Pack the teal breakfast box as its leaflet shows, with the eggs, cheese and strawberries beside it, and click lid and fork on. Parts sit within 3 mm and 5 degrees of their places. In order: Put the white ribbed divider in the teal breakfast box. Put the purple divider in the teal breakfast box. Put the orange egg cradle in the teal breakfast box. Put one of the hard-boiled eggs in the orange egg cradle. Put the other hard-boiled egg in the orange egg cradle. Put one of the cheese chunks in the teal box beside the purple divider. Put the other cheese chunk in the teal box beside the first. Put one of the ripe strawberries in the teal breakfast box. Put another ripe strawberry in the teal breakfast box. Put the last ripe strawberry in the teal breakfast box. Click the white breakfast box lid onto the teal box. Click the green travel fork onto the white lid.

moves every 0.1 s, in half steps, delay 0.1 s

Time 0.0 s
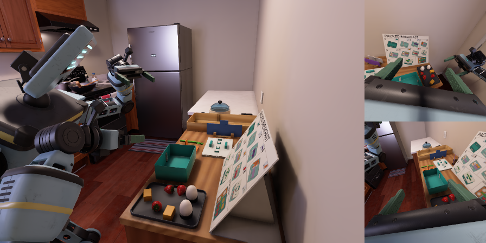C519 R452556388536535586593493464110e424587282 L456523448567531432429499430110e405564533

hold
R500494500 L500494500
R500482500e501492508 L498482501e501486497
R498468501e498482512 L497468499e499472498
R498456501499500498500e498468510 L497454499499500498500e497458497
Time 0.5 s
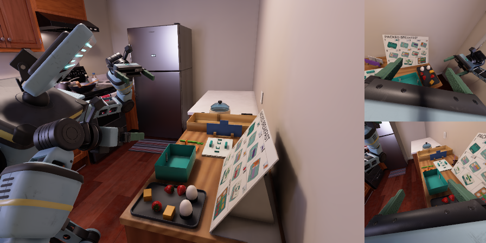C519 R452552388536535587593493464110e425584284 L455519448567531432429499430110e405561533

R500446500e502458510 L498446501e502452495
R500442500e502456510 L498444501e504450494
R500448500e496456506 L498448501e500450496
R498452501e493458503 L500452500e495452498
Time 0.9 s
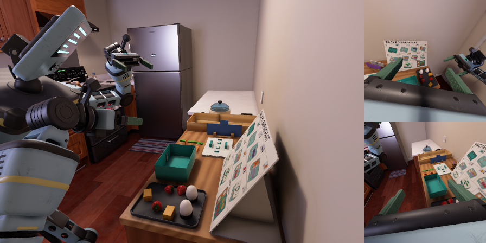C519 R452542388536535586593493465110e425577285 L455508448567530432429499430110e406553532

R498456501e490458502 L500456500e491454499
R500456500e487458501 L500456500e491456499
R502456499e485458500 L500456500e488456498
R502462499e480460500 L502462499e485458500
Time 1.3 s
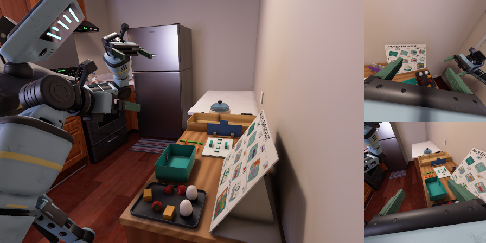C519 R452530388536535586593493465110e422565286 L455497448567530432429499430110e404540531

R502476499e472468496 L504476500e477466503
R502494499501500502500e480486498 L504494500501500502500e484484502
R503504501e492500501 L504504500
hold
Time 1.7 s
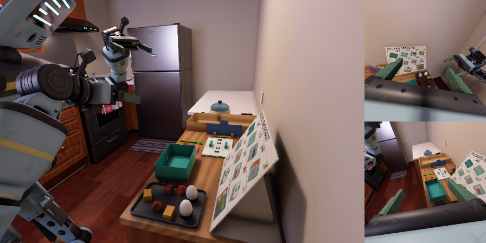C519 R452528388535536587593494465110e418561286 L456495448566531432429499430110e400536531

R500494500
hold
hold
B500501499
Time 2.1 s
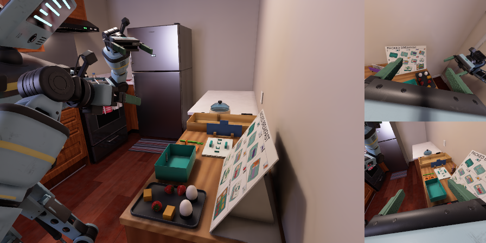C519 R452528388535535587593494465110e419561286 L456494448567531432429499430110e401536531

B501504496
B503508491
B504513487
B505517483
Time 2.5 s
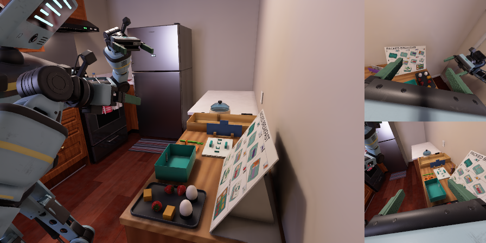C519 R453528389537535586593493463110e418561287 L457494448565531431428499431110e403536532

B506520479
B508523475
B509527472
B509530469
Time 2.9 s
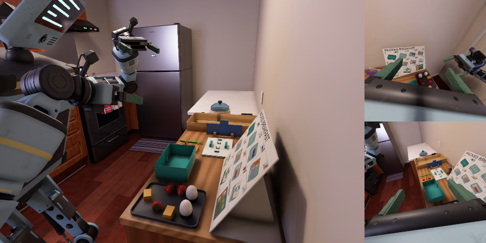C519 R455528391543535583590493457110e413561291 L463494450561531427423499436110e413536537

B510532466
L499500503 B511534464
B512535463
B512536462
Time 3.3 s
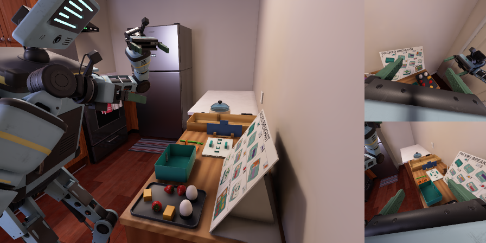C519 R458528394552535578584493446110e404561301 L473494453552531420416499446110e437536545

B513537461
B513538460
B512538460
B512537460
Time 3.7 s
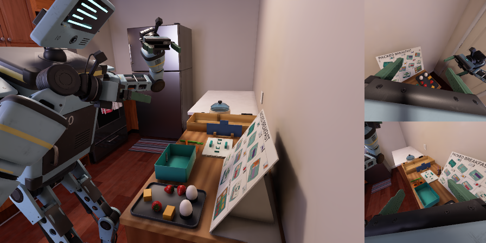C519 R462528398561535571577493437110e398561311 L485494453542531414410499456110e459536549

B512536462
B511534464
B511532466
B510530468
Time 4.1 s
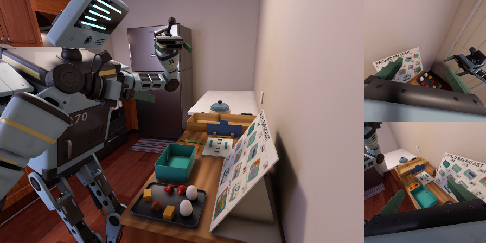C519 R466528400568535564570493429110e394561319 L494494453533531411406499465110e475536551

B509527471
B508524474
B507521478
B505518482
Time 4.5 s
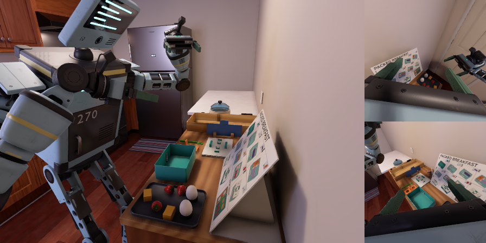C519 R469528401573535558564493424110e390561327 L501494452525531408404499473110e492536551

B504514486
B503509490
B501505494
hold
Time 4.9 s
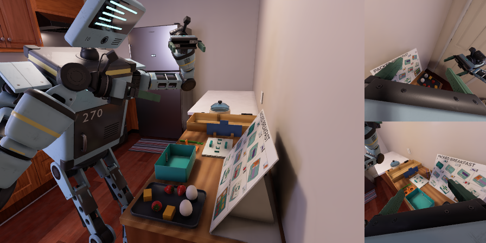C519 R471528402575535556561493421110e389561332 L505494451521531407403499477110e501536550

hold
hold
hold
hold
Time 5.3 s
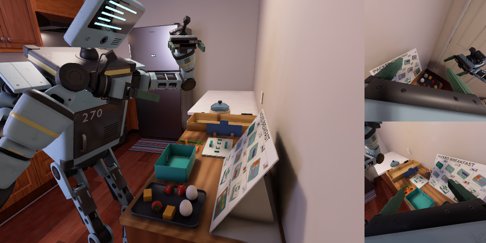C519 R471528401575535555561493421110e388561332 L505494451521531407403499477110e501536550

hold
hold
L514516503503490503460
L531538507509480507460
L551562509514466514460
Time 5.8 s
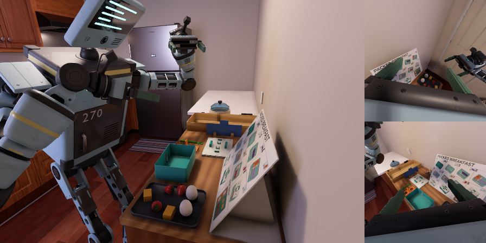C519 R471528401575535555561493421110e388561332 L507497451526533409404498472096e500536552

L568582513519454520460
L577594518522448521460
L578598520524446520470
L576598522526444522500
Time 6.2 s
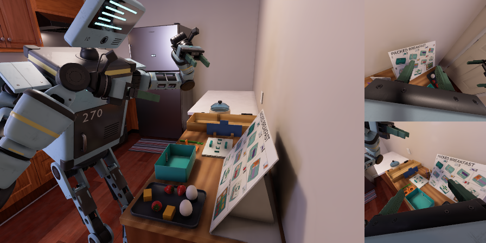C519 R471528401575535555561493421110e388561332 L521515455547550428419492441038e500537552

L576598522524444522500
L576598520524444522500
L574600521524444522500
L572598522519446525500
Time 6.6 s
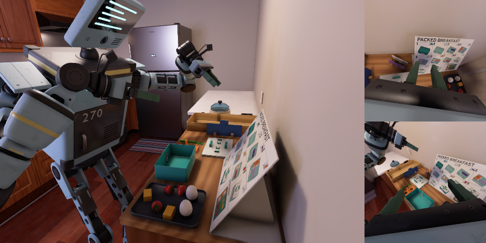C519 R471528402575535555561493421110e388561332 L538536459561570461451494413030e503540544

L569598521512444528500
L566598518504444531500
L565598516498444531500
L564596514495446530500
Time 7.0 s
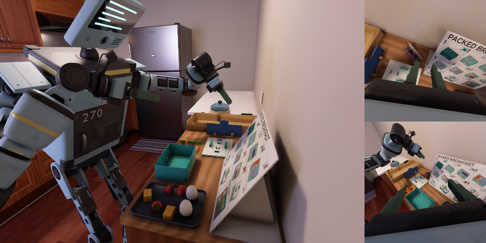C519 R471528401575535555561493421110e388561332 L551555464555582488487495401030e505544537

L564596514493446531500
L561594511493446531500
L558592510493448531500
L553580508494454526500
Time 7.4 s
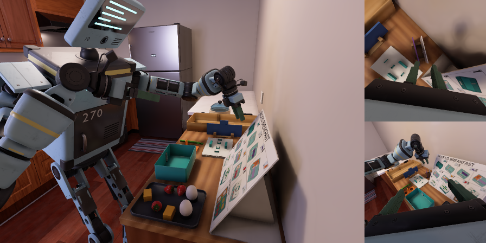C519 R471528402575535555561493421110e388561332 L565576467536593504529493405030e506549526

L546570507495460524500
L540560503495464519500
L531548502495472515500
L522530500498482510500
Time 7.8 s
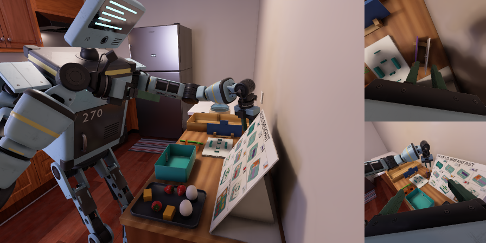C519 R471528401575535555561493421110e388561332 L576593469514599509560499420030e507548509

L511514500
L504502498500498500500
hold
hold
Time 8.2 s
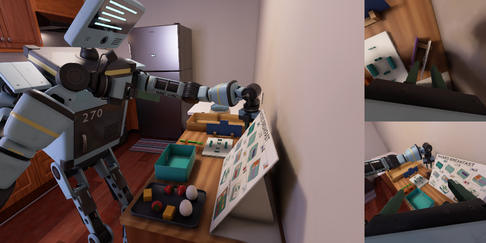C519 R471528402575535555561493421110e388561332 L578596470511599509565500424030e507546505

hold
L500518500
L498538501498500501500
L498550501
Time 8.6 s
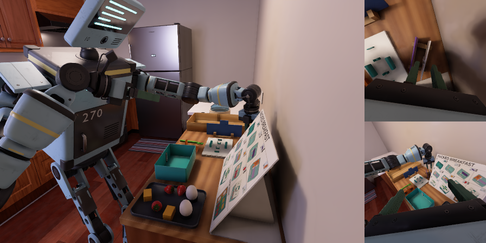C519 R471528401575535555561493421110e388561332 L578600470510599509565500424030e507548505

L503550501
L503546503
L503536503
L502520499
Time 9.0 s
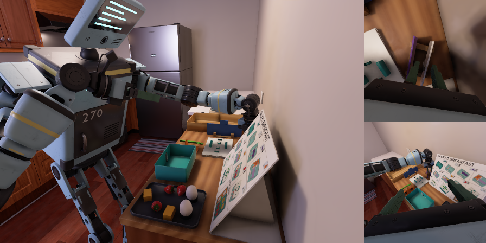C519 R471528401575535555561493421110e388561332 L578609470510599509565500424030e506551503

hold
hold
hold
L501500502500500500470
hold
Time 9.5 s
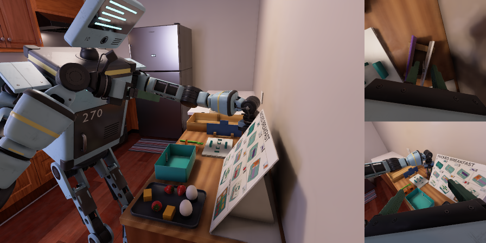C519 R471528401575535555561493421110e388561332 L578610470510599509565500424030e506551503

hold
hold
hold
hold
L500488500
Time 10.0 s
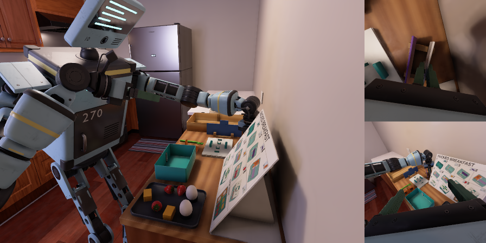C519 R471528401575535555561493421110e388561332 L578610470510599509565500424008e506551503

L500466500
L500432500
L500402500
L500380500
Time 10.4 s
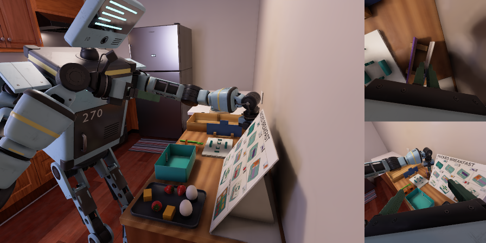C519 R471528401575535555561493421110e388561332 L579600470511599508565500424008e507547506

L498372501
L494372500500506500500
L488374498500516500500
L477404497500532500500
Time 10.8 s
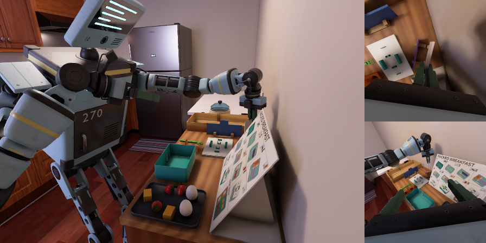C519 R471528401575535555561493421110e388561332 L578572470511599508562499422008e509534507

L464454491500550500500
L456494488500562500500e501506558
L453508487500566500500e499496565
L452514488500566500500e497502555
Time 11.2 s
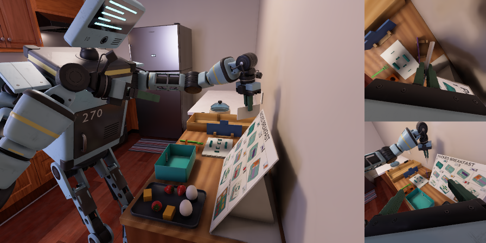C519 R471528401575535555561494421110e388561332 L570563468514599504528500404008e510533518

L449516487501564502500
L451516486501564502500
L451514486498566501500
L452512488498566501500
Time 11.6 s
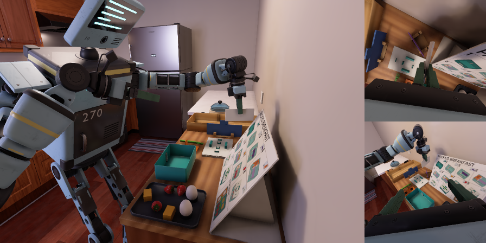C519 R471528401575535555561494421110e388561332 L560566465514599498486500401008e509536524

L452514488500564500500
L451514486500564500500
L449514487500566500500
L450512488498564501500
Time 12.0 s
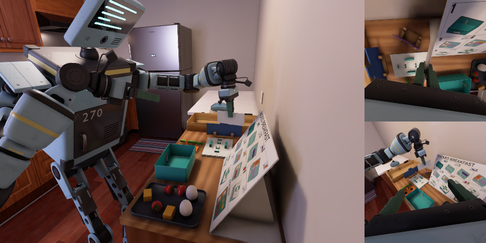C519 R471528401575535555561494421110e388561332 L548569462511599491436500423008e507539532

L450512488498564501500
L452512488500566500500
L450512488500566500500
L450512488500564500500
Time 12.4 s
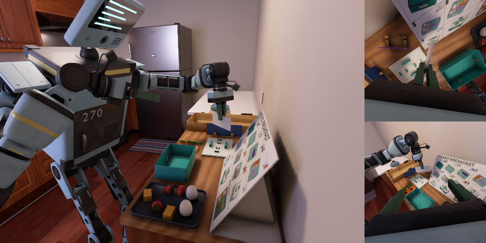C519 R471528402575535555561493421110e388561332 L539571460506599487409500458008e506540534

L450512488500564500500
L450512488500564500500
L450512488500564500500
L450512488500564500500
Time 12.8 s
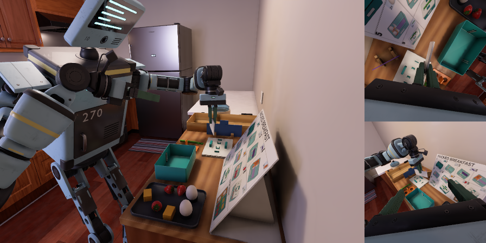C519 R471528401575535555561493421110e388561332 L526574457499599486401501511008e506543535

L449514491500566500500
L449512491501566502500
L450512490501564502500
L450512490500564500500
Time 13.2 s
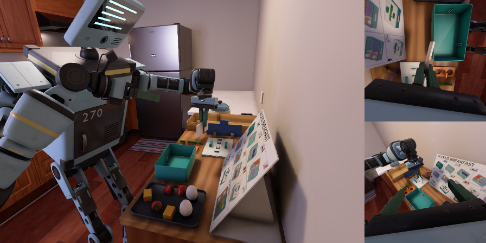C519 R471528402575535555561493421110e388561332 L515577455492599488418500557008e506544533

L450514490500564500500
L450512490500564500500e505500485
L450512490500566500500e507484486
L450512490500566500500e506484484
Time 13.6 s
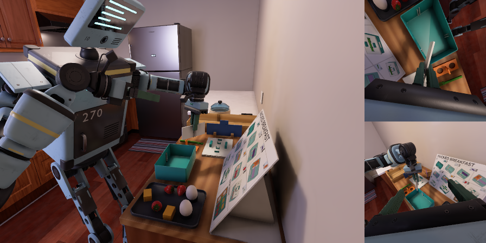C519 R471528401575535555561493421110e388561332 L505580453488599493449500586008e506545531

L450510490500564500500
L451512492500562500500
L453512491500562500500e506488478
L465520493500550500500e506486482
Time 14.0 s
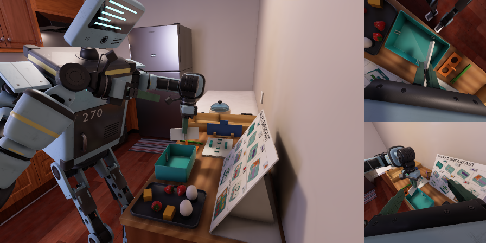C519 R471528401575535555561493421110e388561332 L494582451486599499496500600008e507544526

L479530496500530500500e502502490
L490530498500514500500
L496514500
hold
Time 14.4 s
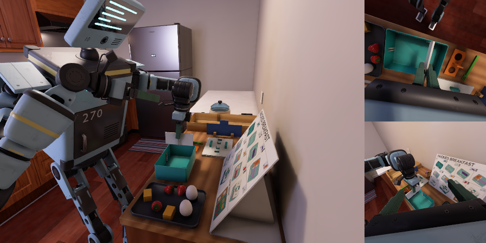C519 R471528401575535555561493421110e389561332 L489588450486599503522500597008e508544524

hold
hold
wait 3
L499508498502500504500
L497514497501502508500
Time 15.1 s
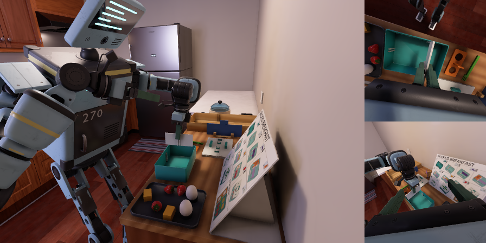C519 R471528401575535555561493421110e388561332 L489588450486599503522500598008e508544524

L494518496502502510500
L495518498502502510500
L496520500
L499520498501500502500
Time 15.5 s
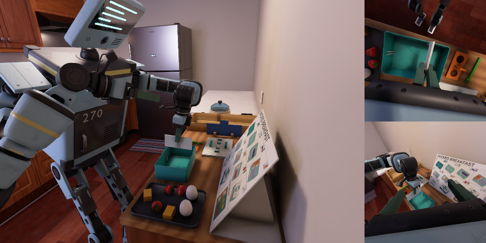C519 R471528401575535555561493421110e388561332 L488592449479598505523500597008e507547523

L506514498
L510508498
L506510498499500492500
L498518501496500484500
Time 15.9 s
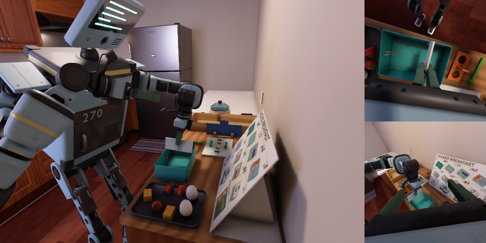C519 R471528401575535555561493421110e388561332 L489595449480598505523500597008e507547523

L496520502497500488500
L498522501
L499532498
L500544500
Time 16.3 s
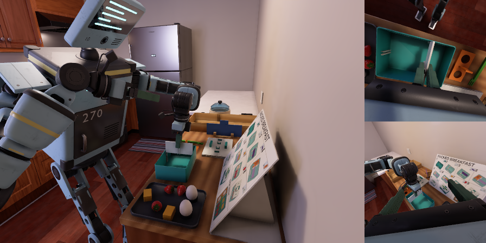C519 R471528402575535555561493421110e388561332 L488600449486599503523500597008e506550523

L500546500
L502540499
L500530500
L500520500
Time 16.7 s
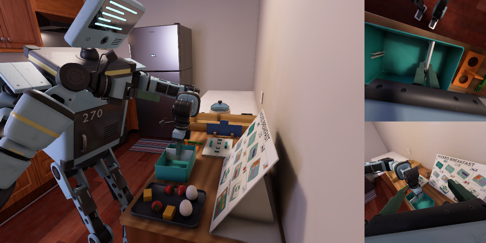C519 R471528402575535555561493421110e388561332 L488609449486599503523500597008e505554524

L500510500
hold
hold
L500502500500500500518
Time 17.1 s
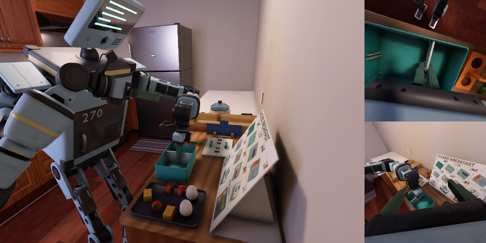C519 R471528402575535555561493421110e388561332 L488610449487599503523500597008e505554524

hold
hold
hold
L500496500
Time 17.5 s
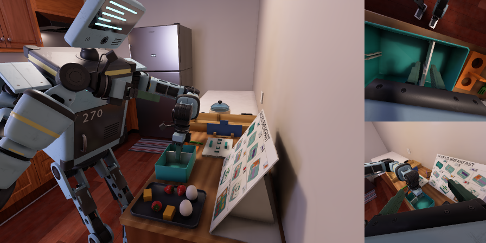C519 R471528401575535555561493421110e388561332 L488611449487599503523500597026e505554524

L500474500
L500448500
L503422501500498500500
L513410505500496500500
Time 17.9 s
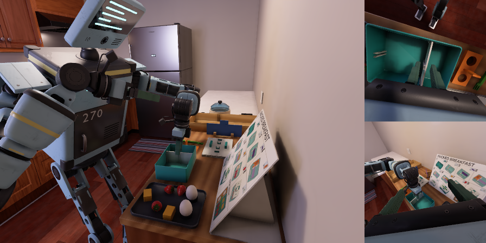C519 R471528401575535555561493421110e388561332 L489601449487599503523500597026e506550524

L548422517500486500500
L583448528501472502500
L606472536499466503500
L616488538498464501500
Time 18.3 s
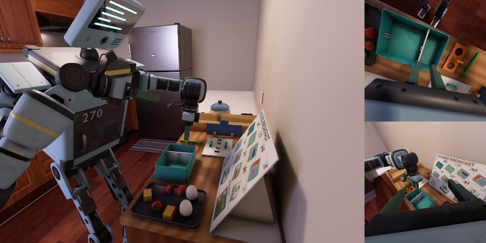C519 R471528401575535555561493421110e388561332 L504588454486599500506500600026e507543530

L618494539500462500500
L616494540500462500500e498482520
L618494539500462500500
L618494539499462498500
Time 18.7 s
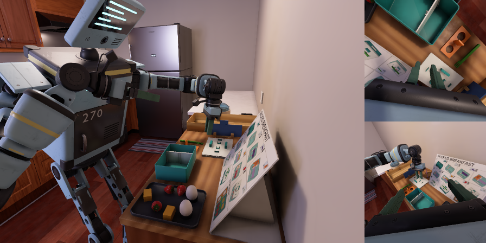C519 R471527401575535555561493421110e388561332 L530587463485599496477500597026e506540535

L618496538501462497500
L617496536502462499500
L612496535500464500500
L607498533499466498500
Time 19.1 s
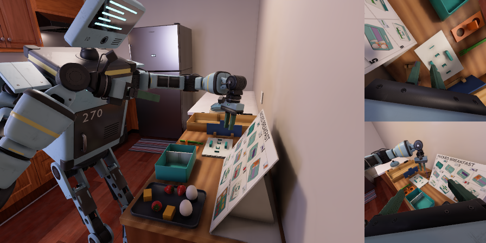C519 R471528402575535555561493421110e388561332 L552586471486599493454499589026e507538532

L595518530501470497500
L578544521501476497500
L551556513501484497500
L523552503
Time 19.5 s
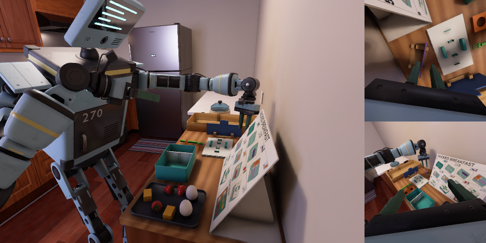C519 R471528401575535555561493421110e388561332 L571592477488599491436500577026e509537520

L506536500
L500516500
hold
hold
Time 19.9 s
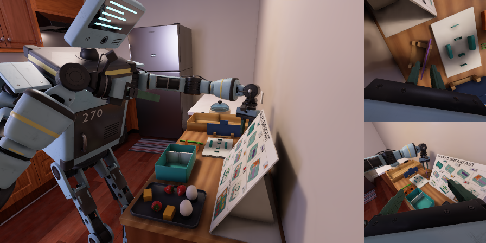C519 R471528402575535555561493421110e388561332 L572598478489599491435500576026e509539516

hold
L497516499
L496532500
L495544498
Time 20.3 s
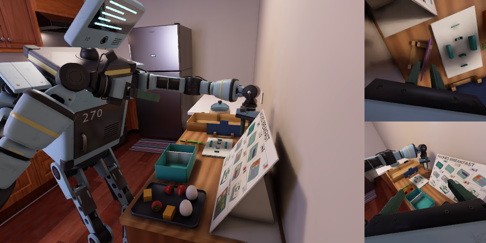C519 R471528401575535555561493421110e388561332 L572601478489599491436500576026e509541516

L496546495
L495544498
L497534497
L499518498
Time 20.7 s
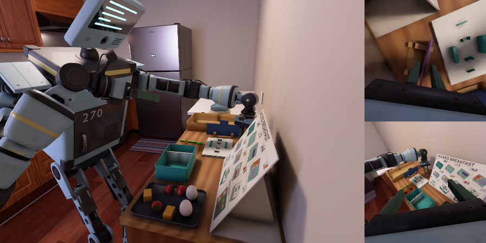C519 R471528401575535555561493421110e388561332 L571610477489599491436500576026e508545515

L499504498
hold
hold
L500500500500500500474
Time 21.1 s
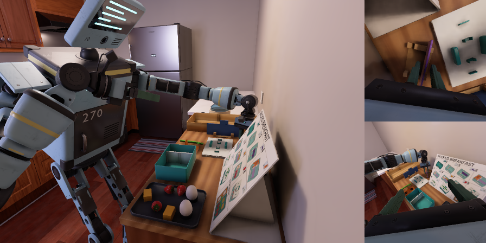C519 R471528401575535555561493421110e388561332 L571611477489599491436500577026e508545515

hold
hold
hold
L500498500
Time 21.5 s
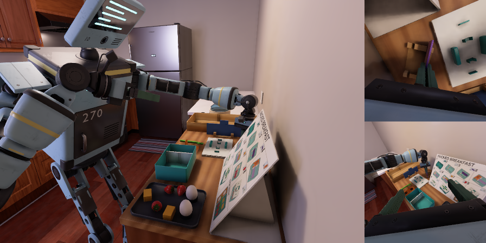C519 R471528401575535555561493421110e388561332 L571611477489599491436500577003e508545515

L500480500
L497462499500498500500
L478450488500494500500
L451450477501490502500
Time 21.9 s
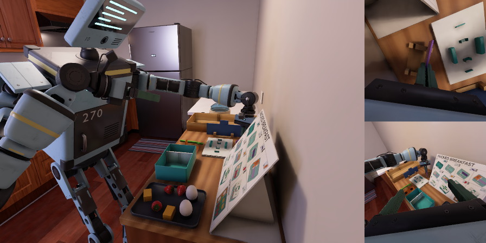C519 R471528401575535555561493421110e388561332 L569604476490599491434500575003e508543519

L430458467501486502500
L413470458501482502500
L401476450500480500500
L395476446498478501500
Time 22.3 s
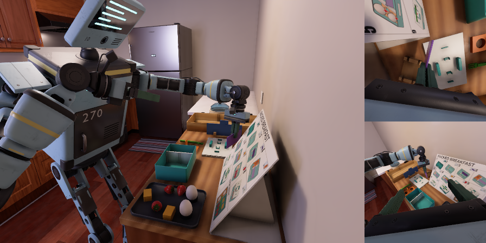C519 R471528401575535556561494421110e388561332 L551596467492599490425500566003e507543531

L393478445499478503500
L395478446501478502500
L394478444501478502500
L394478444499478503500
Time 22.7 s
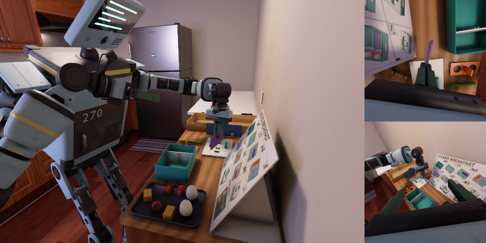C519 R471528402575535555561493421110e388561332 L531592456493599489416501555003e506544534

L393478445501478502500
L395478446501478502500e507498465
L394478444500478500500e509496455
L395478446500478500500
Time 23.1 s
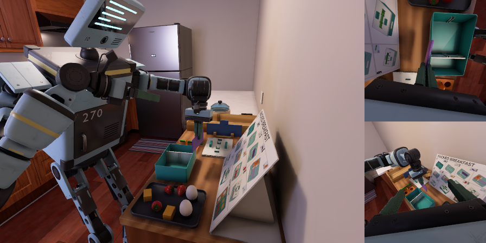C519 R471527402575535555561493421110e388561332 L508587445495599487408500540003e507544529

L399486449501478502500
L408496452501480502500
L431514464500484500500
L464530482
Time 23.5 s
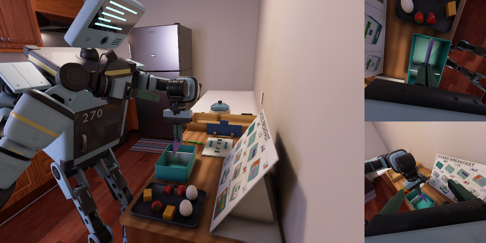C519 R471528401575535555561493421110e389561332 L486586433497599487403500524003e508546513

L491530495
L500516500
hold
L500500500
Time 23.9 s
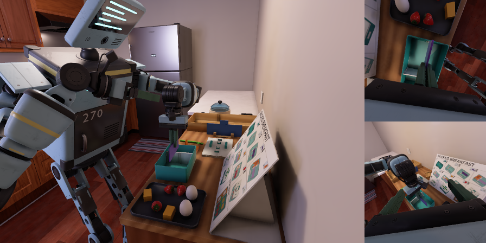C519 R471528402575535555561493421110e389561332 L485589432497599487403500524003e507548513

hold
L500500500
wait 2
L503510501504500498500
L503522503508500499500
L503526501
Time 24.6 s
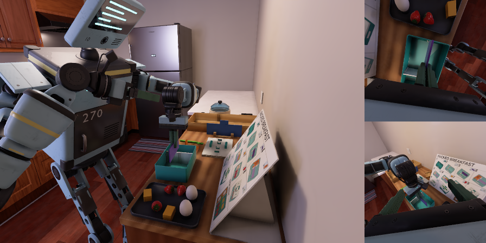C519 R471528402575535555561493421110e389561332 L485591433497599488403500524003e507548512

L502522499502500499500
L498514494
L495506489
L499506492496500500500
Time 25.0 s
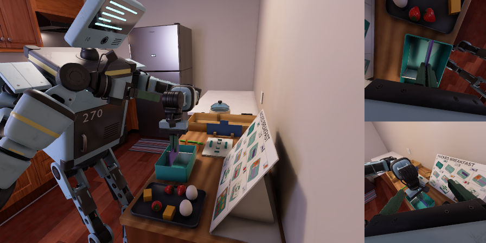C519 R471528402575535555561493421110e389561332 L485595432497599490403500524003e507550511

L502512499492500501500
L502518504
L501522502
L500534500
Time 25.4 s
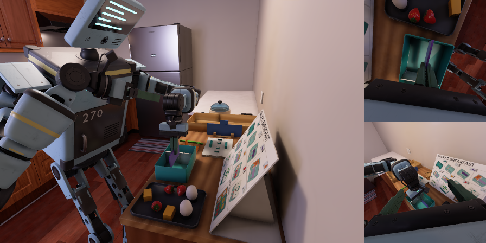C519 R471528402575535555561493421110e389561332 L485599432497599487403500524003e506553513

L500542500
L500544500
L502540499
L500532500498500501500
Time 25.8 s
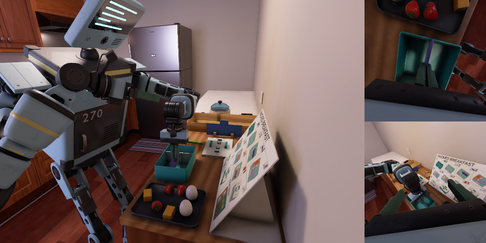C519 R471528402575535555561493421110e389561332 L485608432497599487403500524003e505557514

L500522500
L500510500
hold
hold
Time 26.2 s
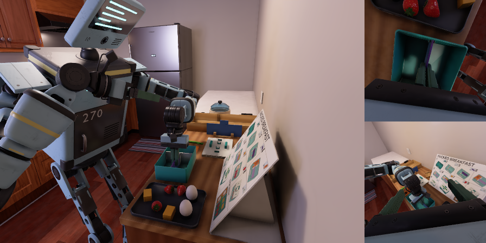C519 R471528401575535555561493421110e389561332 L485611432497599486403500524003e504558514

L500500500500500500521
hold
hold
hold
hold
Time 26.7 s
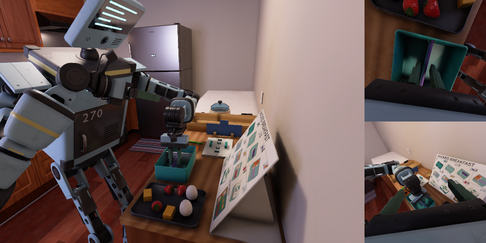C519 R471528401575535555561493421110e389561332 L485611432497599486403500524024e504558514

hold
L500486500
L500462500
L500434504
L501412508
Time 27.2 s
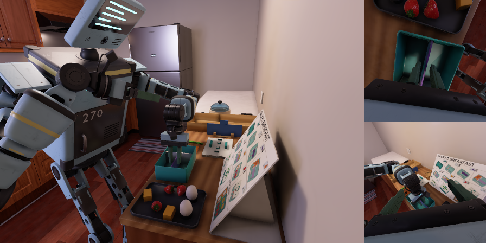C519 R471528401575535555561493421110e389561332 L485605432497599486403500524024e505555514

L509414531493500503500
L519438570483502505500
L525466602477504507500e480476656
L529484616473504509500
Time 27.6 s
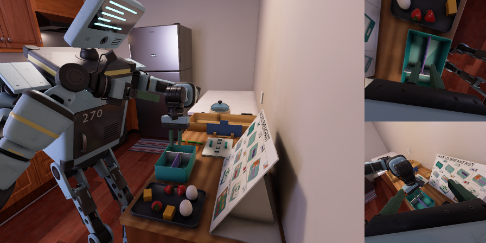C519 R471528401575535556561494421110e388561332 L488589442494597478403500525024e505548534

L530494618473504509500
L530500618473504509500
L529498616471504508500
L530496618471504508500
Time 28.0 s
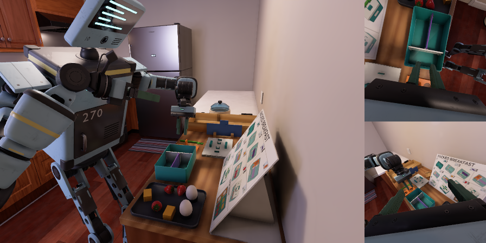C519 R471528401575535555561494421110e388561332 L494588468487590459404499528024e487539570

L528510610475504508500
L525538591479502507500
L517556560484502504500
L510554528
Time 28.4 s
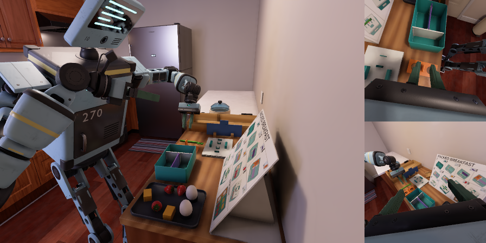C519 R470528402575535555561493421110e388561332 L499593489482581444404499529024e471527584

L503538507
L500518500
hold
hold
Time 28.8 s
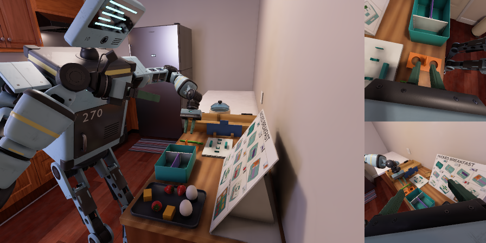C519 R471528401575535555561493421110e388561332 L500599491482580442405500530024e472528584

hold
hold
L494514492500500500504
L489530483
L486540476500502500500
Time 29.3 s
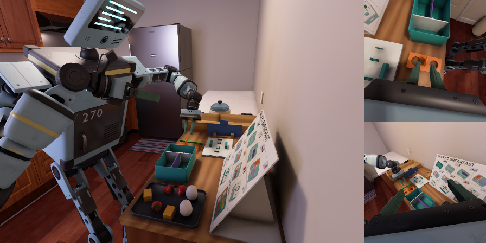C519 R471528402575535555561493421110e388561332 L499601490482580442405500530028e473530583

L487540473
L490538476
L493530479
L495516489
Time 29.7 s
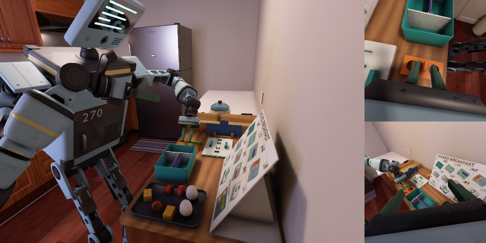C519 R471528401575535555561493421110e388561332 L497609485481580442405500531028e476535581

L498506496
hold
hold
L500500500500500500472
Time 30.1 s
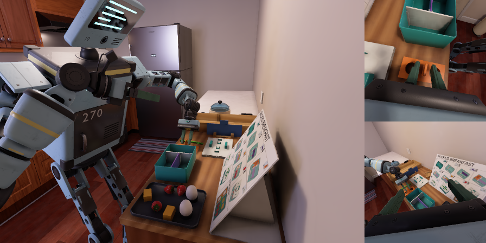C519 R471528402575535555561493421110e388561332 L496611484481580442405500531028e477537579

hold
hold
hold
L500496500
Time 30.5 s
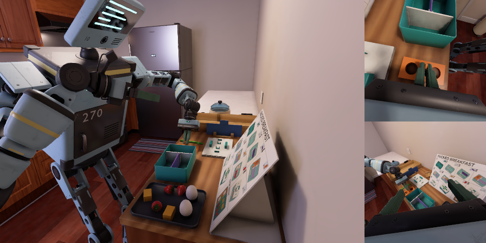C519 R471528401575535555561493421110e388561332 L496611484481580442405500531005e477537579

L499480498
L500456494
L495430478502498499500
L492410460500496500500
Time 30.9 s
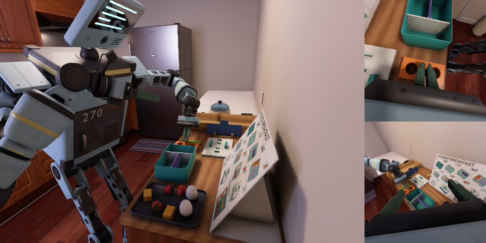C519 R471528402575535555561493421110e388561332 L496602481482580443405500530005e477534580

L488400444500496500500
L486400436500494500500e532502474
L486402430500494500500e544508460
L486416430500494500500
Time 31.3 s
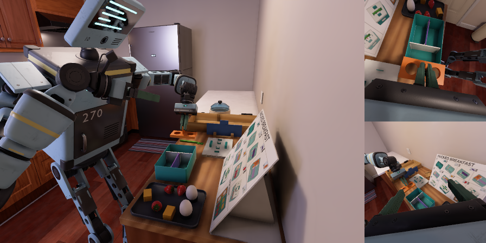C519 R471528402575535555561494421110e388561332 L493581468484580442404500526005e483535575

L490488450
L495560472498498501500
L500576489498498501500
L502554499
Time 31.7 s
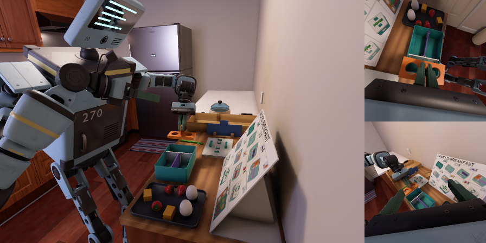C519 R471528401575535555561494421110e388561332 L492585461485580442403500524005e488539569

L500528500
hold
hold
hold
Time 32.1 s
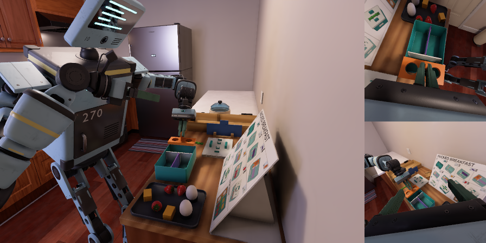C519 R471528402575535555561493421110e388561332 L492590461486580442403500524005e488542569

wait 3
L496504484
L491508469500498500500
L491514469
L494518481
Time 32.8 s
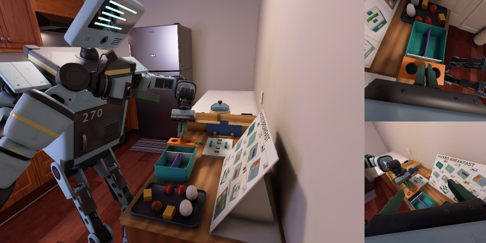C519 R471528401575535555561493421110e388561332 L491591457486580441403500523005e490545565

L497522493
L500520500
L502514504
L503508507
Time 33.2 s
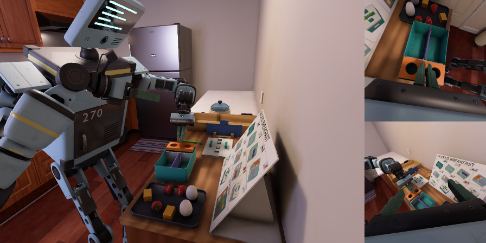C519 R471528402575535555561493421110e388561332 L490595455486580441403500523005e490547564

L502512506
L501522502
L500534500
L499544498
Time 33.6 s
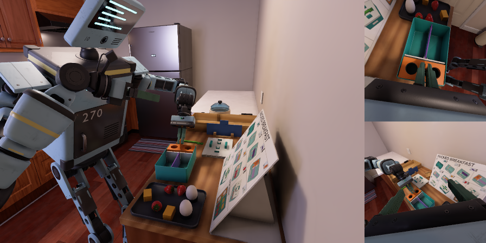C519 R471528401575535555561493421110e388561332 L491598456486580441403500523005e490547564

L499546498
L500542500
L500532500
L500522500e503502497
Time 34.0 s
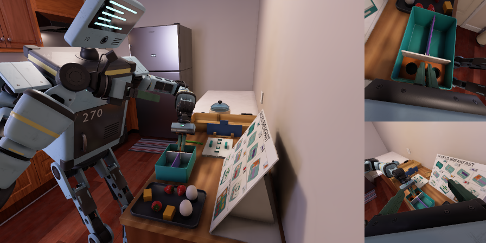C519 R471528401575535555561493421110e388561332 L491608456486580441403500523005e489552563

L500510500
hold
L501502502502500499500
hold
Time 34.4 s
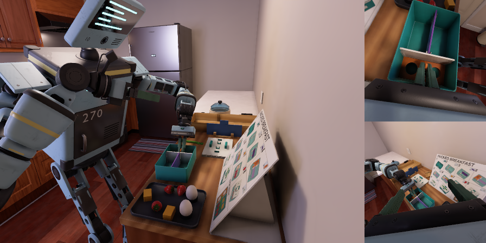C519 R471528401575535555561493421110e388561332 L490610456486580441403500523005e490551563

R500500500500500500460 L500502500502500499517
R500500500500500500460
R500500500500500500460
R500500500500500500465
hold
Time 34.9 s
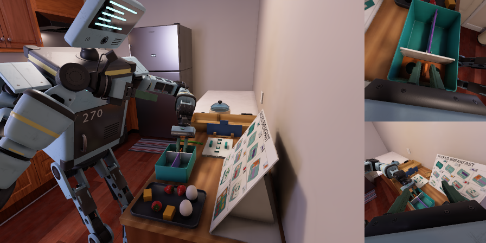C519 R471528401575535555561493421067e388561332 L490610456486580442403500523022e490552563

hold
L500498500
L500490500
R502504499 L500478500
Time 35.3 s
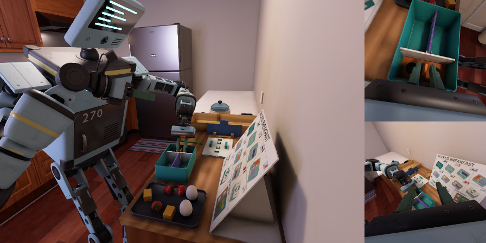C519 R471528401575535555561493421054e388561332 L490610456486580442403500523022e490551563

R508520492495502509500 L500466500
R516542482490502517500 L500454500
R528572469483504527500 L503430503
R540598460477504538500 L512412508
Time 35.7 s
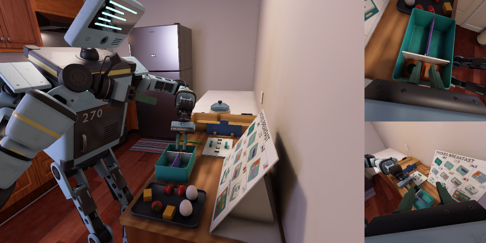C519 R472532400574542553561494421054e389561332 L490603456486580442403500523022e490549563

R544610454475506543500 L541426531
R543616452471506545500 L575454555498502501500
R542616450471506545500 L594484569
R541612448471508545500 L602504572499504503500
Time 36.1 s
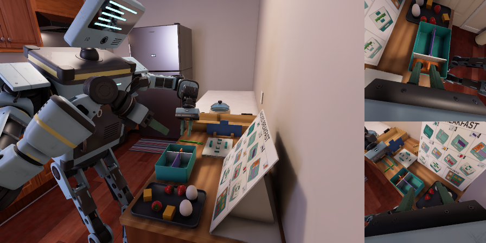C519 R481555390558571540559498419054e395558333 L499588462486580442403500523022e488541569

R541612448472508546500 L604512573
R541610448471506545500 L604512573500502500500
R538606450470506543500 L603512574499502498500
R535596455473506539500 L599518571e509502490
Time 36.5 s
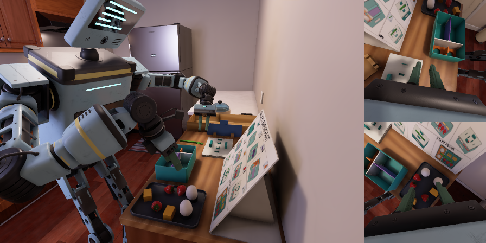C519 R492583378527594518555500417054e411555341 L525590480484580442403499525022e485539572

R527572465480504530500 L586540561
R519546477487504521500 L567560546500502500500
R508522488493502509500 L535564527
R503506497 L512550508
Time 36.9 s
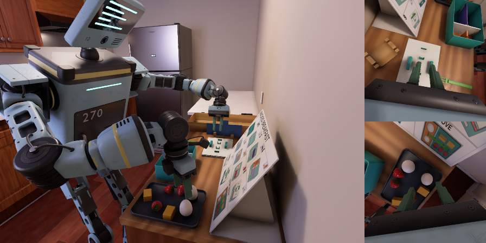C519 R496596371508600506553501415054e419554347 L540598492483579442404499527022e488542568

L500528500
L499510498
hold
hold
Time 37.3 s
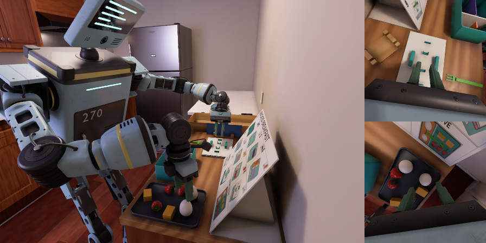C519 R497597371507600505553500415054e419554347 L542605493483580442404500527022e489545567

hold
R503514501
R503530503500498500500
R503542503
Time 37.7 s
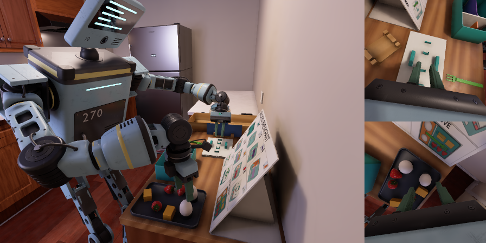C519 R497599371507600505553500415054e419555348 L542605493483580442404500527022e489545567

R503544503
R503540503
R503530501
R502516499
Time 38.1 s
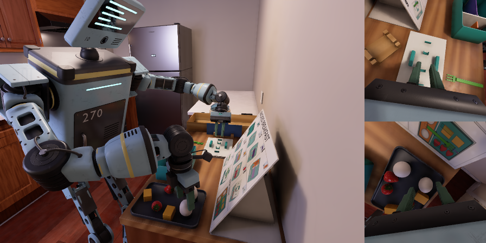C519 R498608372507600505553500415054e419558350 L542605493483580442404500527022e489545567

hold
R500500500
hold
R500500500500500500497
hold
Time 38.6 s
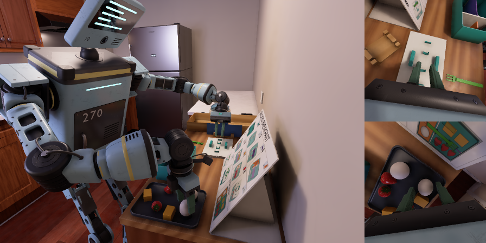C519 R498609372507600505553500415051e419559350 L542605493483580442404500527022e489545567

R500500500500500500497
hold
R500500500500500500497
hold
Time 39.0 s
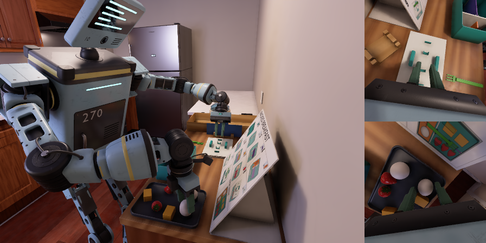C519 R498609372507600505553500415045e419559350 L542605493483580442404500527022e489545567

R500500500500500500497
hold
R500500500500500500497
hold
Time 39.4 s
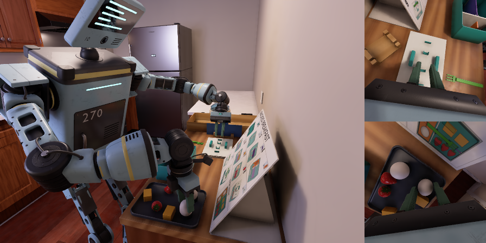C519 R498609372507600505553500415039e419559350 L542605493483580442404500527022e489545567

R500500500500500500497
hold
R500500500500500500497
hold
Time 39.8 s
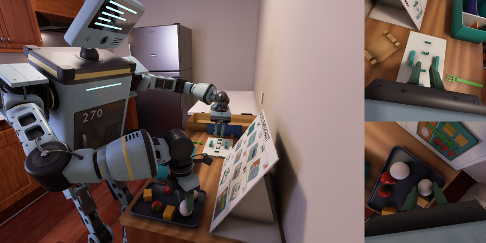C519 R498609372507600505553500415036e419559350 L542605493483580442404500527022e489545567

hold
Re501486493
Re503472486
Re503464486
Re504462488
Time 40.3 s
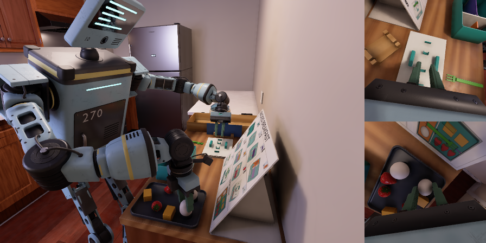C519 R498609372507600505553500415035e420554348 L542605493483580442404500527022e489545567

Re504462490
Re504462490
R499494498e505464491
R499476498e503470492
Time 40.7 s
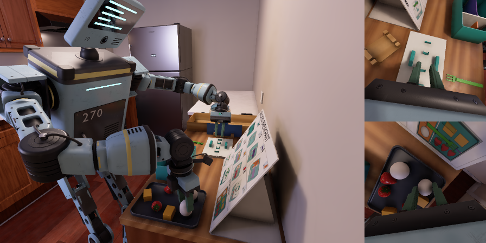C519 R498609372507600505553500415035e421546346 L542605493483580442404499527022e489545567

R502452504
R501426519
R502416542
R503438579
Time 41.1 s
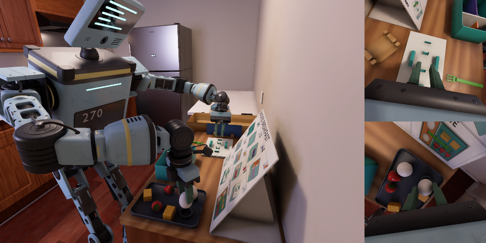C519 R498597374508600505553500415035e422539345 L542605493483580442404500527022e489545567

R505468606
R505488617
R504496620
R504498620
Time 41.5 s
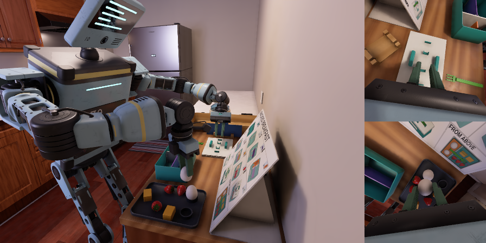C519 R499590394507600504553500415035e428537351 L542605493483580442404500527022e489545567

R505498621
R505498621
R503498622
R504496620
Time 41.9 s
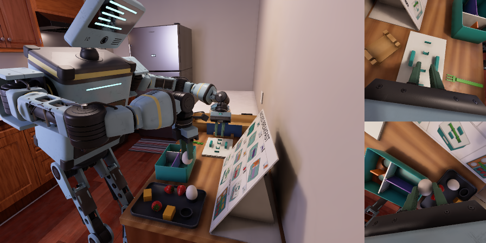C519 R500590423507600504553500415035e440538371 L542605493483580442404500527022e489545567

R505496617
R504496613
R504498598
R503500570
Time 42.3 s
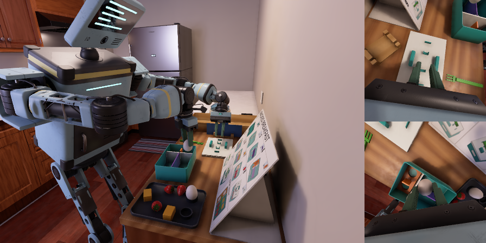C519 R500589449507600504553500416035e446537390 L542605493483580442404500527022e489545567

R502504542
R501502519
R500500504
hold
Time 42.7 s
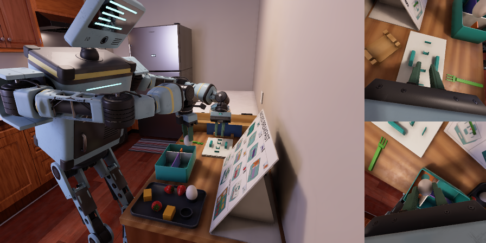C519 R501590457507600504553500415035e447537395 L542605493483580442404500527022e489545567

hold
hold
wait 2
R500518500
R498536501500502500500
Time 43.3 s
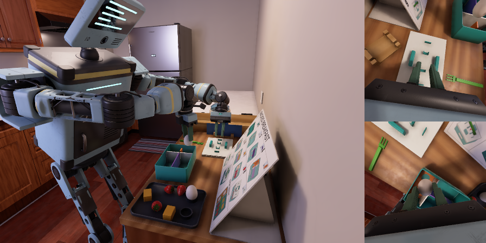C519 R501590457507600505553500416035e447537395 L542605493483580442404500527022e489545567

R498552501
R500558500
R500556500
R500546500
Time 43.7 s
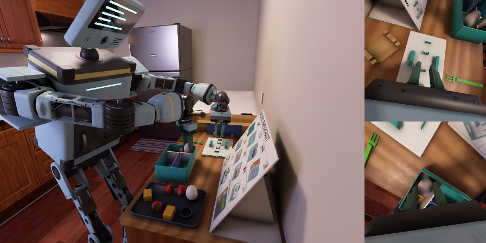C519 R501603457507600505553500415035e446544396 L542605493483580442404500527022e489545567

R500530500
R500520500e496518502
R500510500e496514500
hold
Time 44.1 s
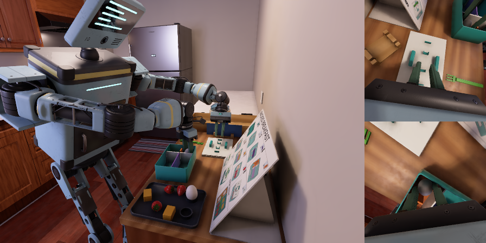C519 R501608457507600505553500415035e445547397 L542605493483580442404499527022e489545567

hold
hold
hold
R498502501
R497506499
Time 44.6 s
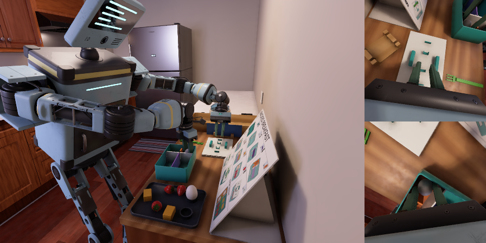C519 R501608457507600505553500415035e445547397 L542605493483580442404500527022e489545567

R499506498
R500504500
hold
hold
R500500500
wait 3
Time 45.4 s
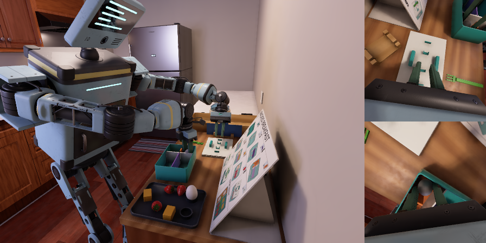C519 R500609457507600505553500415035e445548397 L542605493483580442404499527022e489545567

R500500500500500500506 L500500500500500500540
L500500500500500500540
L500500500500500500540
L500500500500500500540
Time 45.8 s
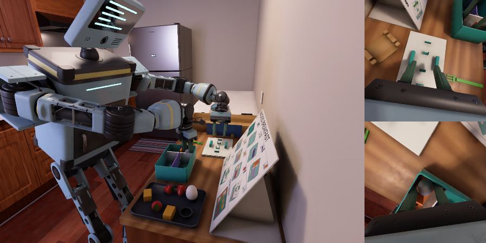C519 R500609457507600505553500415041e445548397 L542605493483580442404500527059e489545567

L500500500500500500540
L500500500500500500536
hold
hold
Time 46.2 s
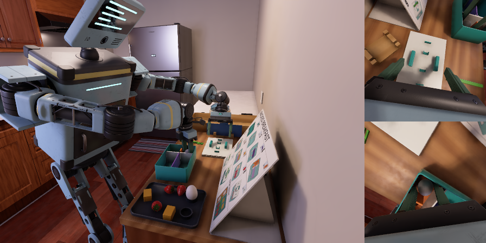C519 R500609457507600505553500415041e445548397 L542605493483580442404500527110e489545567

R500492500
R500470500
R501442497
R501414491
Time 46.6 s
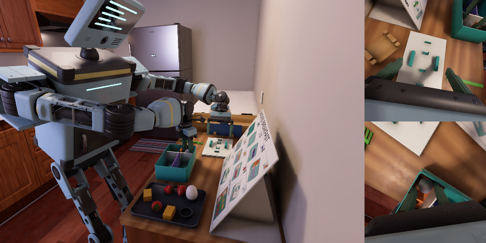C519 R500602456507600505553500415041e446544395 L542605493483580442404500527110e489545567

R501410471
R504430427502500504500
R504458390503500507500 L500500500
R505480372501500508500
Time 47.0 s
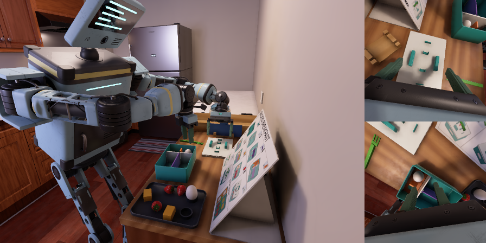C519 R501587442505600506553502415041e445537383 L542605493483580442404500527110e489545567

R505492368500500506500
R505494368500500506500
R505494368501500508500
R505494368501500508500
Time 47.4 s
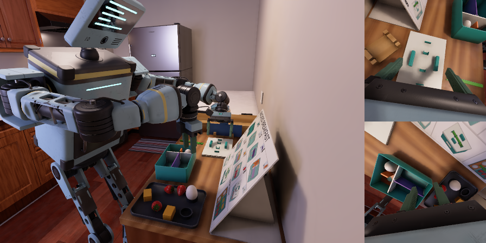C519 R502585414500600506553505415041e438536367 L542605493483580442404500527110e489545567

R506506374502500506500
R504530390500500506500
R502552417
R502556458499500503500
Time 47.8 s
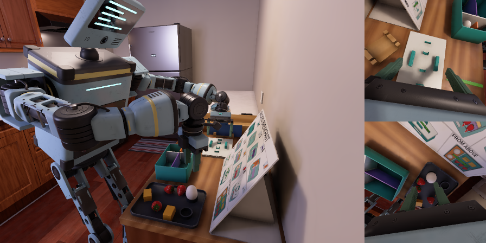C519 R503589392496600507552508415041e434536359 L542605493483580442404500527110e489545567

R501546487
R500522500500500500500
hold
hold
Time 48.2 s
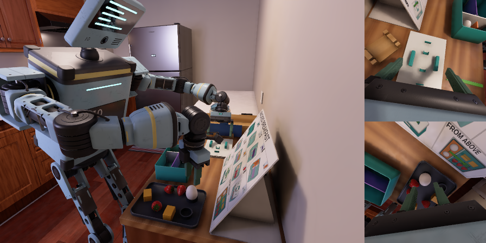C519 R504596388495600507552509415041e433540359 L542605493483580442404500527110e489545567

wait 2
R499516503500500500512
R497532503
R496542506500498500500
R498544505
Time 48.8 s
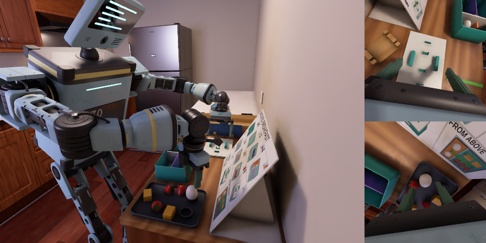C519 R503601389495600508552509415053e433543359 L542605493483580442404500527110e489545567

R497542503
R499532503
R501518502
hold
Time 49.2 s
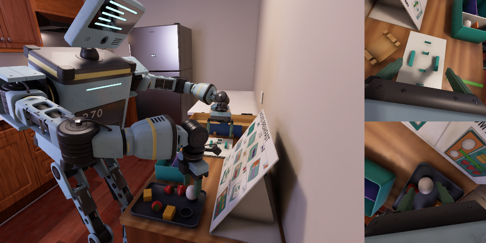C519 R503609390495600508553509416053e433547360 L542605493483580442404500527110e489545567

hold
hold
R499500498500500500497
hold
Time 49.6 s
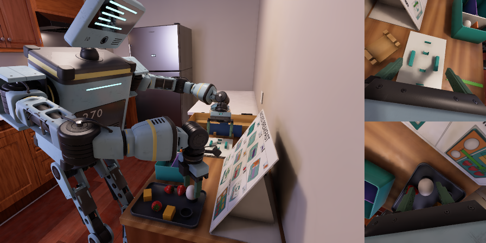C519 R503609390495600508553509416050e433547360 L542605493483580442404500527110e489545567

R500500500500500500497
hold
R500500500500500500497
hold
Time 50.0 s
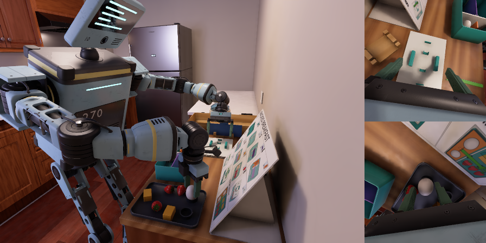C519 R503609390495600508553509416044e433547360 L542605493483580442404500527110e489545567

R500500500500500500497
hold
R500500500500500500497
hold
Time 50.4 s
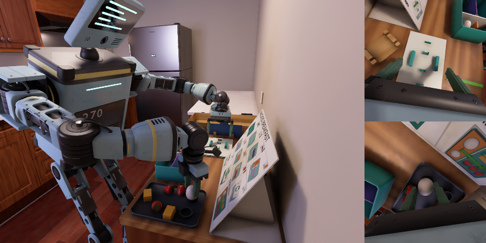C519 R503609390495600508553509416038e433547360 L542605493483580442404500527110e489545567

R500500500500500500497
hold
R500500500500500500497
hold
R500488500
R500468500
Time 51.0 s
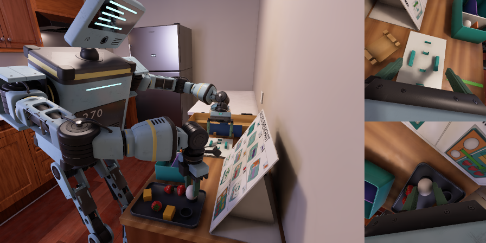C519 R503609390495600508553509416036e433547360 L542605493483580442404500527110e489545567

R499442507
R494418522
R487418551
R477446585
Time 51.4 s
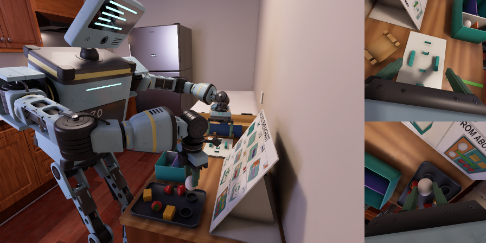C519 R502595393496600507553508416036e433539358 L542605493483580442404500527110e489545567

R472476609
R471492618
R469498619
R468500620
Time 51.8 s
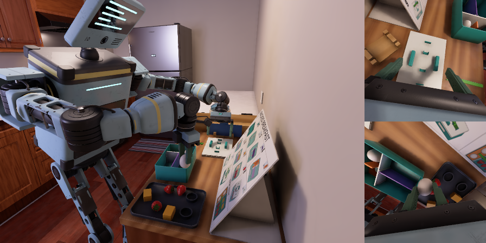C519 R496590416496600507553508416036e438539366 L542605493483580442404499527110e489545567

R468498620
R468500620
R470500614
R470500610
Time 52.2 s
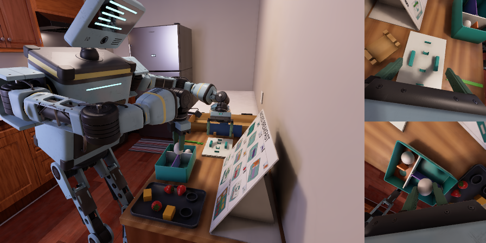C519 R489590442495600507553509416036e443540380 L542605493483580442404500527110e489545567

R476500592
R482500566
R491500536
R497500514
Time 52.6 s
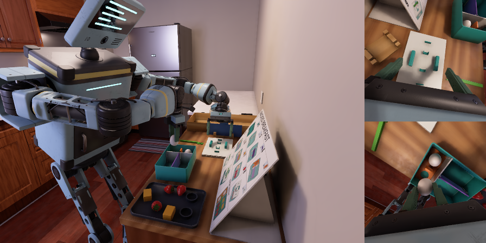C519 R484590460495600507553509416036e446541390 L542605493483580442404500527110e489545567

hold
hold
hold
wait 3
R499516498
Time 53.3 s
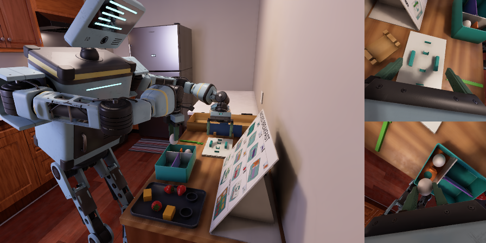C519 R484590461495600508553509416036e446541391 L542605493483580442404500527110e489545567

R499534498
R499552498
R499560498
R499556498
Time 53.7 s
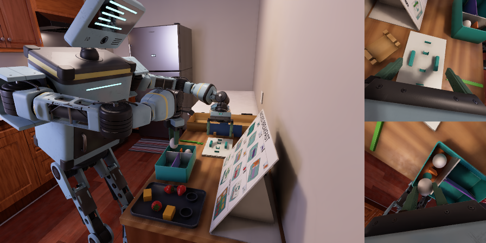C519 R483599460495600507553509416036e445546391 L542605493483580442404500527110e489545567

R500546500
R502532499
R500520500
R500508500
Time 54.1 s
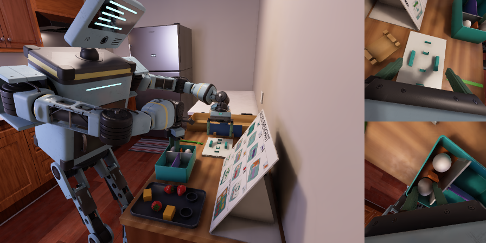C519 R484608460495600508553509416036e444549391 L542605493483580442404500527110e489545567

hold
R500500500
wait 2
R500502500
hold
R500504500
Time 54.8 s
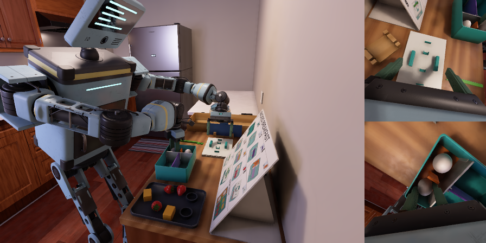C519 R484609460495600508553509416036e444550391 L542605493483580442404500527110e489545567

R501506502
hold
hold
R500500500
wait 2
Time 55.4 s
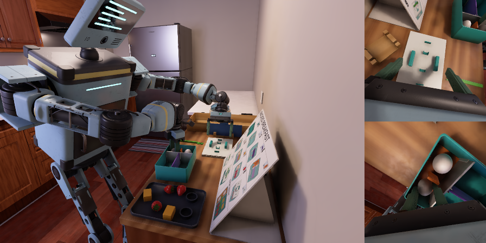C519 R484609460495600507553509416036e444550391 L542605493483580442404499527110e489545567

hold
R500500500500500500505
hold
hold
R500480500
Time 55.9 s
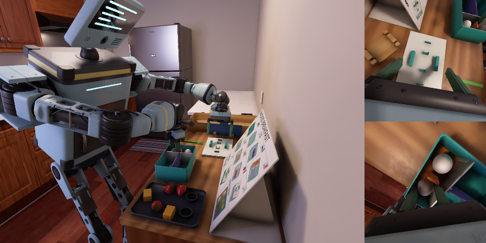C519 R484609460495600507553509416041e444550391 L542605493483580442404500527110e489545567

R500456500
R501426497
R499406492502496499500
R489416457505480496500
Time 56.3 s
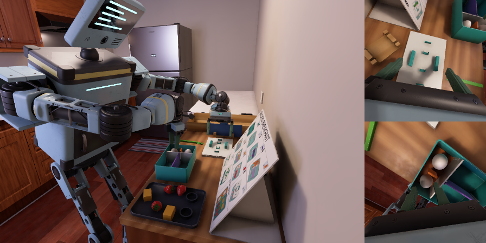C519 R484594459496600508554509416041e445543389 L542605493483580442404500527110e489545567

R477444414510462492500
R470472387513450490500
R468492377515444489500
R465502374516442491500
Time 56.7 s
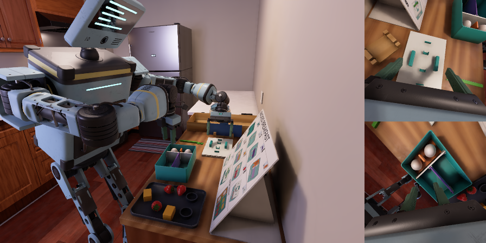C519 R479586441499599514576510436041e440540371 L542605493483580442404500527110e489545567

R464504376514442492500
R465502376515442489500
R465502374515442489500
R463504375515442489500
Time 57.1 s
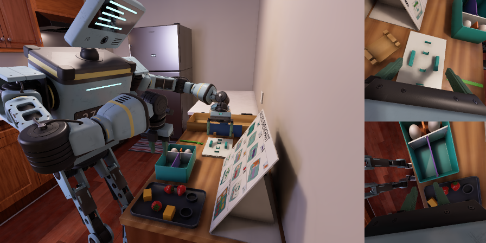C519 R471586414499597525597507475041e422543346 L542605493483580442404500527110e489545567

R465510380515444489500
R473540403511454491500
R480576432507468495500
R490580465504484498500
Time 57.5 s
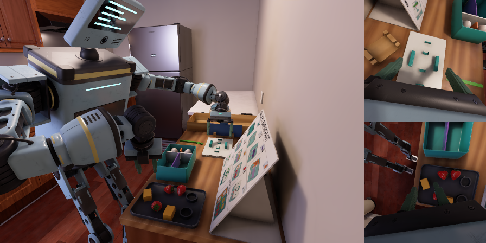C519 R464595389495594533599500515041e401548332 L542605493483580442404500527110e489545567

R495562489
R500536500
hold
hold
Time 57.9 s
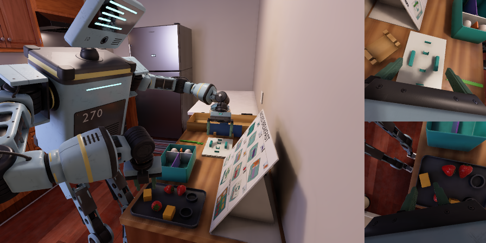C519 R464604388494594534599500517041e399552333 L542605493483580442404500527110e489545567

R500500500
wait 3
R499514507500498500497
R496528512
R497538514500498500500
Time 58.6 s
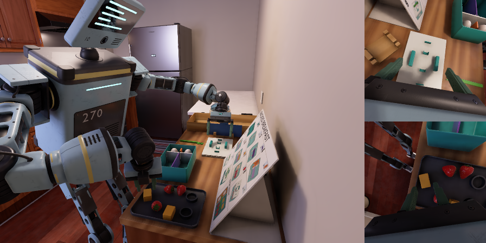C519 R464607389494594534598500517038e399554333 L542605493483580442404500527110e489545567

R497540514
R497538514
R498530512
hold
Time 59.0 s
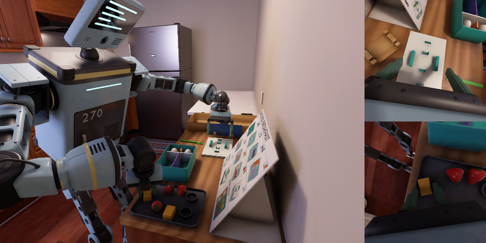C519 R463614392494594534598500518038e400557335 L542605493483580442404500527110e489545567

R499504503499500498497
hold
R500502500500500500500
hold
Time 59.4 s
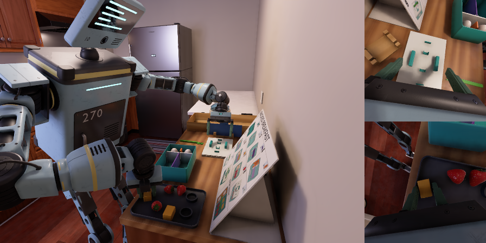C519 R463615392494594534598499518035e399558335 L542605493483580442404500527110e489545567

R500500500
hold
hold
R500500500500500500490
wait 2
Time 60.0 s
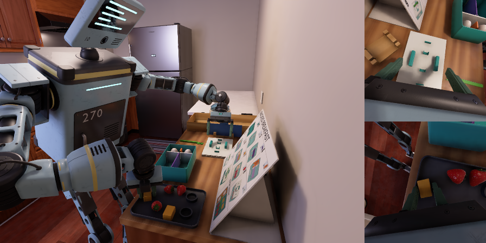C519 R463615392494594534598500518028e400558335 L542605493483580442404500527110e489545567

hold
R500490500
R503472501
R515452515500506500500
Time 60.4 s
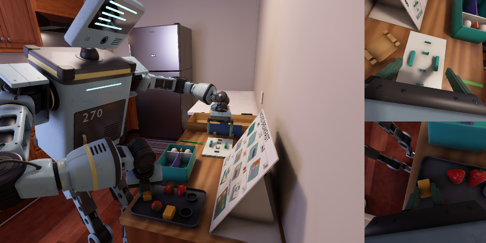C519 R463612392494594534598500518027e400557335 L542605493483580442404500527110e489545567

R532438536500514500500
R551430555500520500500
R563432567500522500500
R567434572500524500500e574470543
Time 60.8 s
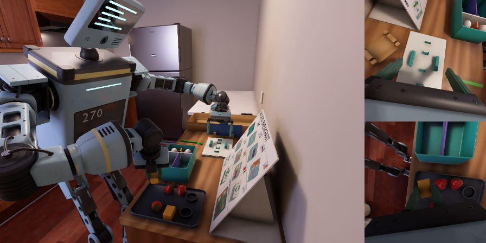C519 R471600401498594534600500507027e407554337 L542605493483580442404500527110e489545567

R568434574500526500500e574466547
R568434574500528500500e570466553
R568438574500528500500e568466558
R558470560499522498500
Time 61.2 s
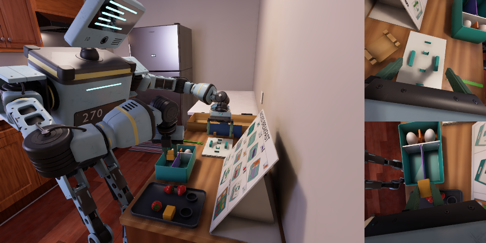C519 R486586417504594534599500487027e423547348 L542605493483580442404500527110e489545567

R536532539499514498500
R517564519
R504560505
R502536499
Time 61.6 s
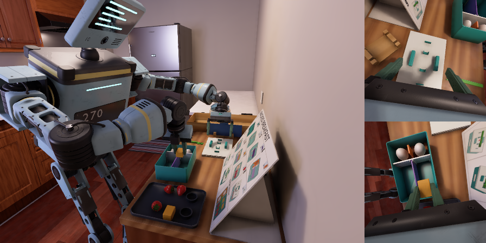C519 R493593425507594533598500478027e430549357 L542605493483580442404499527110e489545567

hold
hold
R499500498
hold
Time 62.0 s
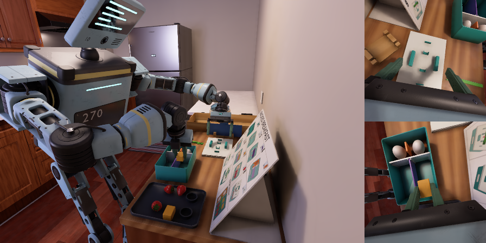C519 R493595425508594533598500478027e429550357 L542605493483580442404500527110e489545567

hold
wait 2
R499514498500502500500
R499530498
R499544498
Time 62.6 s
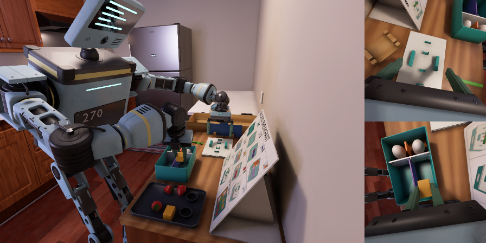C519 R493597424508594533597500477027e429551357 L542605493483580442404500527110e489545567

R500550500
R500556500
R500556500
R498544501
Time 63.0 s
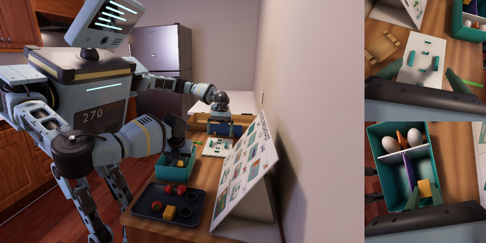C519 R493608424508594533597500477027e428557358 L542605493483580442404500527110e489545567

R498532501
R500522500
R500516500
hold
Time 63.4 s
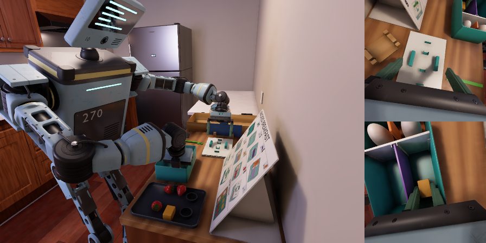C519 R493615424508594533597500477027e427559359 L542605493483580442404500527110e489545567

hold
hold
R500504500500500500504
hold
R500492500
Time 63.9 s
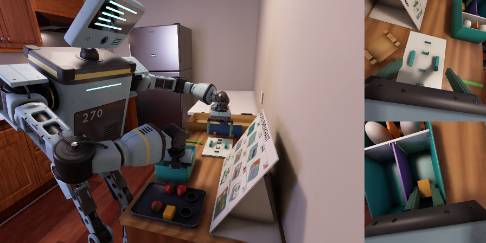C519 R493615424508594533597500478031e427560359 L542605493483580442404500527110e489545567

R500468500
R502446499
R500432500
R499420498
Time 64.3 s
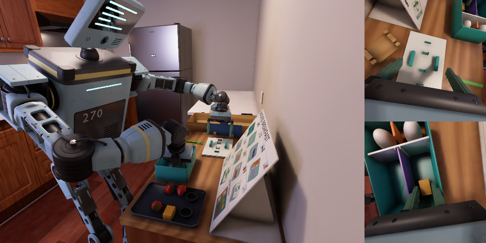C519 R493607424508594533597499478031e428555358 L542605493483580442404500527110e489545567

R500408496
R497416473
R490438435501502502500
R483466403
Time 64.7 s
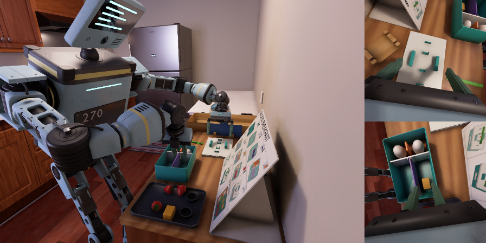C519 R492590420508594533597499477031e427547352 L542605493483580442404500527110e489545567

R481492387500502500500
R481508382500504500500
R479514383
R479514381500502500500
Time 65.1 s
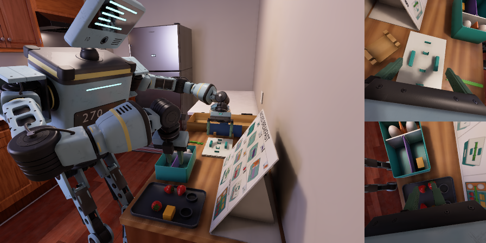C519 R489588399509594533597499475031e417546342 L542605493483580442404500527110e489545567

R480514380500504500500
R483528392
R485554417
R491564447
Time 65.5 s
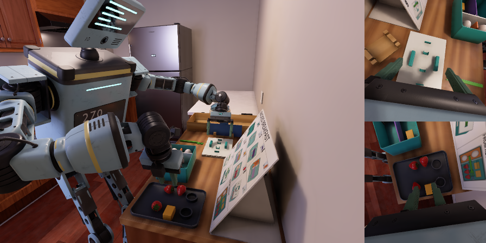C519 R484593372510594533596500473031e403548333 L542605493483580442404500527110e489545567

R496556476
R500536494
hold
R500502500
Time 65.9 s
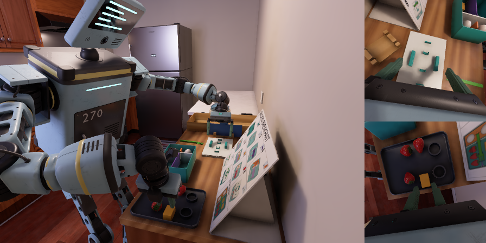C519 R483603367510594533596500473031e402551334 L542605493483580442404500527110e489545567

R501500502500502500500
hold
hold
hold
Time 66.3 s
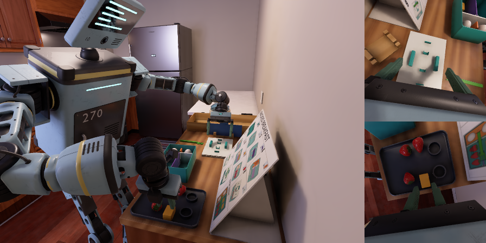C519 R484603367510594533596500472031e402551334 L542605493483580442404500527110e489545567

hold
R500514504500500500505
R502528510
R504540514
R504540514
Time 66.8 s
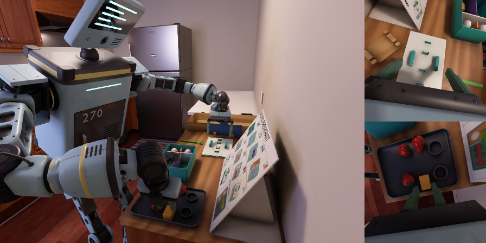C519 R484609369510594533596500472031e403554335 L542605493483580442404500527110e489545567

R503538512
R502530510
R500518506
hold
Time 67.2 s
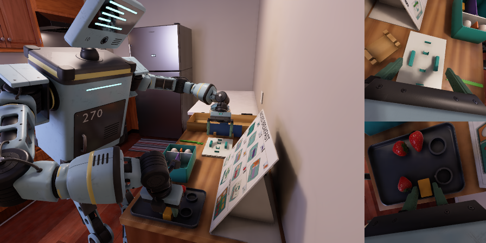C519 R484615371510594533596500472036e404557337 L542605493483580442404500527110e489545567

hold
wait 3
R500500500500502500489
hold
hold
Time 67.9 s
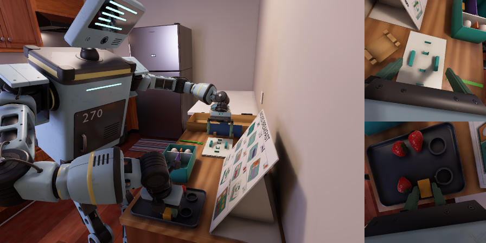C519 R484615371510594533596500471027e403557337 L542605493483580442404500527110e489545567

hold
R501490502
R502470504
R505450522
R510438550500498500500
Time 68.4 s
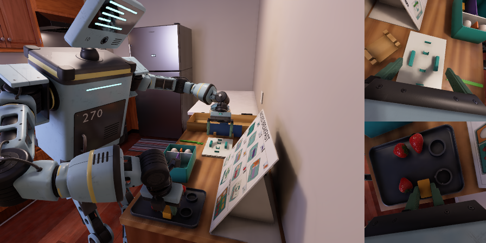C519 R485612371510594533596500471027e404556336 L542605493483580442404499527110e489545567

R515438578
R517448599500496500500
R519458609e555482533
R519460613501498502500
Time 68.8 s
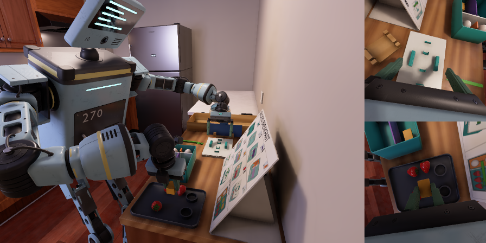C519 R487600386510594533596500473027e410552339 L542605493483580442404500527110e489545567

R519460613500498500500
R519462613500496500500
R520460611500496500500
R521462613
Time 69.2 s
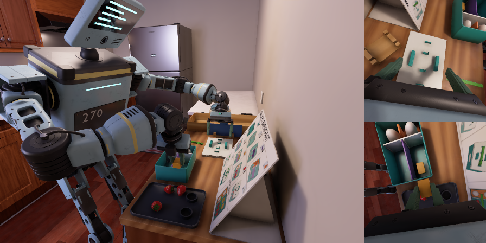C519 R492590414508594533597500475027e427547352 L542605493483580442404499527110e489545567

R520482604500498500500
R516518591
R511540563502498499500
R504544531
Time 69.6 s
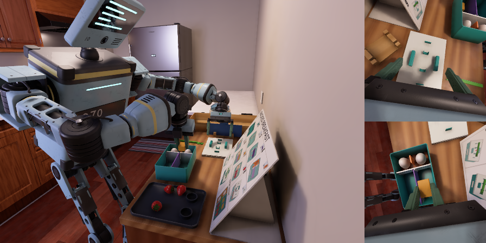C519 R495590436507594533597501477027e436548366 L542605493483580442404499527110e489545567

R500534506
R500516500
hold
hold
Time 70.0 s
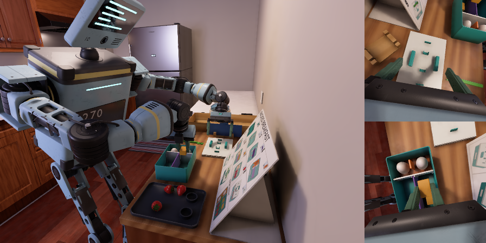C519 R496595438508594534597500477027e435550366 L542605493483580442404500527110e489545567

hold
hold
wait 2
R500514500
R500528500
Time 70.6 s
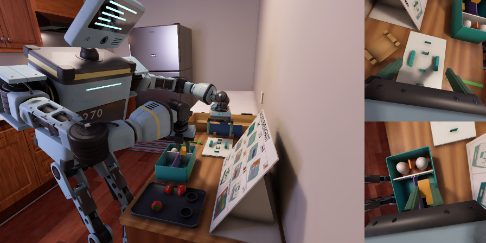C519 R496595438508594534597500477027e435550366 L542605493483580442404500527110e489545567

R500544500
R500552500
R497556499
R500552500499500498500
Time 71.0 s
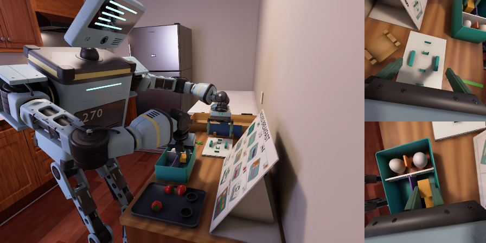C519 R496607438508594534597500477027e434556368 L542605493483580442404499527110e489545567

R500544500
R500530500
R500522500
R500516500
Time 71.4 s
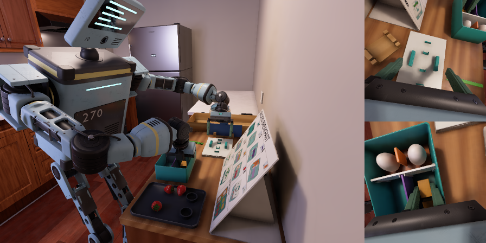C519 R496614438508594534597500477027e433559369 L542605493483580442404500527110e489545567

hold
hold
hold
R499504498500500500504
hold
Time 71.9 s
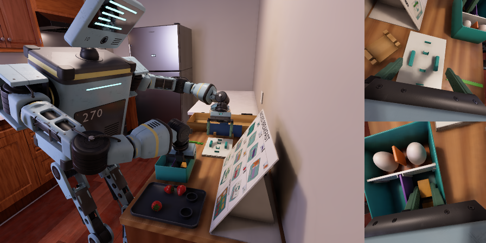C519 R496615437508594534597500477031e433560369 L542605493483580442404500527110e489545567

R500490500
R501468502
R500446500
R500432500
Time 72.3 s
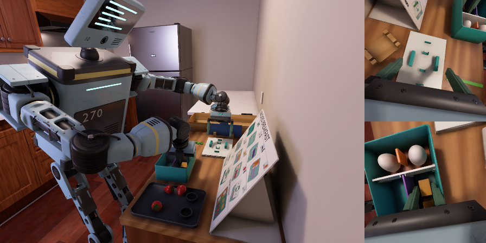C519 R496609438508594534597500477031e433557368 L542605493483580442404500527110e489545567

R502422499
R501414497499500503500
R501418476493492503500
R499434440482478508500
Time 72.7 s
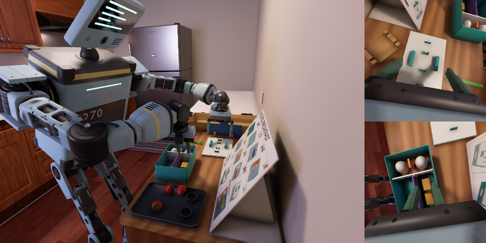C519 R496593437507594533598500478031e435550366 L542605493483580442404500527110e489545567

R500458407473466513500
R499484390468460516500
R501506383465458515500
R500516381465458515500
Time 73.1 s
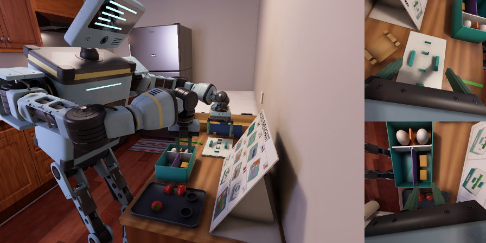C519 R496587413491599509599508507031e437537364 L542605493483580442404500527110e489545567

R499536399470464512500
R499564431480476508500
R501576465489488505500
R502560488
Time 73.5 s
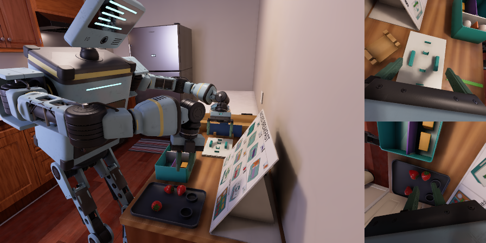C519 R496598398485598491596517523031e437539365 L542605493483580442404499527110e489545567

R499534498
R498514501
hold
hold
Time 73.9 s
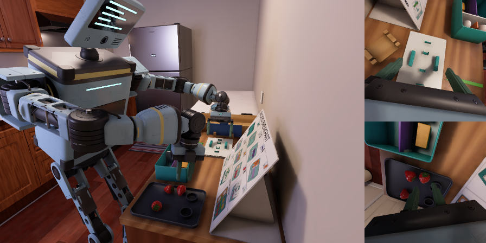C519 R496603397485598491596517523031e437541365 L542605493483580442404500527110e489545567

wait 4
R500500500500500500507
hold
hold
hold
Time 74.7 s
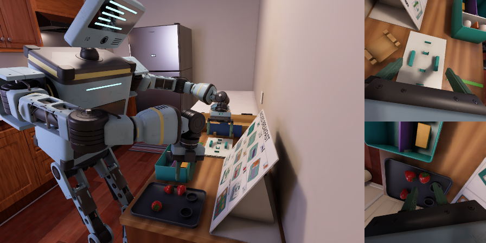C519 R496603397485598491596517523038e437541365 L542605493483580442404500527110e489545567

R500508500500498500500
R497522499500496500500
R492538497501496502500
R491546495
R494544496500498500500
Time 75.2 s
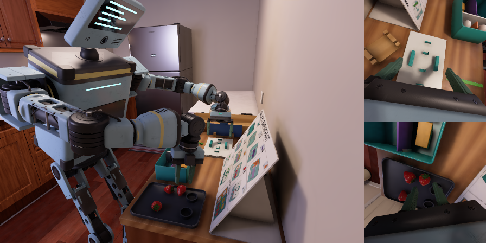C519 R495609397484598491595518526038e436545365 L542605493483580442404500527110e489545567

R494538496
R497524497
R497512499
hold
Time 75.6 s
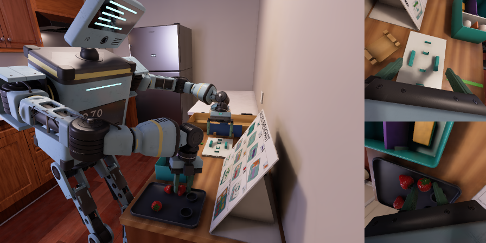C519 R494615396484598490595518526038e435548365 L542605493483580442404500527110e489545567

hold
hold
R500500500500500500497
R500500500500500500496
R500500500500500500497
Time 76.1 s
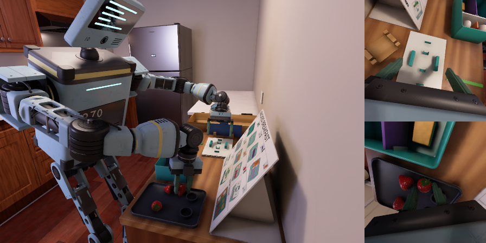C519 R494616396484598490595518526034e435548365 L542605493483580442404500527110e489545567

hold
R500500500500500500497
hold
R500488500
R500468500
R500438504500504500500
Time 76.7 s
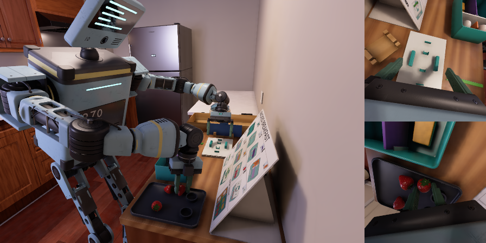C519 R494614396485598490595517526031e435546365 L542605493483580442404499527110e489545567

R496410512500512500500
R491412530500528500500
R484444550498546501500
R481476562498558501500
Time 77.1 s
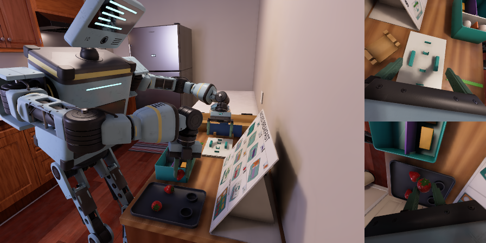C519 R493598399484598492597517516031e436540363 L542605493483580442404500527110e489545567

R479492569500562500500
R478498568500564500500
R480498567500564500500
R480500567500562500500
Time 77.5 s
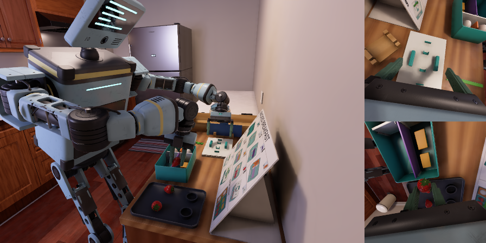C519 R488595415482598500593517466031e438541367 L542605493483580442404499527110e489545567

R480500567500562500500
R480498567500562500500
R480498567500564500500
R481498564500562500500
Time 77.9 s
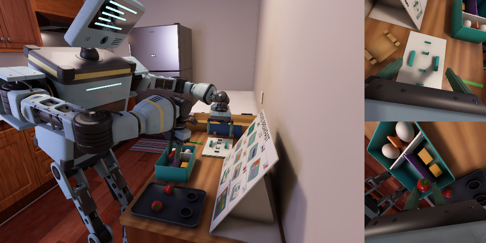C519 R483595430484598508567517428031e438545370 L542605493483580442404500527110e489545567

R482498562500558500500
R485500552500550500500
R491502536500536500500
R495502519502520499500
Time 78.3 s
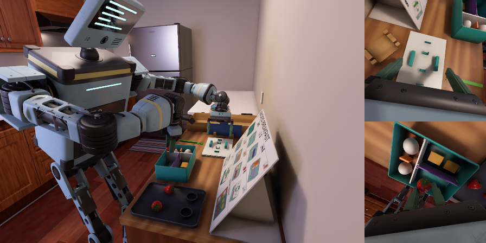C519 R480595442489598514534517407031e439547373 L542605493483580442404500527110e489545567

hold
hold
R500500500
hold
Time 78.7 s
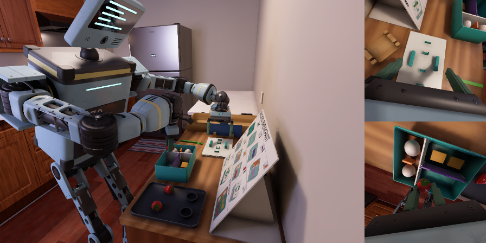C519 R479595444490598515529517406031e439547373 L542605493483580442404500527110e489545567

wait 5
R500514500498502501500
R500530500
R500544500
R500552500
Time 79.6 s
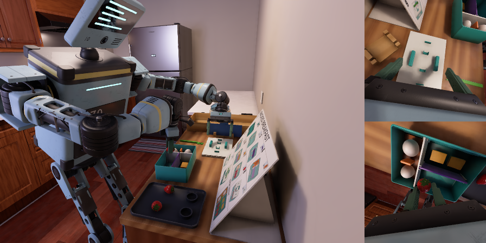C519 R479599444490598514528517405031e439550374 L542605493483580442404500527110e489545567

R499554498
R499554498
R500544500
R500532500
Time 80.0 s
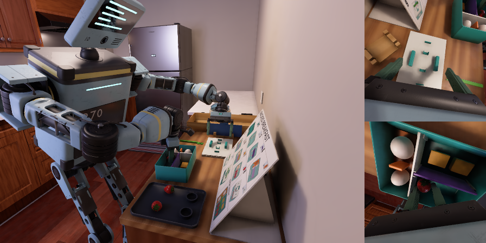C519 R479611443489598515528517405031e437555375 L542605493483580442404500527110e489545567

R500520500
R500516500
hold
hold
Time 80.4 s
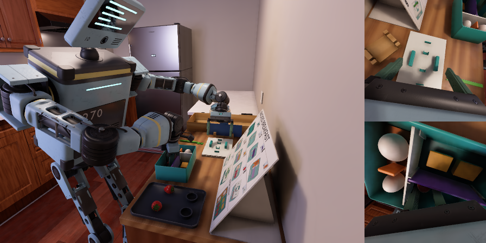C519 R479615443490598515528517405031e437557375 L542605493483580442404500527110e489545567

hold
R500500500500500500503
hold
R500498500
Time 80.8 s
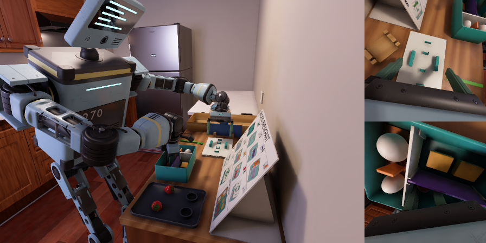C519 R479615443490598515528517405034e437557375 L542605493483580442404500527110e489545567

R501492497
R501480497
R502468499
R501454502
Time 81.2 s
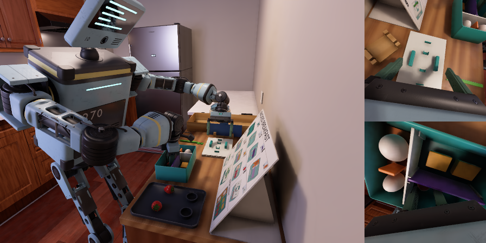C519 R480613443490598514528517405034e437556375 L542605493483580442404500527110e489545567

R500442500
R501430497
R501416491500498500500
R499428466502490499500
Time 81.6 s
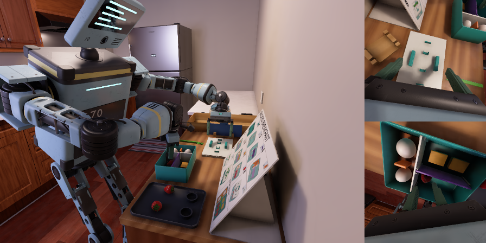C519 R480601443490598515528517405034e438550373 L542605493483580442404500527110e489545567

R495462422502476499500
R493494390502466499500
R494508381502464499500
R494512381502464499500
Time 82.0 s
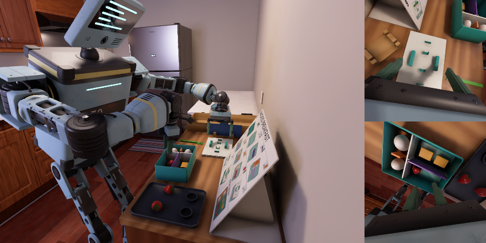C519 R479591428489598514543517411034e434545362 L542605493483580442404500527110e489545567

R494512381502462499500
R494512381502462499500
R493512379502464499500
R493516386502466499500
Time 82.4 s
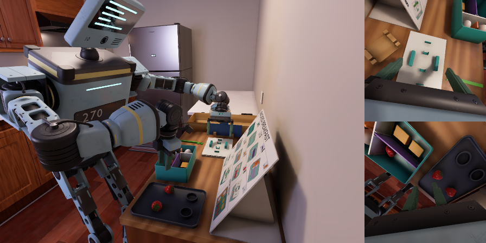C519 R478594402486598512566518427034e424544348 L542605493483580442404500527110e489545567

R495524394502468499500
R495532422502474499500
R498536458501486497500
R498530486
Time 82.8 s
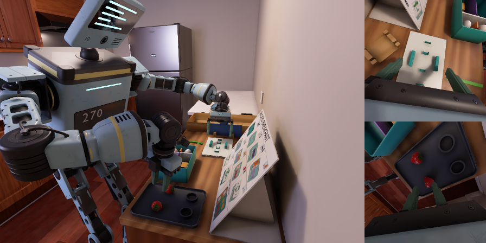C519 R477600379484598510581519445034e415545340 L542605493483580442404500527110e489545567

R501514497
hold
hold
R500500500
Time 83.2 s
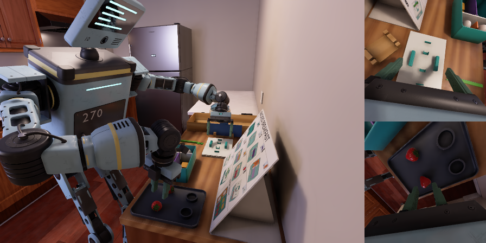C519 R477603378485598510582518445034e415546340 L542605493483580442404500527110e489545567

hold
hold
hold
R500500500500500500505
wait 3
R498508501
R497524503
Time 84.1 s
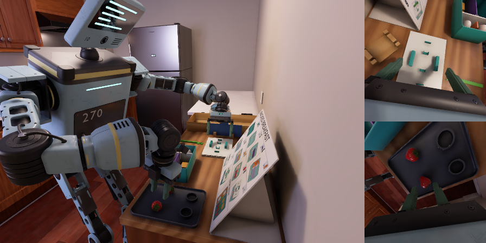C519 R477603378485598510582518445039e415546340 L542605493483580442404500527110e489545567

R493538505
R493544505
R493542505
R493538503
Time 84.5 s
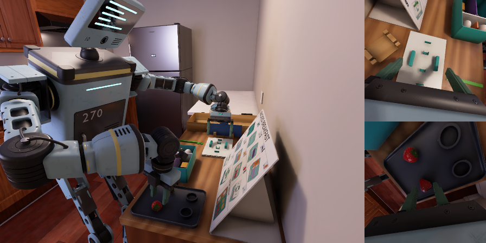C519 R475611379485598510582518445039e414551341 L542605493483580442404500527110e489545567

R496524502
R498512501
hold
hold
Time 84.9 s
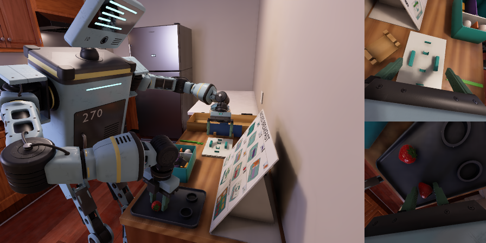C519 R475615380485598510582518445039e413552341 L542605493483580442404500527110e489545567

hold
R500498500500500500497
R500498500500500500496
R500500500500502500497
hold
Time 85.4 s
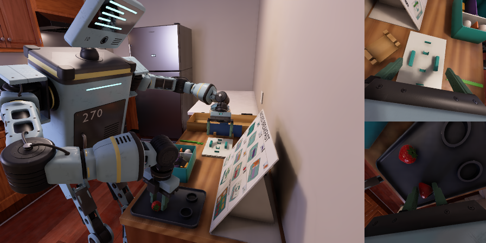C519 R475615380485598510582518445033e413552341 L542605493483580442404500527110e489545567

R500500500500500500497
hold
R501490502500498500500
R500470504500496500500
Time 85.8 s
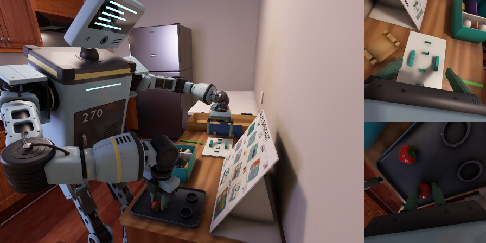C519 R475615380485598510582518445031e413552341 L542605493483580442404500527110e489545567

R501454519500484500500
R500448541501466502497
R501452560501452502496
R501460569500444500508
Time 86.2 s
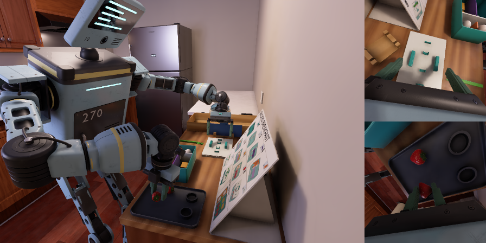C519 R475605386483598507590518461030e418547344 L542605493483580442404500527110e489545567

R500466572500440500500
R501468571500440500500
R502468573501440502500
R502468573501440502500
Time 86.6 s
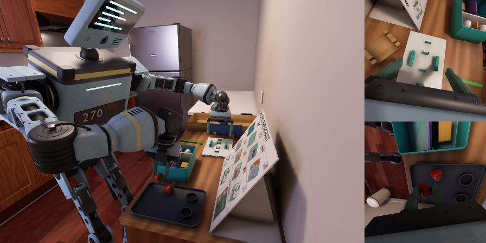C519 R475599399482598500598518498031e425544350 L542605493483580442404500527110e489545567

R502468573500440500500e543464547
R502470573502440499500e542454550
R503476570502442499500e537464552
R504488566500446500500e531484554
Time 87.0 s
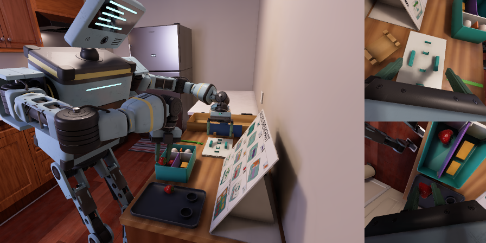C519 R475591417484598491586518547031e437535363 L542605493483580442404500527110e489545567

R504508550500458500500
R501526528500478500500
R499530509502492499500
hold
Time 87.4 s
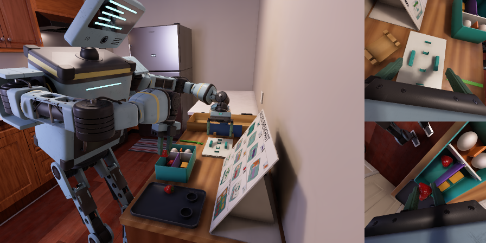C519 R475594427486598487572519567031e439537369 L542605493483580442404499527110e489545567

R500504500500500500500
hold
hold
hold
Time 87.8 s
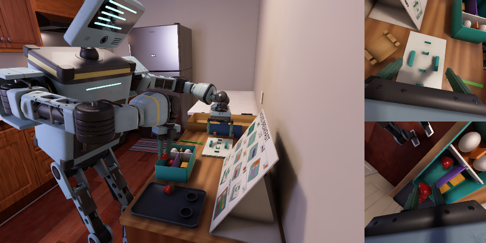C519 R475595427487598487571518568031e439537369 L542605493483580442404500527110e489545567

hold
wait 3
R502512499
R502528499
R500544500
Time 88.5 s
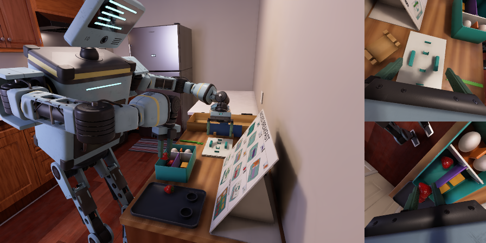C519 R476597426487598487571518567031e439539370 L542605493483580442404500527110e489544567

R498552501
R498556501
R500554500
R500542500
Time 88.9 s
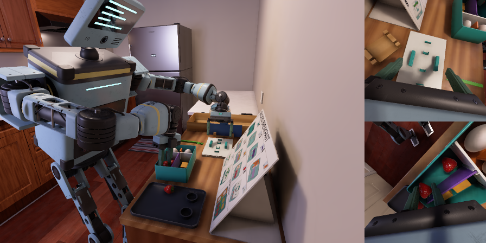C519 R476607426486598487571519567031e439544371 L542605493483580442404500527110e489545567

R500532500
R500522500
R500516500
hold
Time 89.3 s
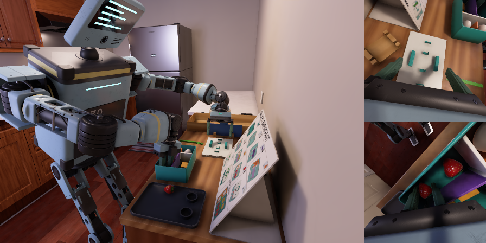C519 R476615426487598487572518567031e438548372 L542605493483580442404500527110e489544567

hold
hold
R500500500500500500510
R500500500500500500504
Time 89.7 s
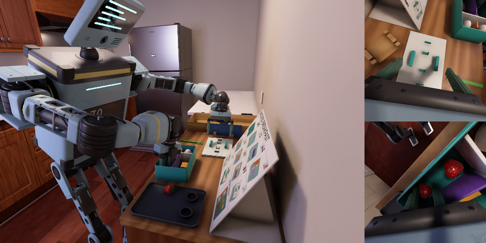C519 R476615426487598487571518567032e438548372 L542605493483580442404500527110e489544567

R500498500
R501492502
R503480501
R501468502
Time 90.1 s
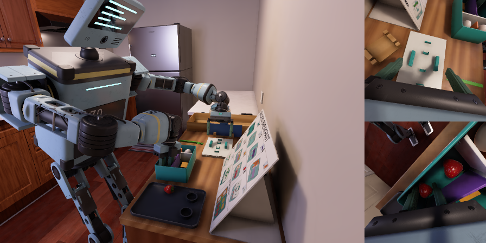C519 R476614427487598487571518567035e439547372 L542605493483580442404500527110e489545567

R500454500
R500444500
R503430497501502502500
R503416492503502503500
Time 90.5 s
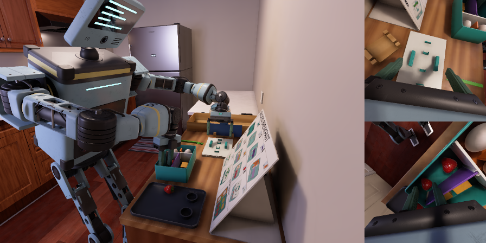C519 R476605427487598487571518568035e439543370 L542605493483580442404500527110e489544567

R509434470515508509500
R519480436532518519500
R526516411544524527500
R530528405547526530500
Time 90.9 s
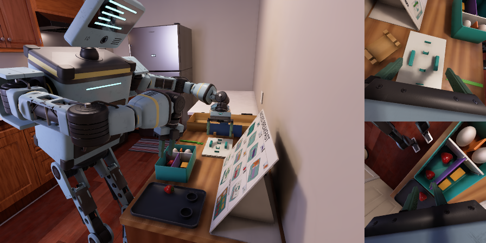C519 R479593417477597505576515563035e434541360 L542605493483580442404500527110e489545567

R529528414542524528500
R526526422538522523500
R521524435532518519500
R515530457521512513500
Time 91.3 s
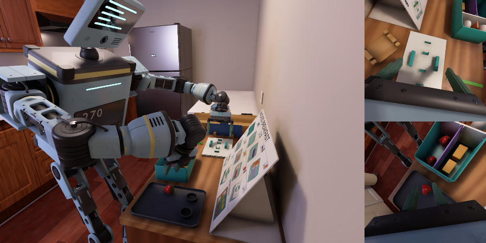C519 R484598401463586536583513555035e431547358 L542605493483580442404500527110e489544567

R507530480509506507500
R502518495
hold
hold
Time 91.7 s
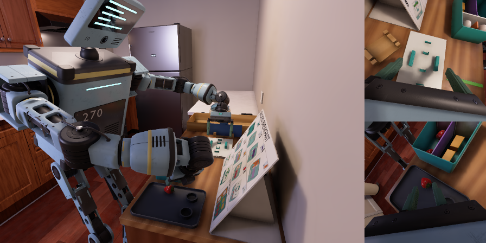C519 R486604395460578547585513551035e432550362 L542605493483580442404500527110e489544567

hold
hold
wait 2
R500500500500500500504
hold
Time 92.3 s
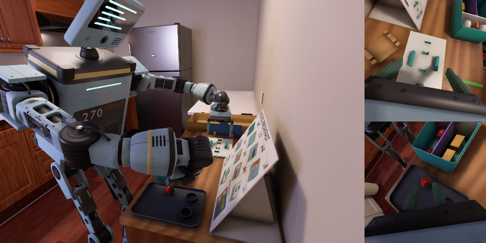C519 R486604395460579547585513551038e432550361 L542605493483580442404500527110e489545567

R499504503
R495514509500498500500
R489524515500496500500
R484532520
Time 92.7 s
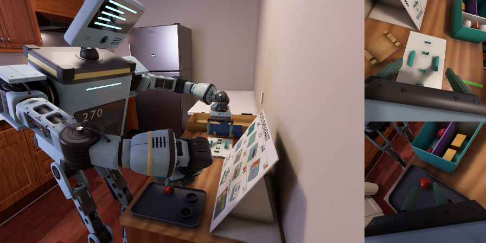C519 R486606396459579546584513552039e432551362 L542605493483580442404500527110e489544567

R482534520500498500500
R484530518
R488522514
R494512507
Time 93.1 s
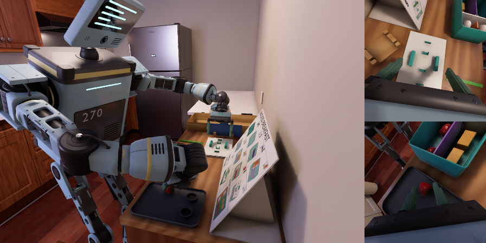C519 R482613400459579546584513553039e430556361 L542605493483580442404500527110e489545567

hold
R500500500
hold
R500500500500500500497
R500500500500500500496
hold
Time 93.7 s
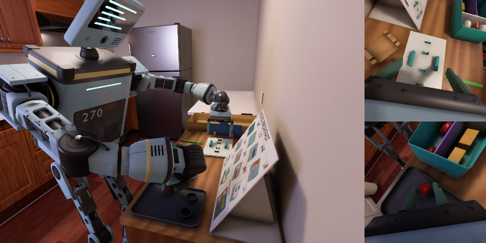C519 R482613400459579546584513553034e430556361 L542605493483580442404500527110e489544567

R500500500500500500497
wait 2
R500500500500500500497
hold
R500492500
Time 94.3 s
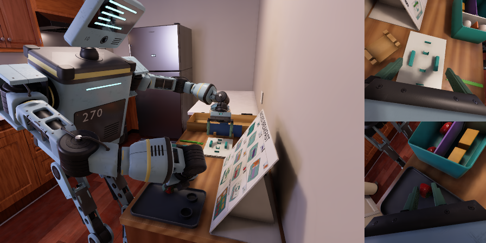C519 R482613400459579546584513553031e430556361 L542605493483580442404500527110e489544567

R500472500
R500446504499498498500
R498418520499494492500
R494408544499488483500
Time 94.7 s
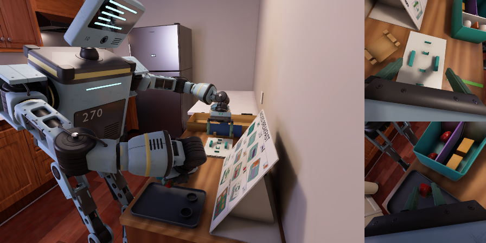C519 R481602402460580544583511555031e429551358 L542605493483580442404499527110e489545567

R488434581498478470500
R483466609497470462500
R480486619498466458500
R483492609498468460500
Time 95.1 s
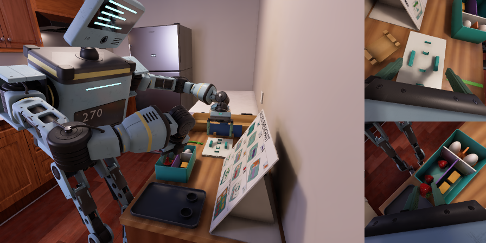C519 R479593420472589537573494568031e429548356 L542605493483580442404499527110e489545567

R488496581498476470500
R494498552499484483500
R497500523501492491500
hold
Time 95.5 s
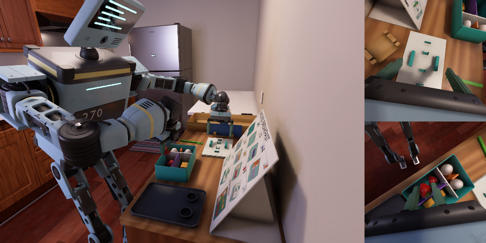C519 R476592436485593532558482579031e432548361 L542605493483580442404499527110e489545567

R499500498
R500500500
hold
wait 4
R502514499
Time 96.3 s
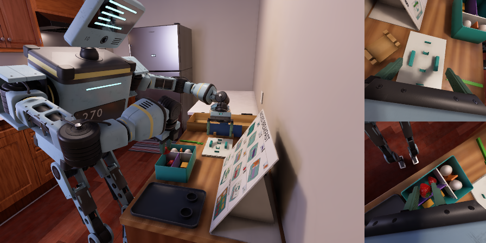C519 R476592436485593533558482579031e432548361 L542605493483580442404500527110e489544567

R502528499
R502542499
R502552499500502500500
R500558500
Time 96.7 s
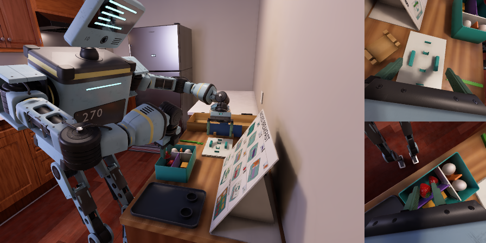C519 R477601436485593533558482579031e431552362 L542605493483580442404500527110e489544567

R500554500500500500500
R500544500
R499534498
R500522500
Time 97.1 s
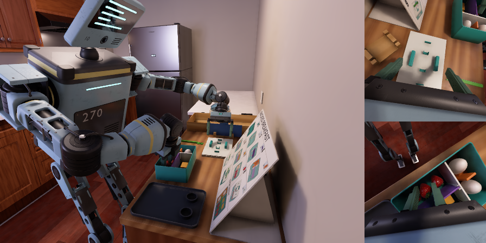C519 R477610436485593533558482579031e430557363 L542605493483580442404500527110e489545567

R500514500
R498508501
hold
hold
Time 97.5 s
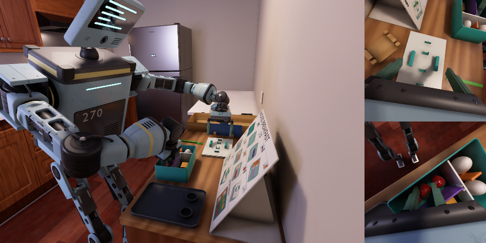C519 R477612436485593533559481579031e430558363 L542605493483580442404500527110e489544567

R500502500500500500503
hold
R500498500
R501492497
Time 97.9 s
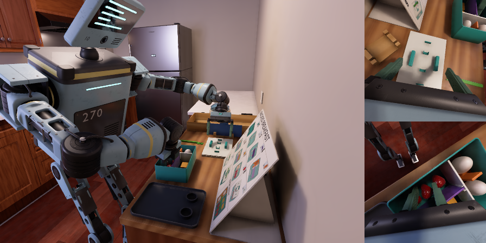C519 R476612436485593533559481579034e430558363 L542605493483580442404499527110e489545567

R503482497
R501472497
R500462500
R500450500
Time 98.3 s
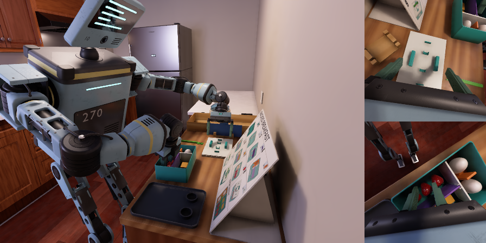C519 R477607435485593533558481579034e430555362 L542605493483580442404500527110e489545567

R500434496501506502500
R502416488502518504500
R502422478505534507500
R501452465508552508500
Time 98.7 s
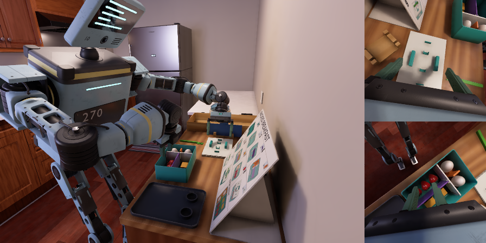C519 R477591433488592536569482570034e430549357 L542605493483580442404500527110e489544567

R502476458508562510500
R503484455509564511500
R503484455509564511500
R503486455509564511500
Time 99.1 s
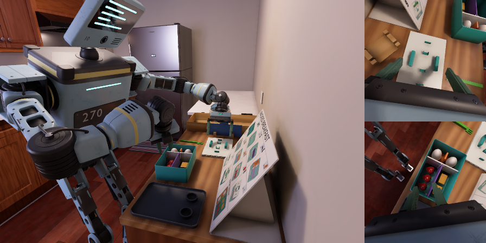C519 R477586423500589545595485529034e421549347 L542605493483580442404500527110e489545567

R503484455510564509500e453494455
R502484454509566507500
R504484453510564504500
R506484452512564502500
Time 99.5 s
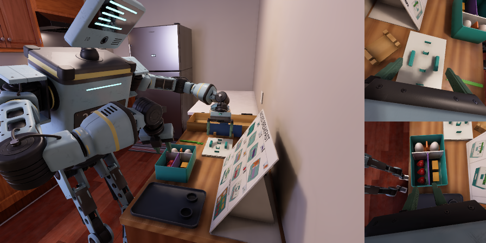C519 R478583413519586547597490480034e410548337 L542605493483580442404500527110e489545567

R506486452513564499500
R506486452514564498500
R505484450514566496500
R506482448512566497500
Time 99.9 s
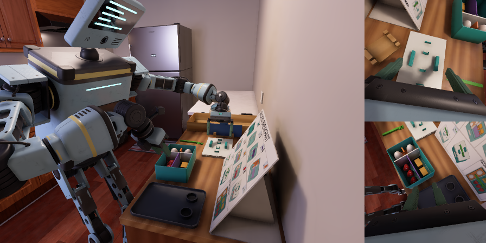C519 R480579402542581541576493436034e398549331 L542605493483580442404500527110e489545567

R504488448512564497500
R505496450512560497500
R503514460510548498500
R502532478506528500500
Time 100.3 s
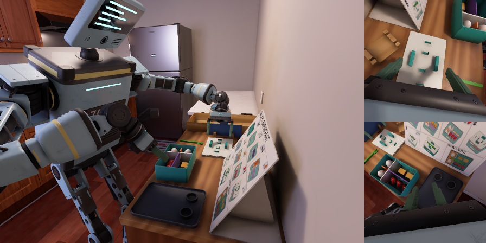C519 R480578393557577527545498411034e392550329 L542605493483580442404500527110e489545567

R499536492502512499500
hold
R500504500500500500500
hold
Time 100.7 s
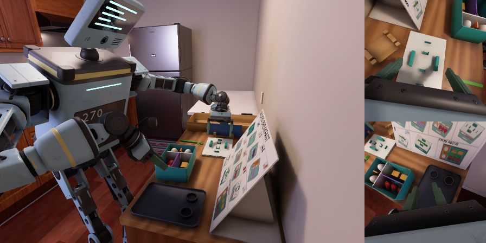C519 R480583391560577524537500407034e389554329 L542605493483580442404500527110e489545567

hold
L500514494
L496530486
L493540479
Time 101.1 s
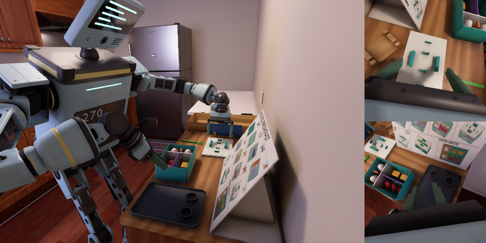C519 R480583391560577524537500407034e389554329 L541608491483580442404500527110e489546566

L494538476
L495534478
L494528481
L497514488
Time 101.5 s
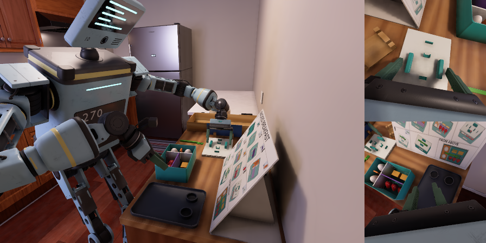C519 R480583391560577524537500407034e389554329 L540615487483580442404499527110e490550563

L498504496
L500500500
hold
L500500500501500497460
L500500500501500497460
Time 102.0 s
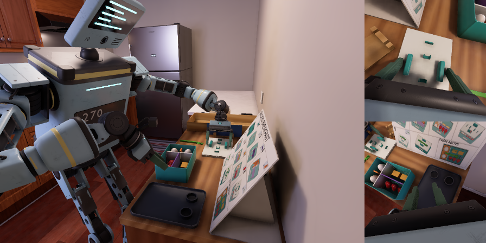C519 R480583391560577524537500407034e389554329 L540616486484580442404500527103e490550563

L500500500500500500460
L500500500498500501460
L500496500500500500490
L500480500501500502490
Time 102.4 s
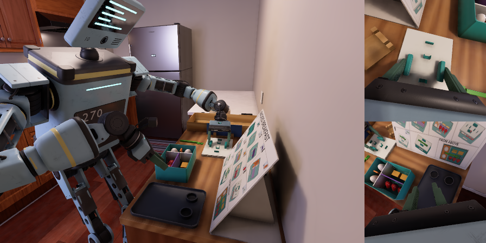C519 R480583391560577524537500407034e389554329 L540616486484580442404501527091e490550563

L502454499500500500490
L500420500
L497398497
L487396479
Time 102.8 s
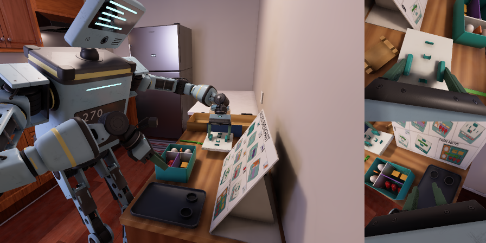C519 R480583391560577524537500407034e389554329 L540600486485580442404501527091e490544566

L475414456499500503500
L460454426501498502500
L448488400500496500500
L440506388e526514459
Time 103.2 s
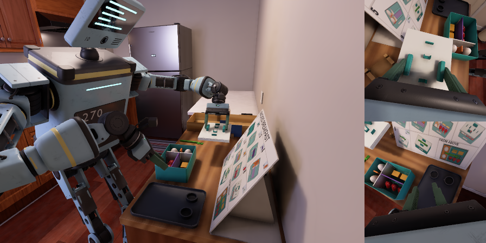C519 R480583391560577524537500407034e389554329 L532589471485580442403500525091e492543563

L440508388498498501500
L445508395500496500500
L448508402
L460504426500498500500
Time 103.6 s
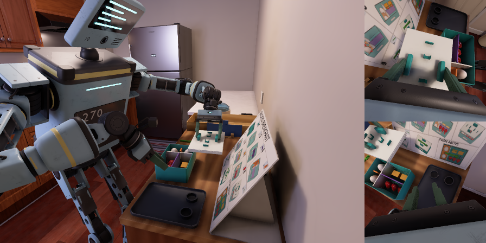C519 R480583391560577524537500407034e389554329 L520591448486580442403500523091e498548551

L474502452
L488502477
hold
hold
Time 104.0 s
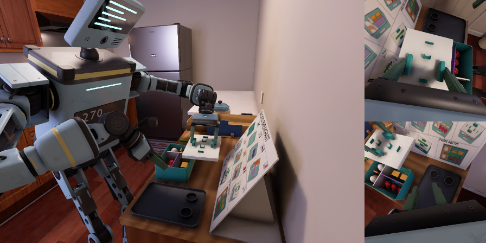C519 R480583391560577524537500407034e389554329 L516591441486580442403500523091e500549546

hold
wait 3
L485500500
L467504499499500503500
L445508497498500505500
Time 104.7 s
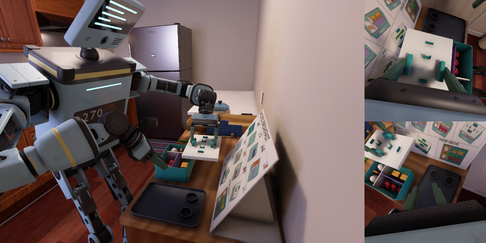C519 R480583391560577524537500407034e389554329 L514591441486580441403500523091e500550547

L427510496496500506500
L415512499498500505500
L416512501498500505500
L434512504e494502511
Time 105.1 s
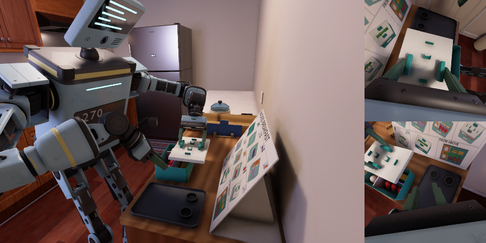C519 R480583391560577524537500407034e389554329 L500593440483578440403497523091e498551549

L454512504499502503500
L475514502
L489516500
L489510494
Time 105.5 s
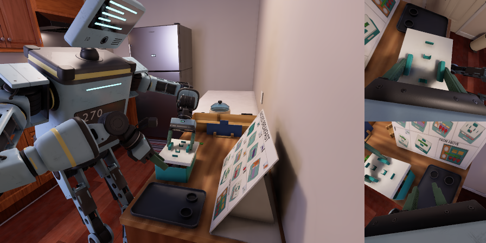C519 R480583391560577524537500407034e389554329 L489597441481577439403495523091e497553551

L487504490
L489504494500500496500
L495508498503500492500
L499510498503500492500
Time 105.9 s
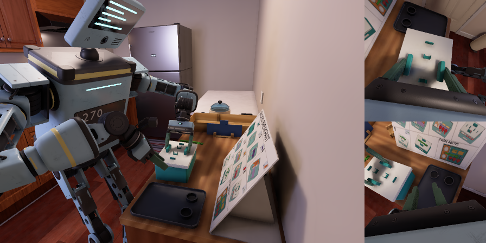C519 R480583391560577524537500407034e389554329 L487598440482578440403496523091e497554550

L500510500503500492500
L500514500
L500518500
L500518500
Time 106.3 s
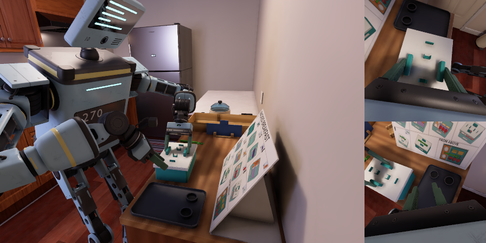C519 R480583391560577524537500407034e389554329 L487600439486579441403501523091e497555549

L501524502
L501528502
L502530499
hold
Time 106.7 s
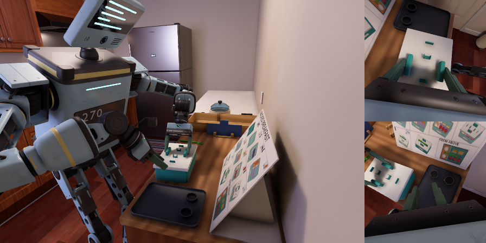C519 R480583391560577524537500407034e389554329 L487601440486579440403501523091e497555549

hold
L501520502
L501510502
L501502502
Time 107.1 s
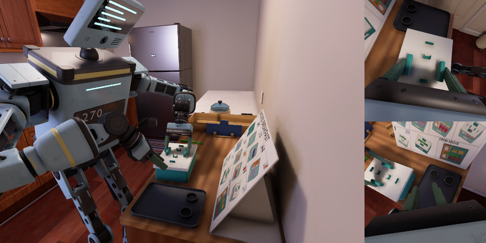C519 R480583391560577524537500407034e389554329 L487601440486579440403501523091e497555549

L500498500
hold
hold
L501498502
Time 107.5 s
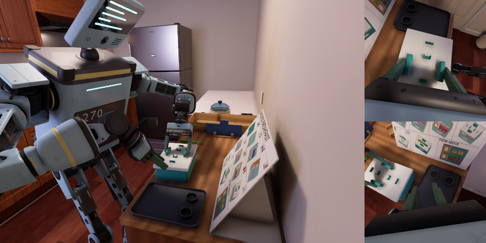C519 R480583391560577524537500407034e389554329 L487600439486579440403501523091e497555549

hold
L501498502502500499514
L500500500
hold
L500494500
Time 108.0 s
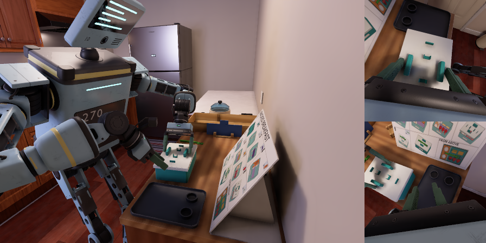C519 R480583391560577524537500407034e389554329 L487600440486579441403501523105e497555549

L502480504503496501500
L507466523507484501500
L515464546511472500500
L524484568513458501500
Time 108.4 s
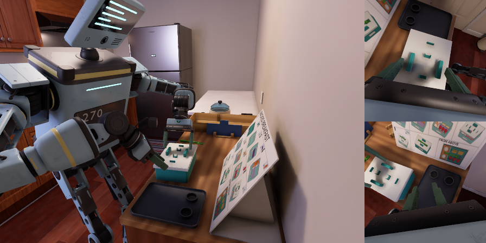C519 R480583391560577524537500407034e389554329 L489594444493582443401500512105e497551552

L528510584517448504500
L531520589519442505500e473472555
L530520592520442502500e474470548
L528520592521442504500
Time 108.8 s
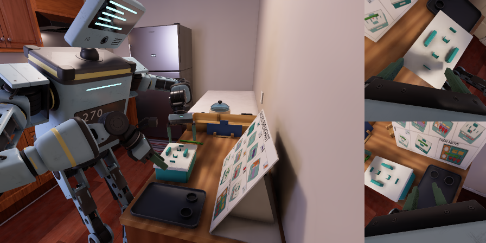C519 R480583391560577524537500407034e389554329 L495597463512589456404498471105e491545564

L528522592520442507500
L525520591517444510500
L523520592514444514500
L523518592512444514500
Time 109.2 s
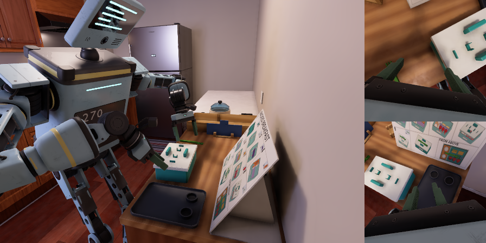C519 R480583391560577524537500407034e389554329 L500601481519594473422498438105e486541571

L523518590512444514500
L521518587513446516500
L518516579512450514500
L514512559508462510500
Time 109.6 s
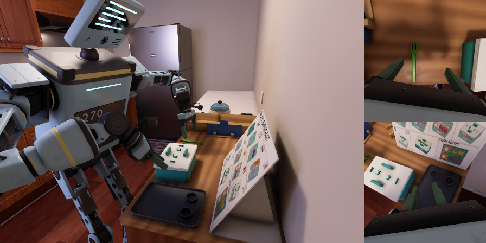C519 R480583391560577524537500407034e389554329 L505605502516598491458499409105e478534580

L507508538505476507500
L503504518503488503500
hold
hold
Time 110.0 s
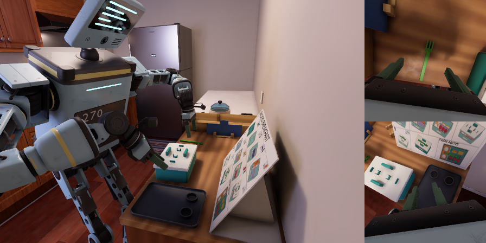C519 R480583391560577524537500407034e389554329 L506606507514599496469500405105e476532581

hold
hold
L499516498500502500460
L500536494501502502460
L500548494501502502460
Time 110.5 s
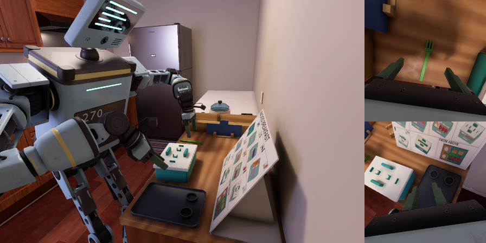C519 R480583391560577524537500407034e389554329 L506608507513599496468500405092e477534580

L502550495500502500460
L503544497499502498460
L504536498500500500472
L504520498
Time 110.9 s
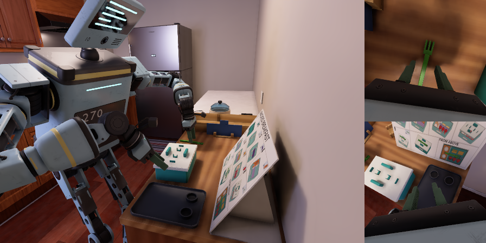C519 R480583391560577524537500407034e389554329 L506618506513599496467500406035e479538578

L502506499
hold
hold
L500502500500500500472
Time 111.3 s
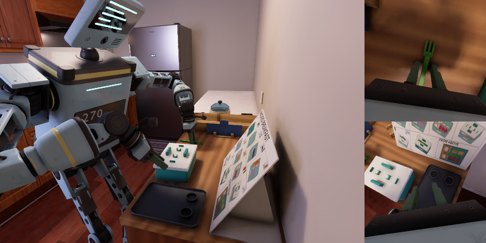C519 R480583391560577524537500407034e389554329 L507620506513599496467500406028e479539578

hold
hold
hold
L501492502
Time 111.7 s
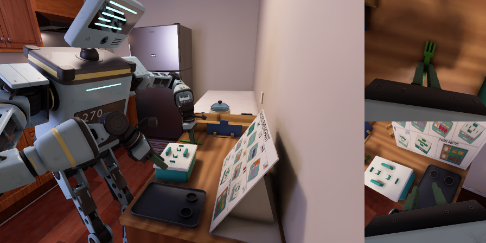C519 R480583391560577524537500407034e389554329 L506620506513599495467500406011e479539578

L500472500
L496446486499508498500
L491424467500522500500
L483426444500536500500e524500479
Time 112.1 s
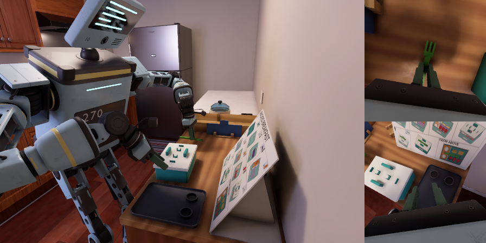C519 R480583391560577524537500407034e389554329 L506609503513599494460500408011e479537578

L477446423501548502500
L475462409501556502500
L473470403500560500500
L473472403500560500500
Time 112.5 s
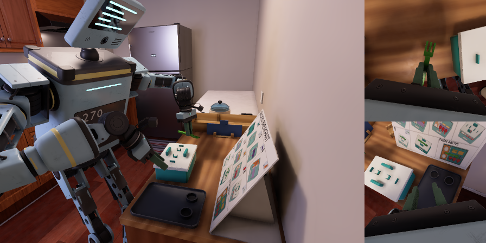C519 R480583391560577524537500407034e389554329 L501599484510599490428500431011e490543566

L471472406500560500500
L472472408500560500500e547518411
L471472406498560501500e543512406
L471472406498558501500e539508401
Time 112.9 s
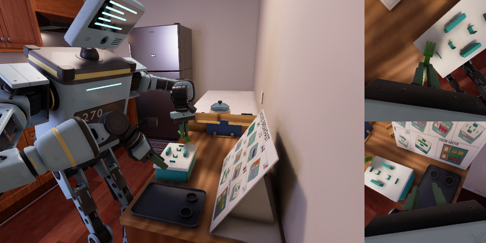C519 R481583391560577524537500407034e389554329 L494593464504599487405500470011e500547547

L470474406500558500500
L473476409500556500500
L473484416500554500500
L479500435498542501500
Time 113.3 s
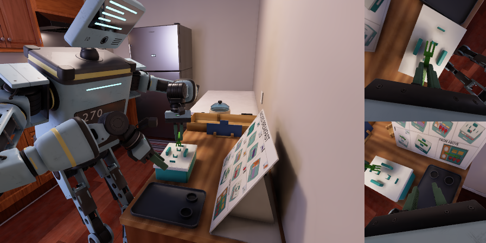C519 R480583391560577524537500407034e389554329 L488589444498599487401500512011e506549525

L489522463498524501500
L497528488
L499514498500502500500
hold
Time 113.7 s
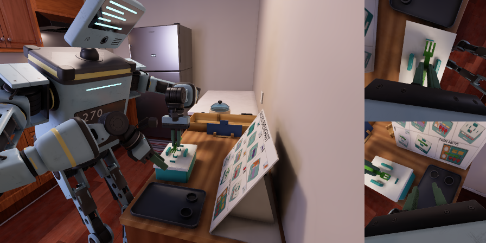C519 R480583391560577524537500407034e389554329 L487592439496599486403500523011e506551520

L500500500
hold
hold
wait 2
L499508498
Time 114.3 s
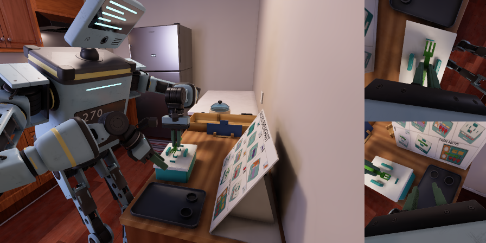C519 R480583391560577524537500407034e389554329 L487593439496599486403500523011e506551520

L501516497
L500520496
L498520496
L499518498
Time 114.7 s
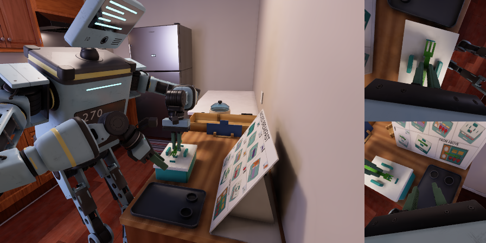C519 R480583391560577524537500407034e389554329 L487596438496599487403500523011e506552520

L500516500
L500516500
L500516500
L500514500
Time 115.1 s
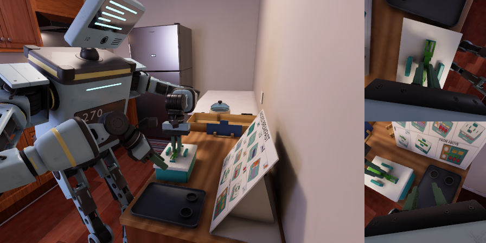C519 R480583391560577524537500407034e389554329 L487600438496599487403500523011e505554520

L500512500
L500512500
L500516500
L500518500500500500500
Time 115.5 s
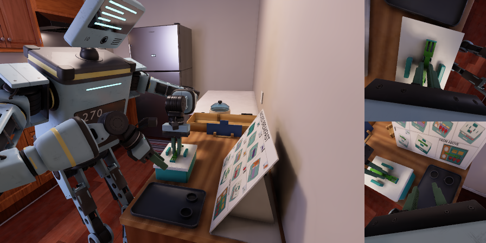C519 R480583391560577524537500407034e389554329 L487601438497599486403500523011e505555520

L500520500
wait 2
L500512500
L500504500
L500500500
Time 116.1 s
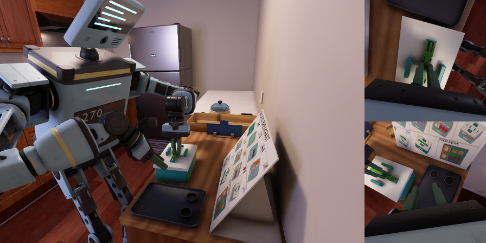C519 R480583391560577524537500407034e389554329 L487601438497599486403500523011e505555521

L500496500
hold
hold
L500498500500500500515
hold
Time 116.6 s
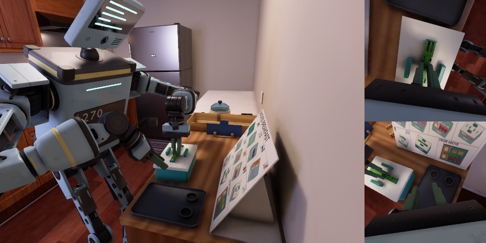C519 R480583391560577524537500407034e389554329 L487601438497599486403500523015e505555521

L500488500
L502478506498498501500
L516466528489490500500
L533460558480482500500
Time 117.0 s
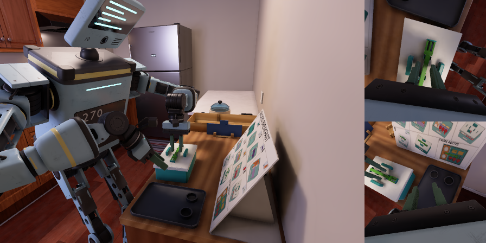C519 R480583390560577524537500407034e389554329 L488596441497598483402501520026e505553525

L546466585471474499500e470470647
L554476599467470499500
L557482604465468499500
L558484603463468500500
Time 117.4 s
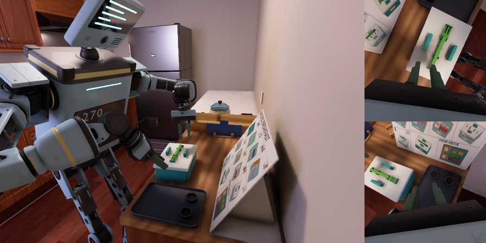C519 R480583391560577524537500407034e389554329 L499590461504592461400504498026e494545559

L560480603462468498500
L558480602465470499500
L547484582471476499500
L535488557480482500500
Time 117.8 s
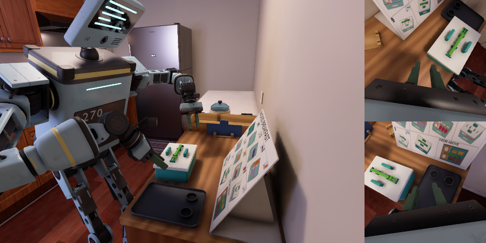C519 R480583391560577524537500407034e389554329 L511586482515579441403501476026e473527583

L519494529491490499500
L508498510
hold
hold
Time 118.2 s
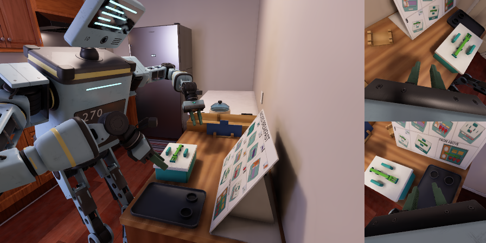C519 R480583391560577524537500407034e389554329 L513585485518577439404500472026e469524586

hold
hold
hold
hold
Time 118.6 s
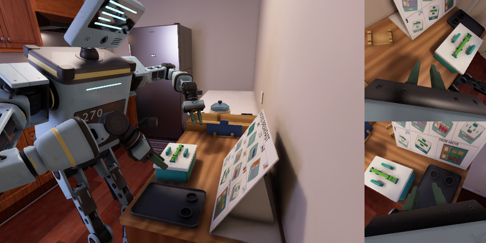C519 R480583391560577524537500407034e389554329 L513585485518577439404500472026e469524586

hold
hold
hold
hold
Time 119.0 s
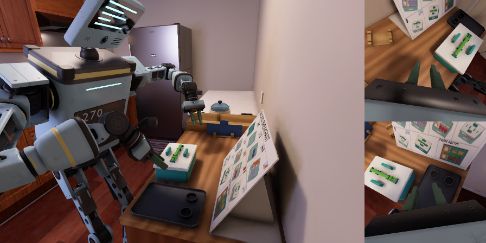C519 R480583391560577524537500407034e389554329 L513585485518577439404500472026e469524586

done
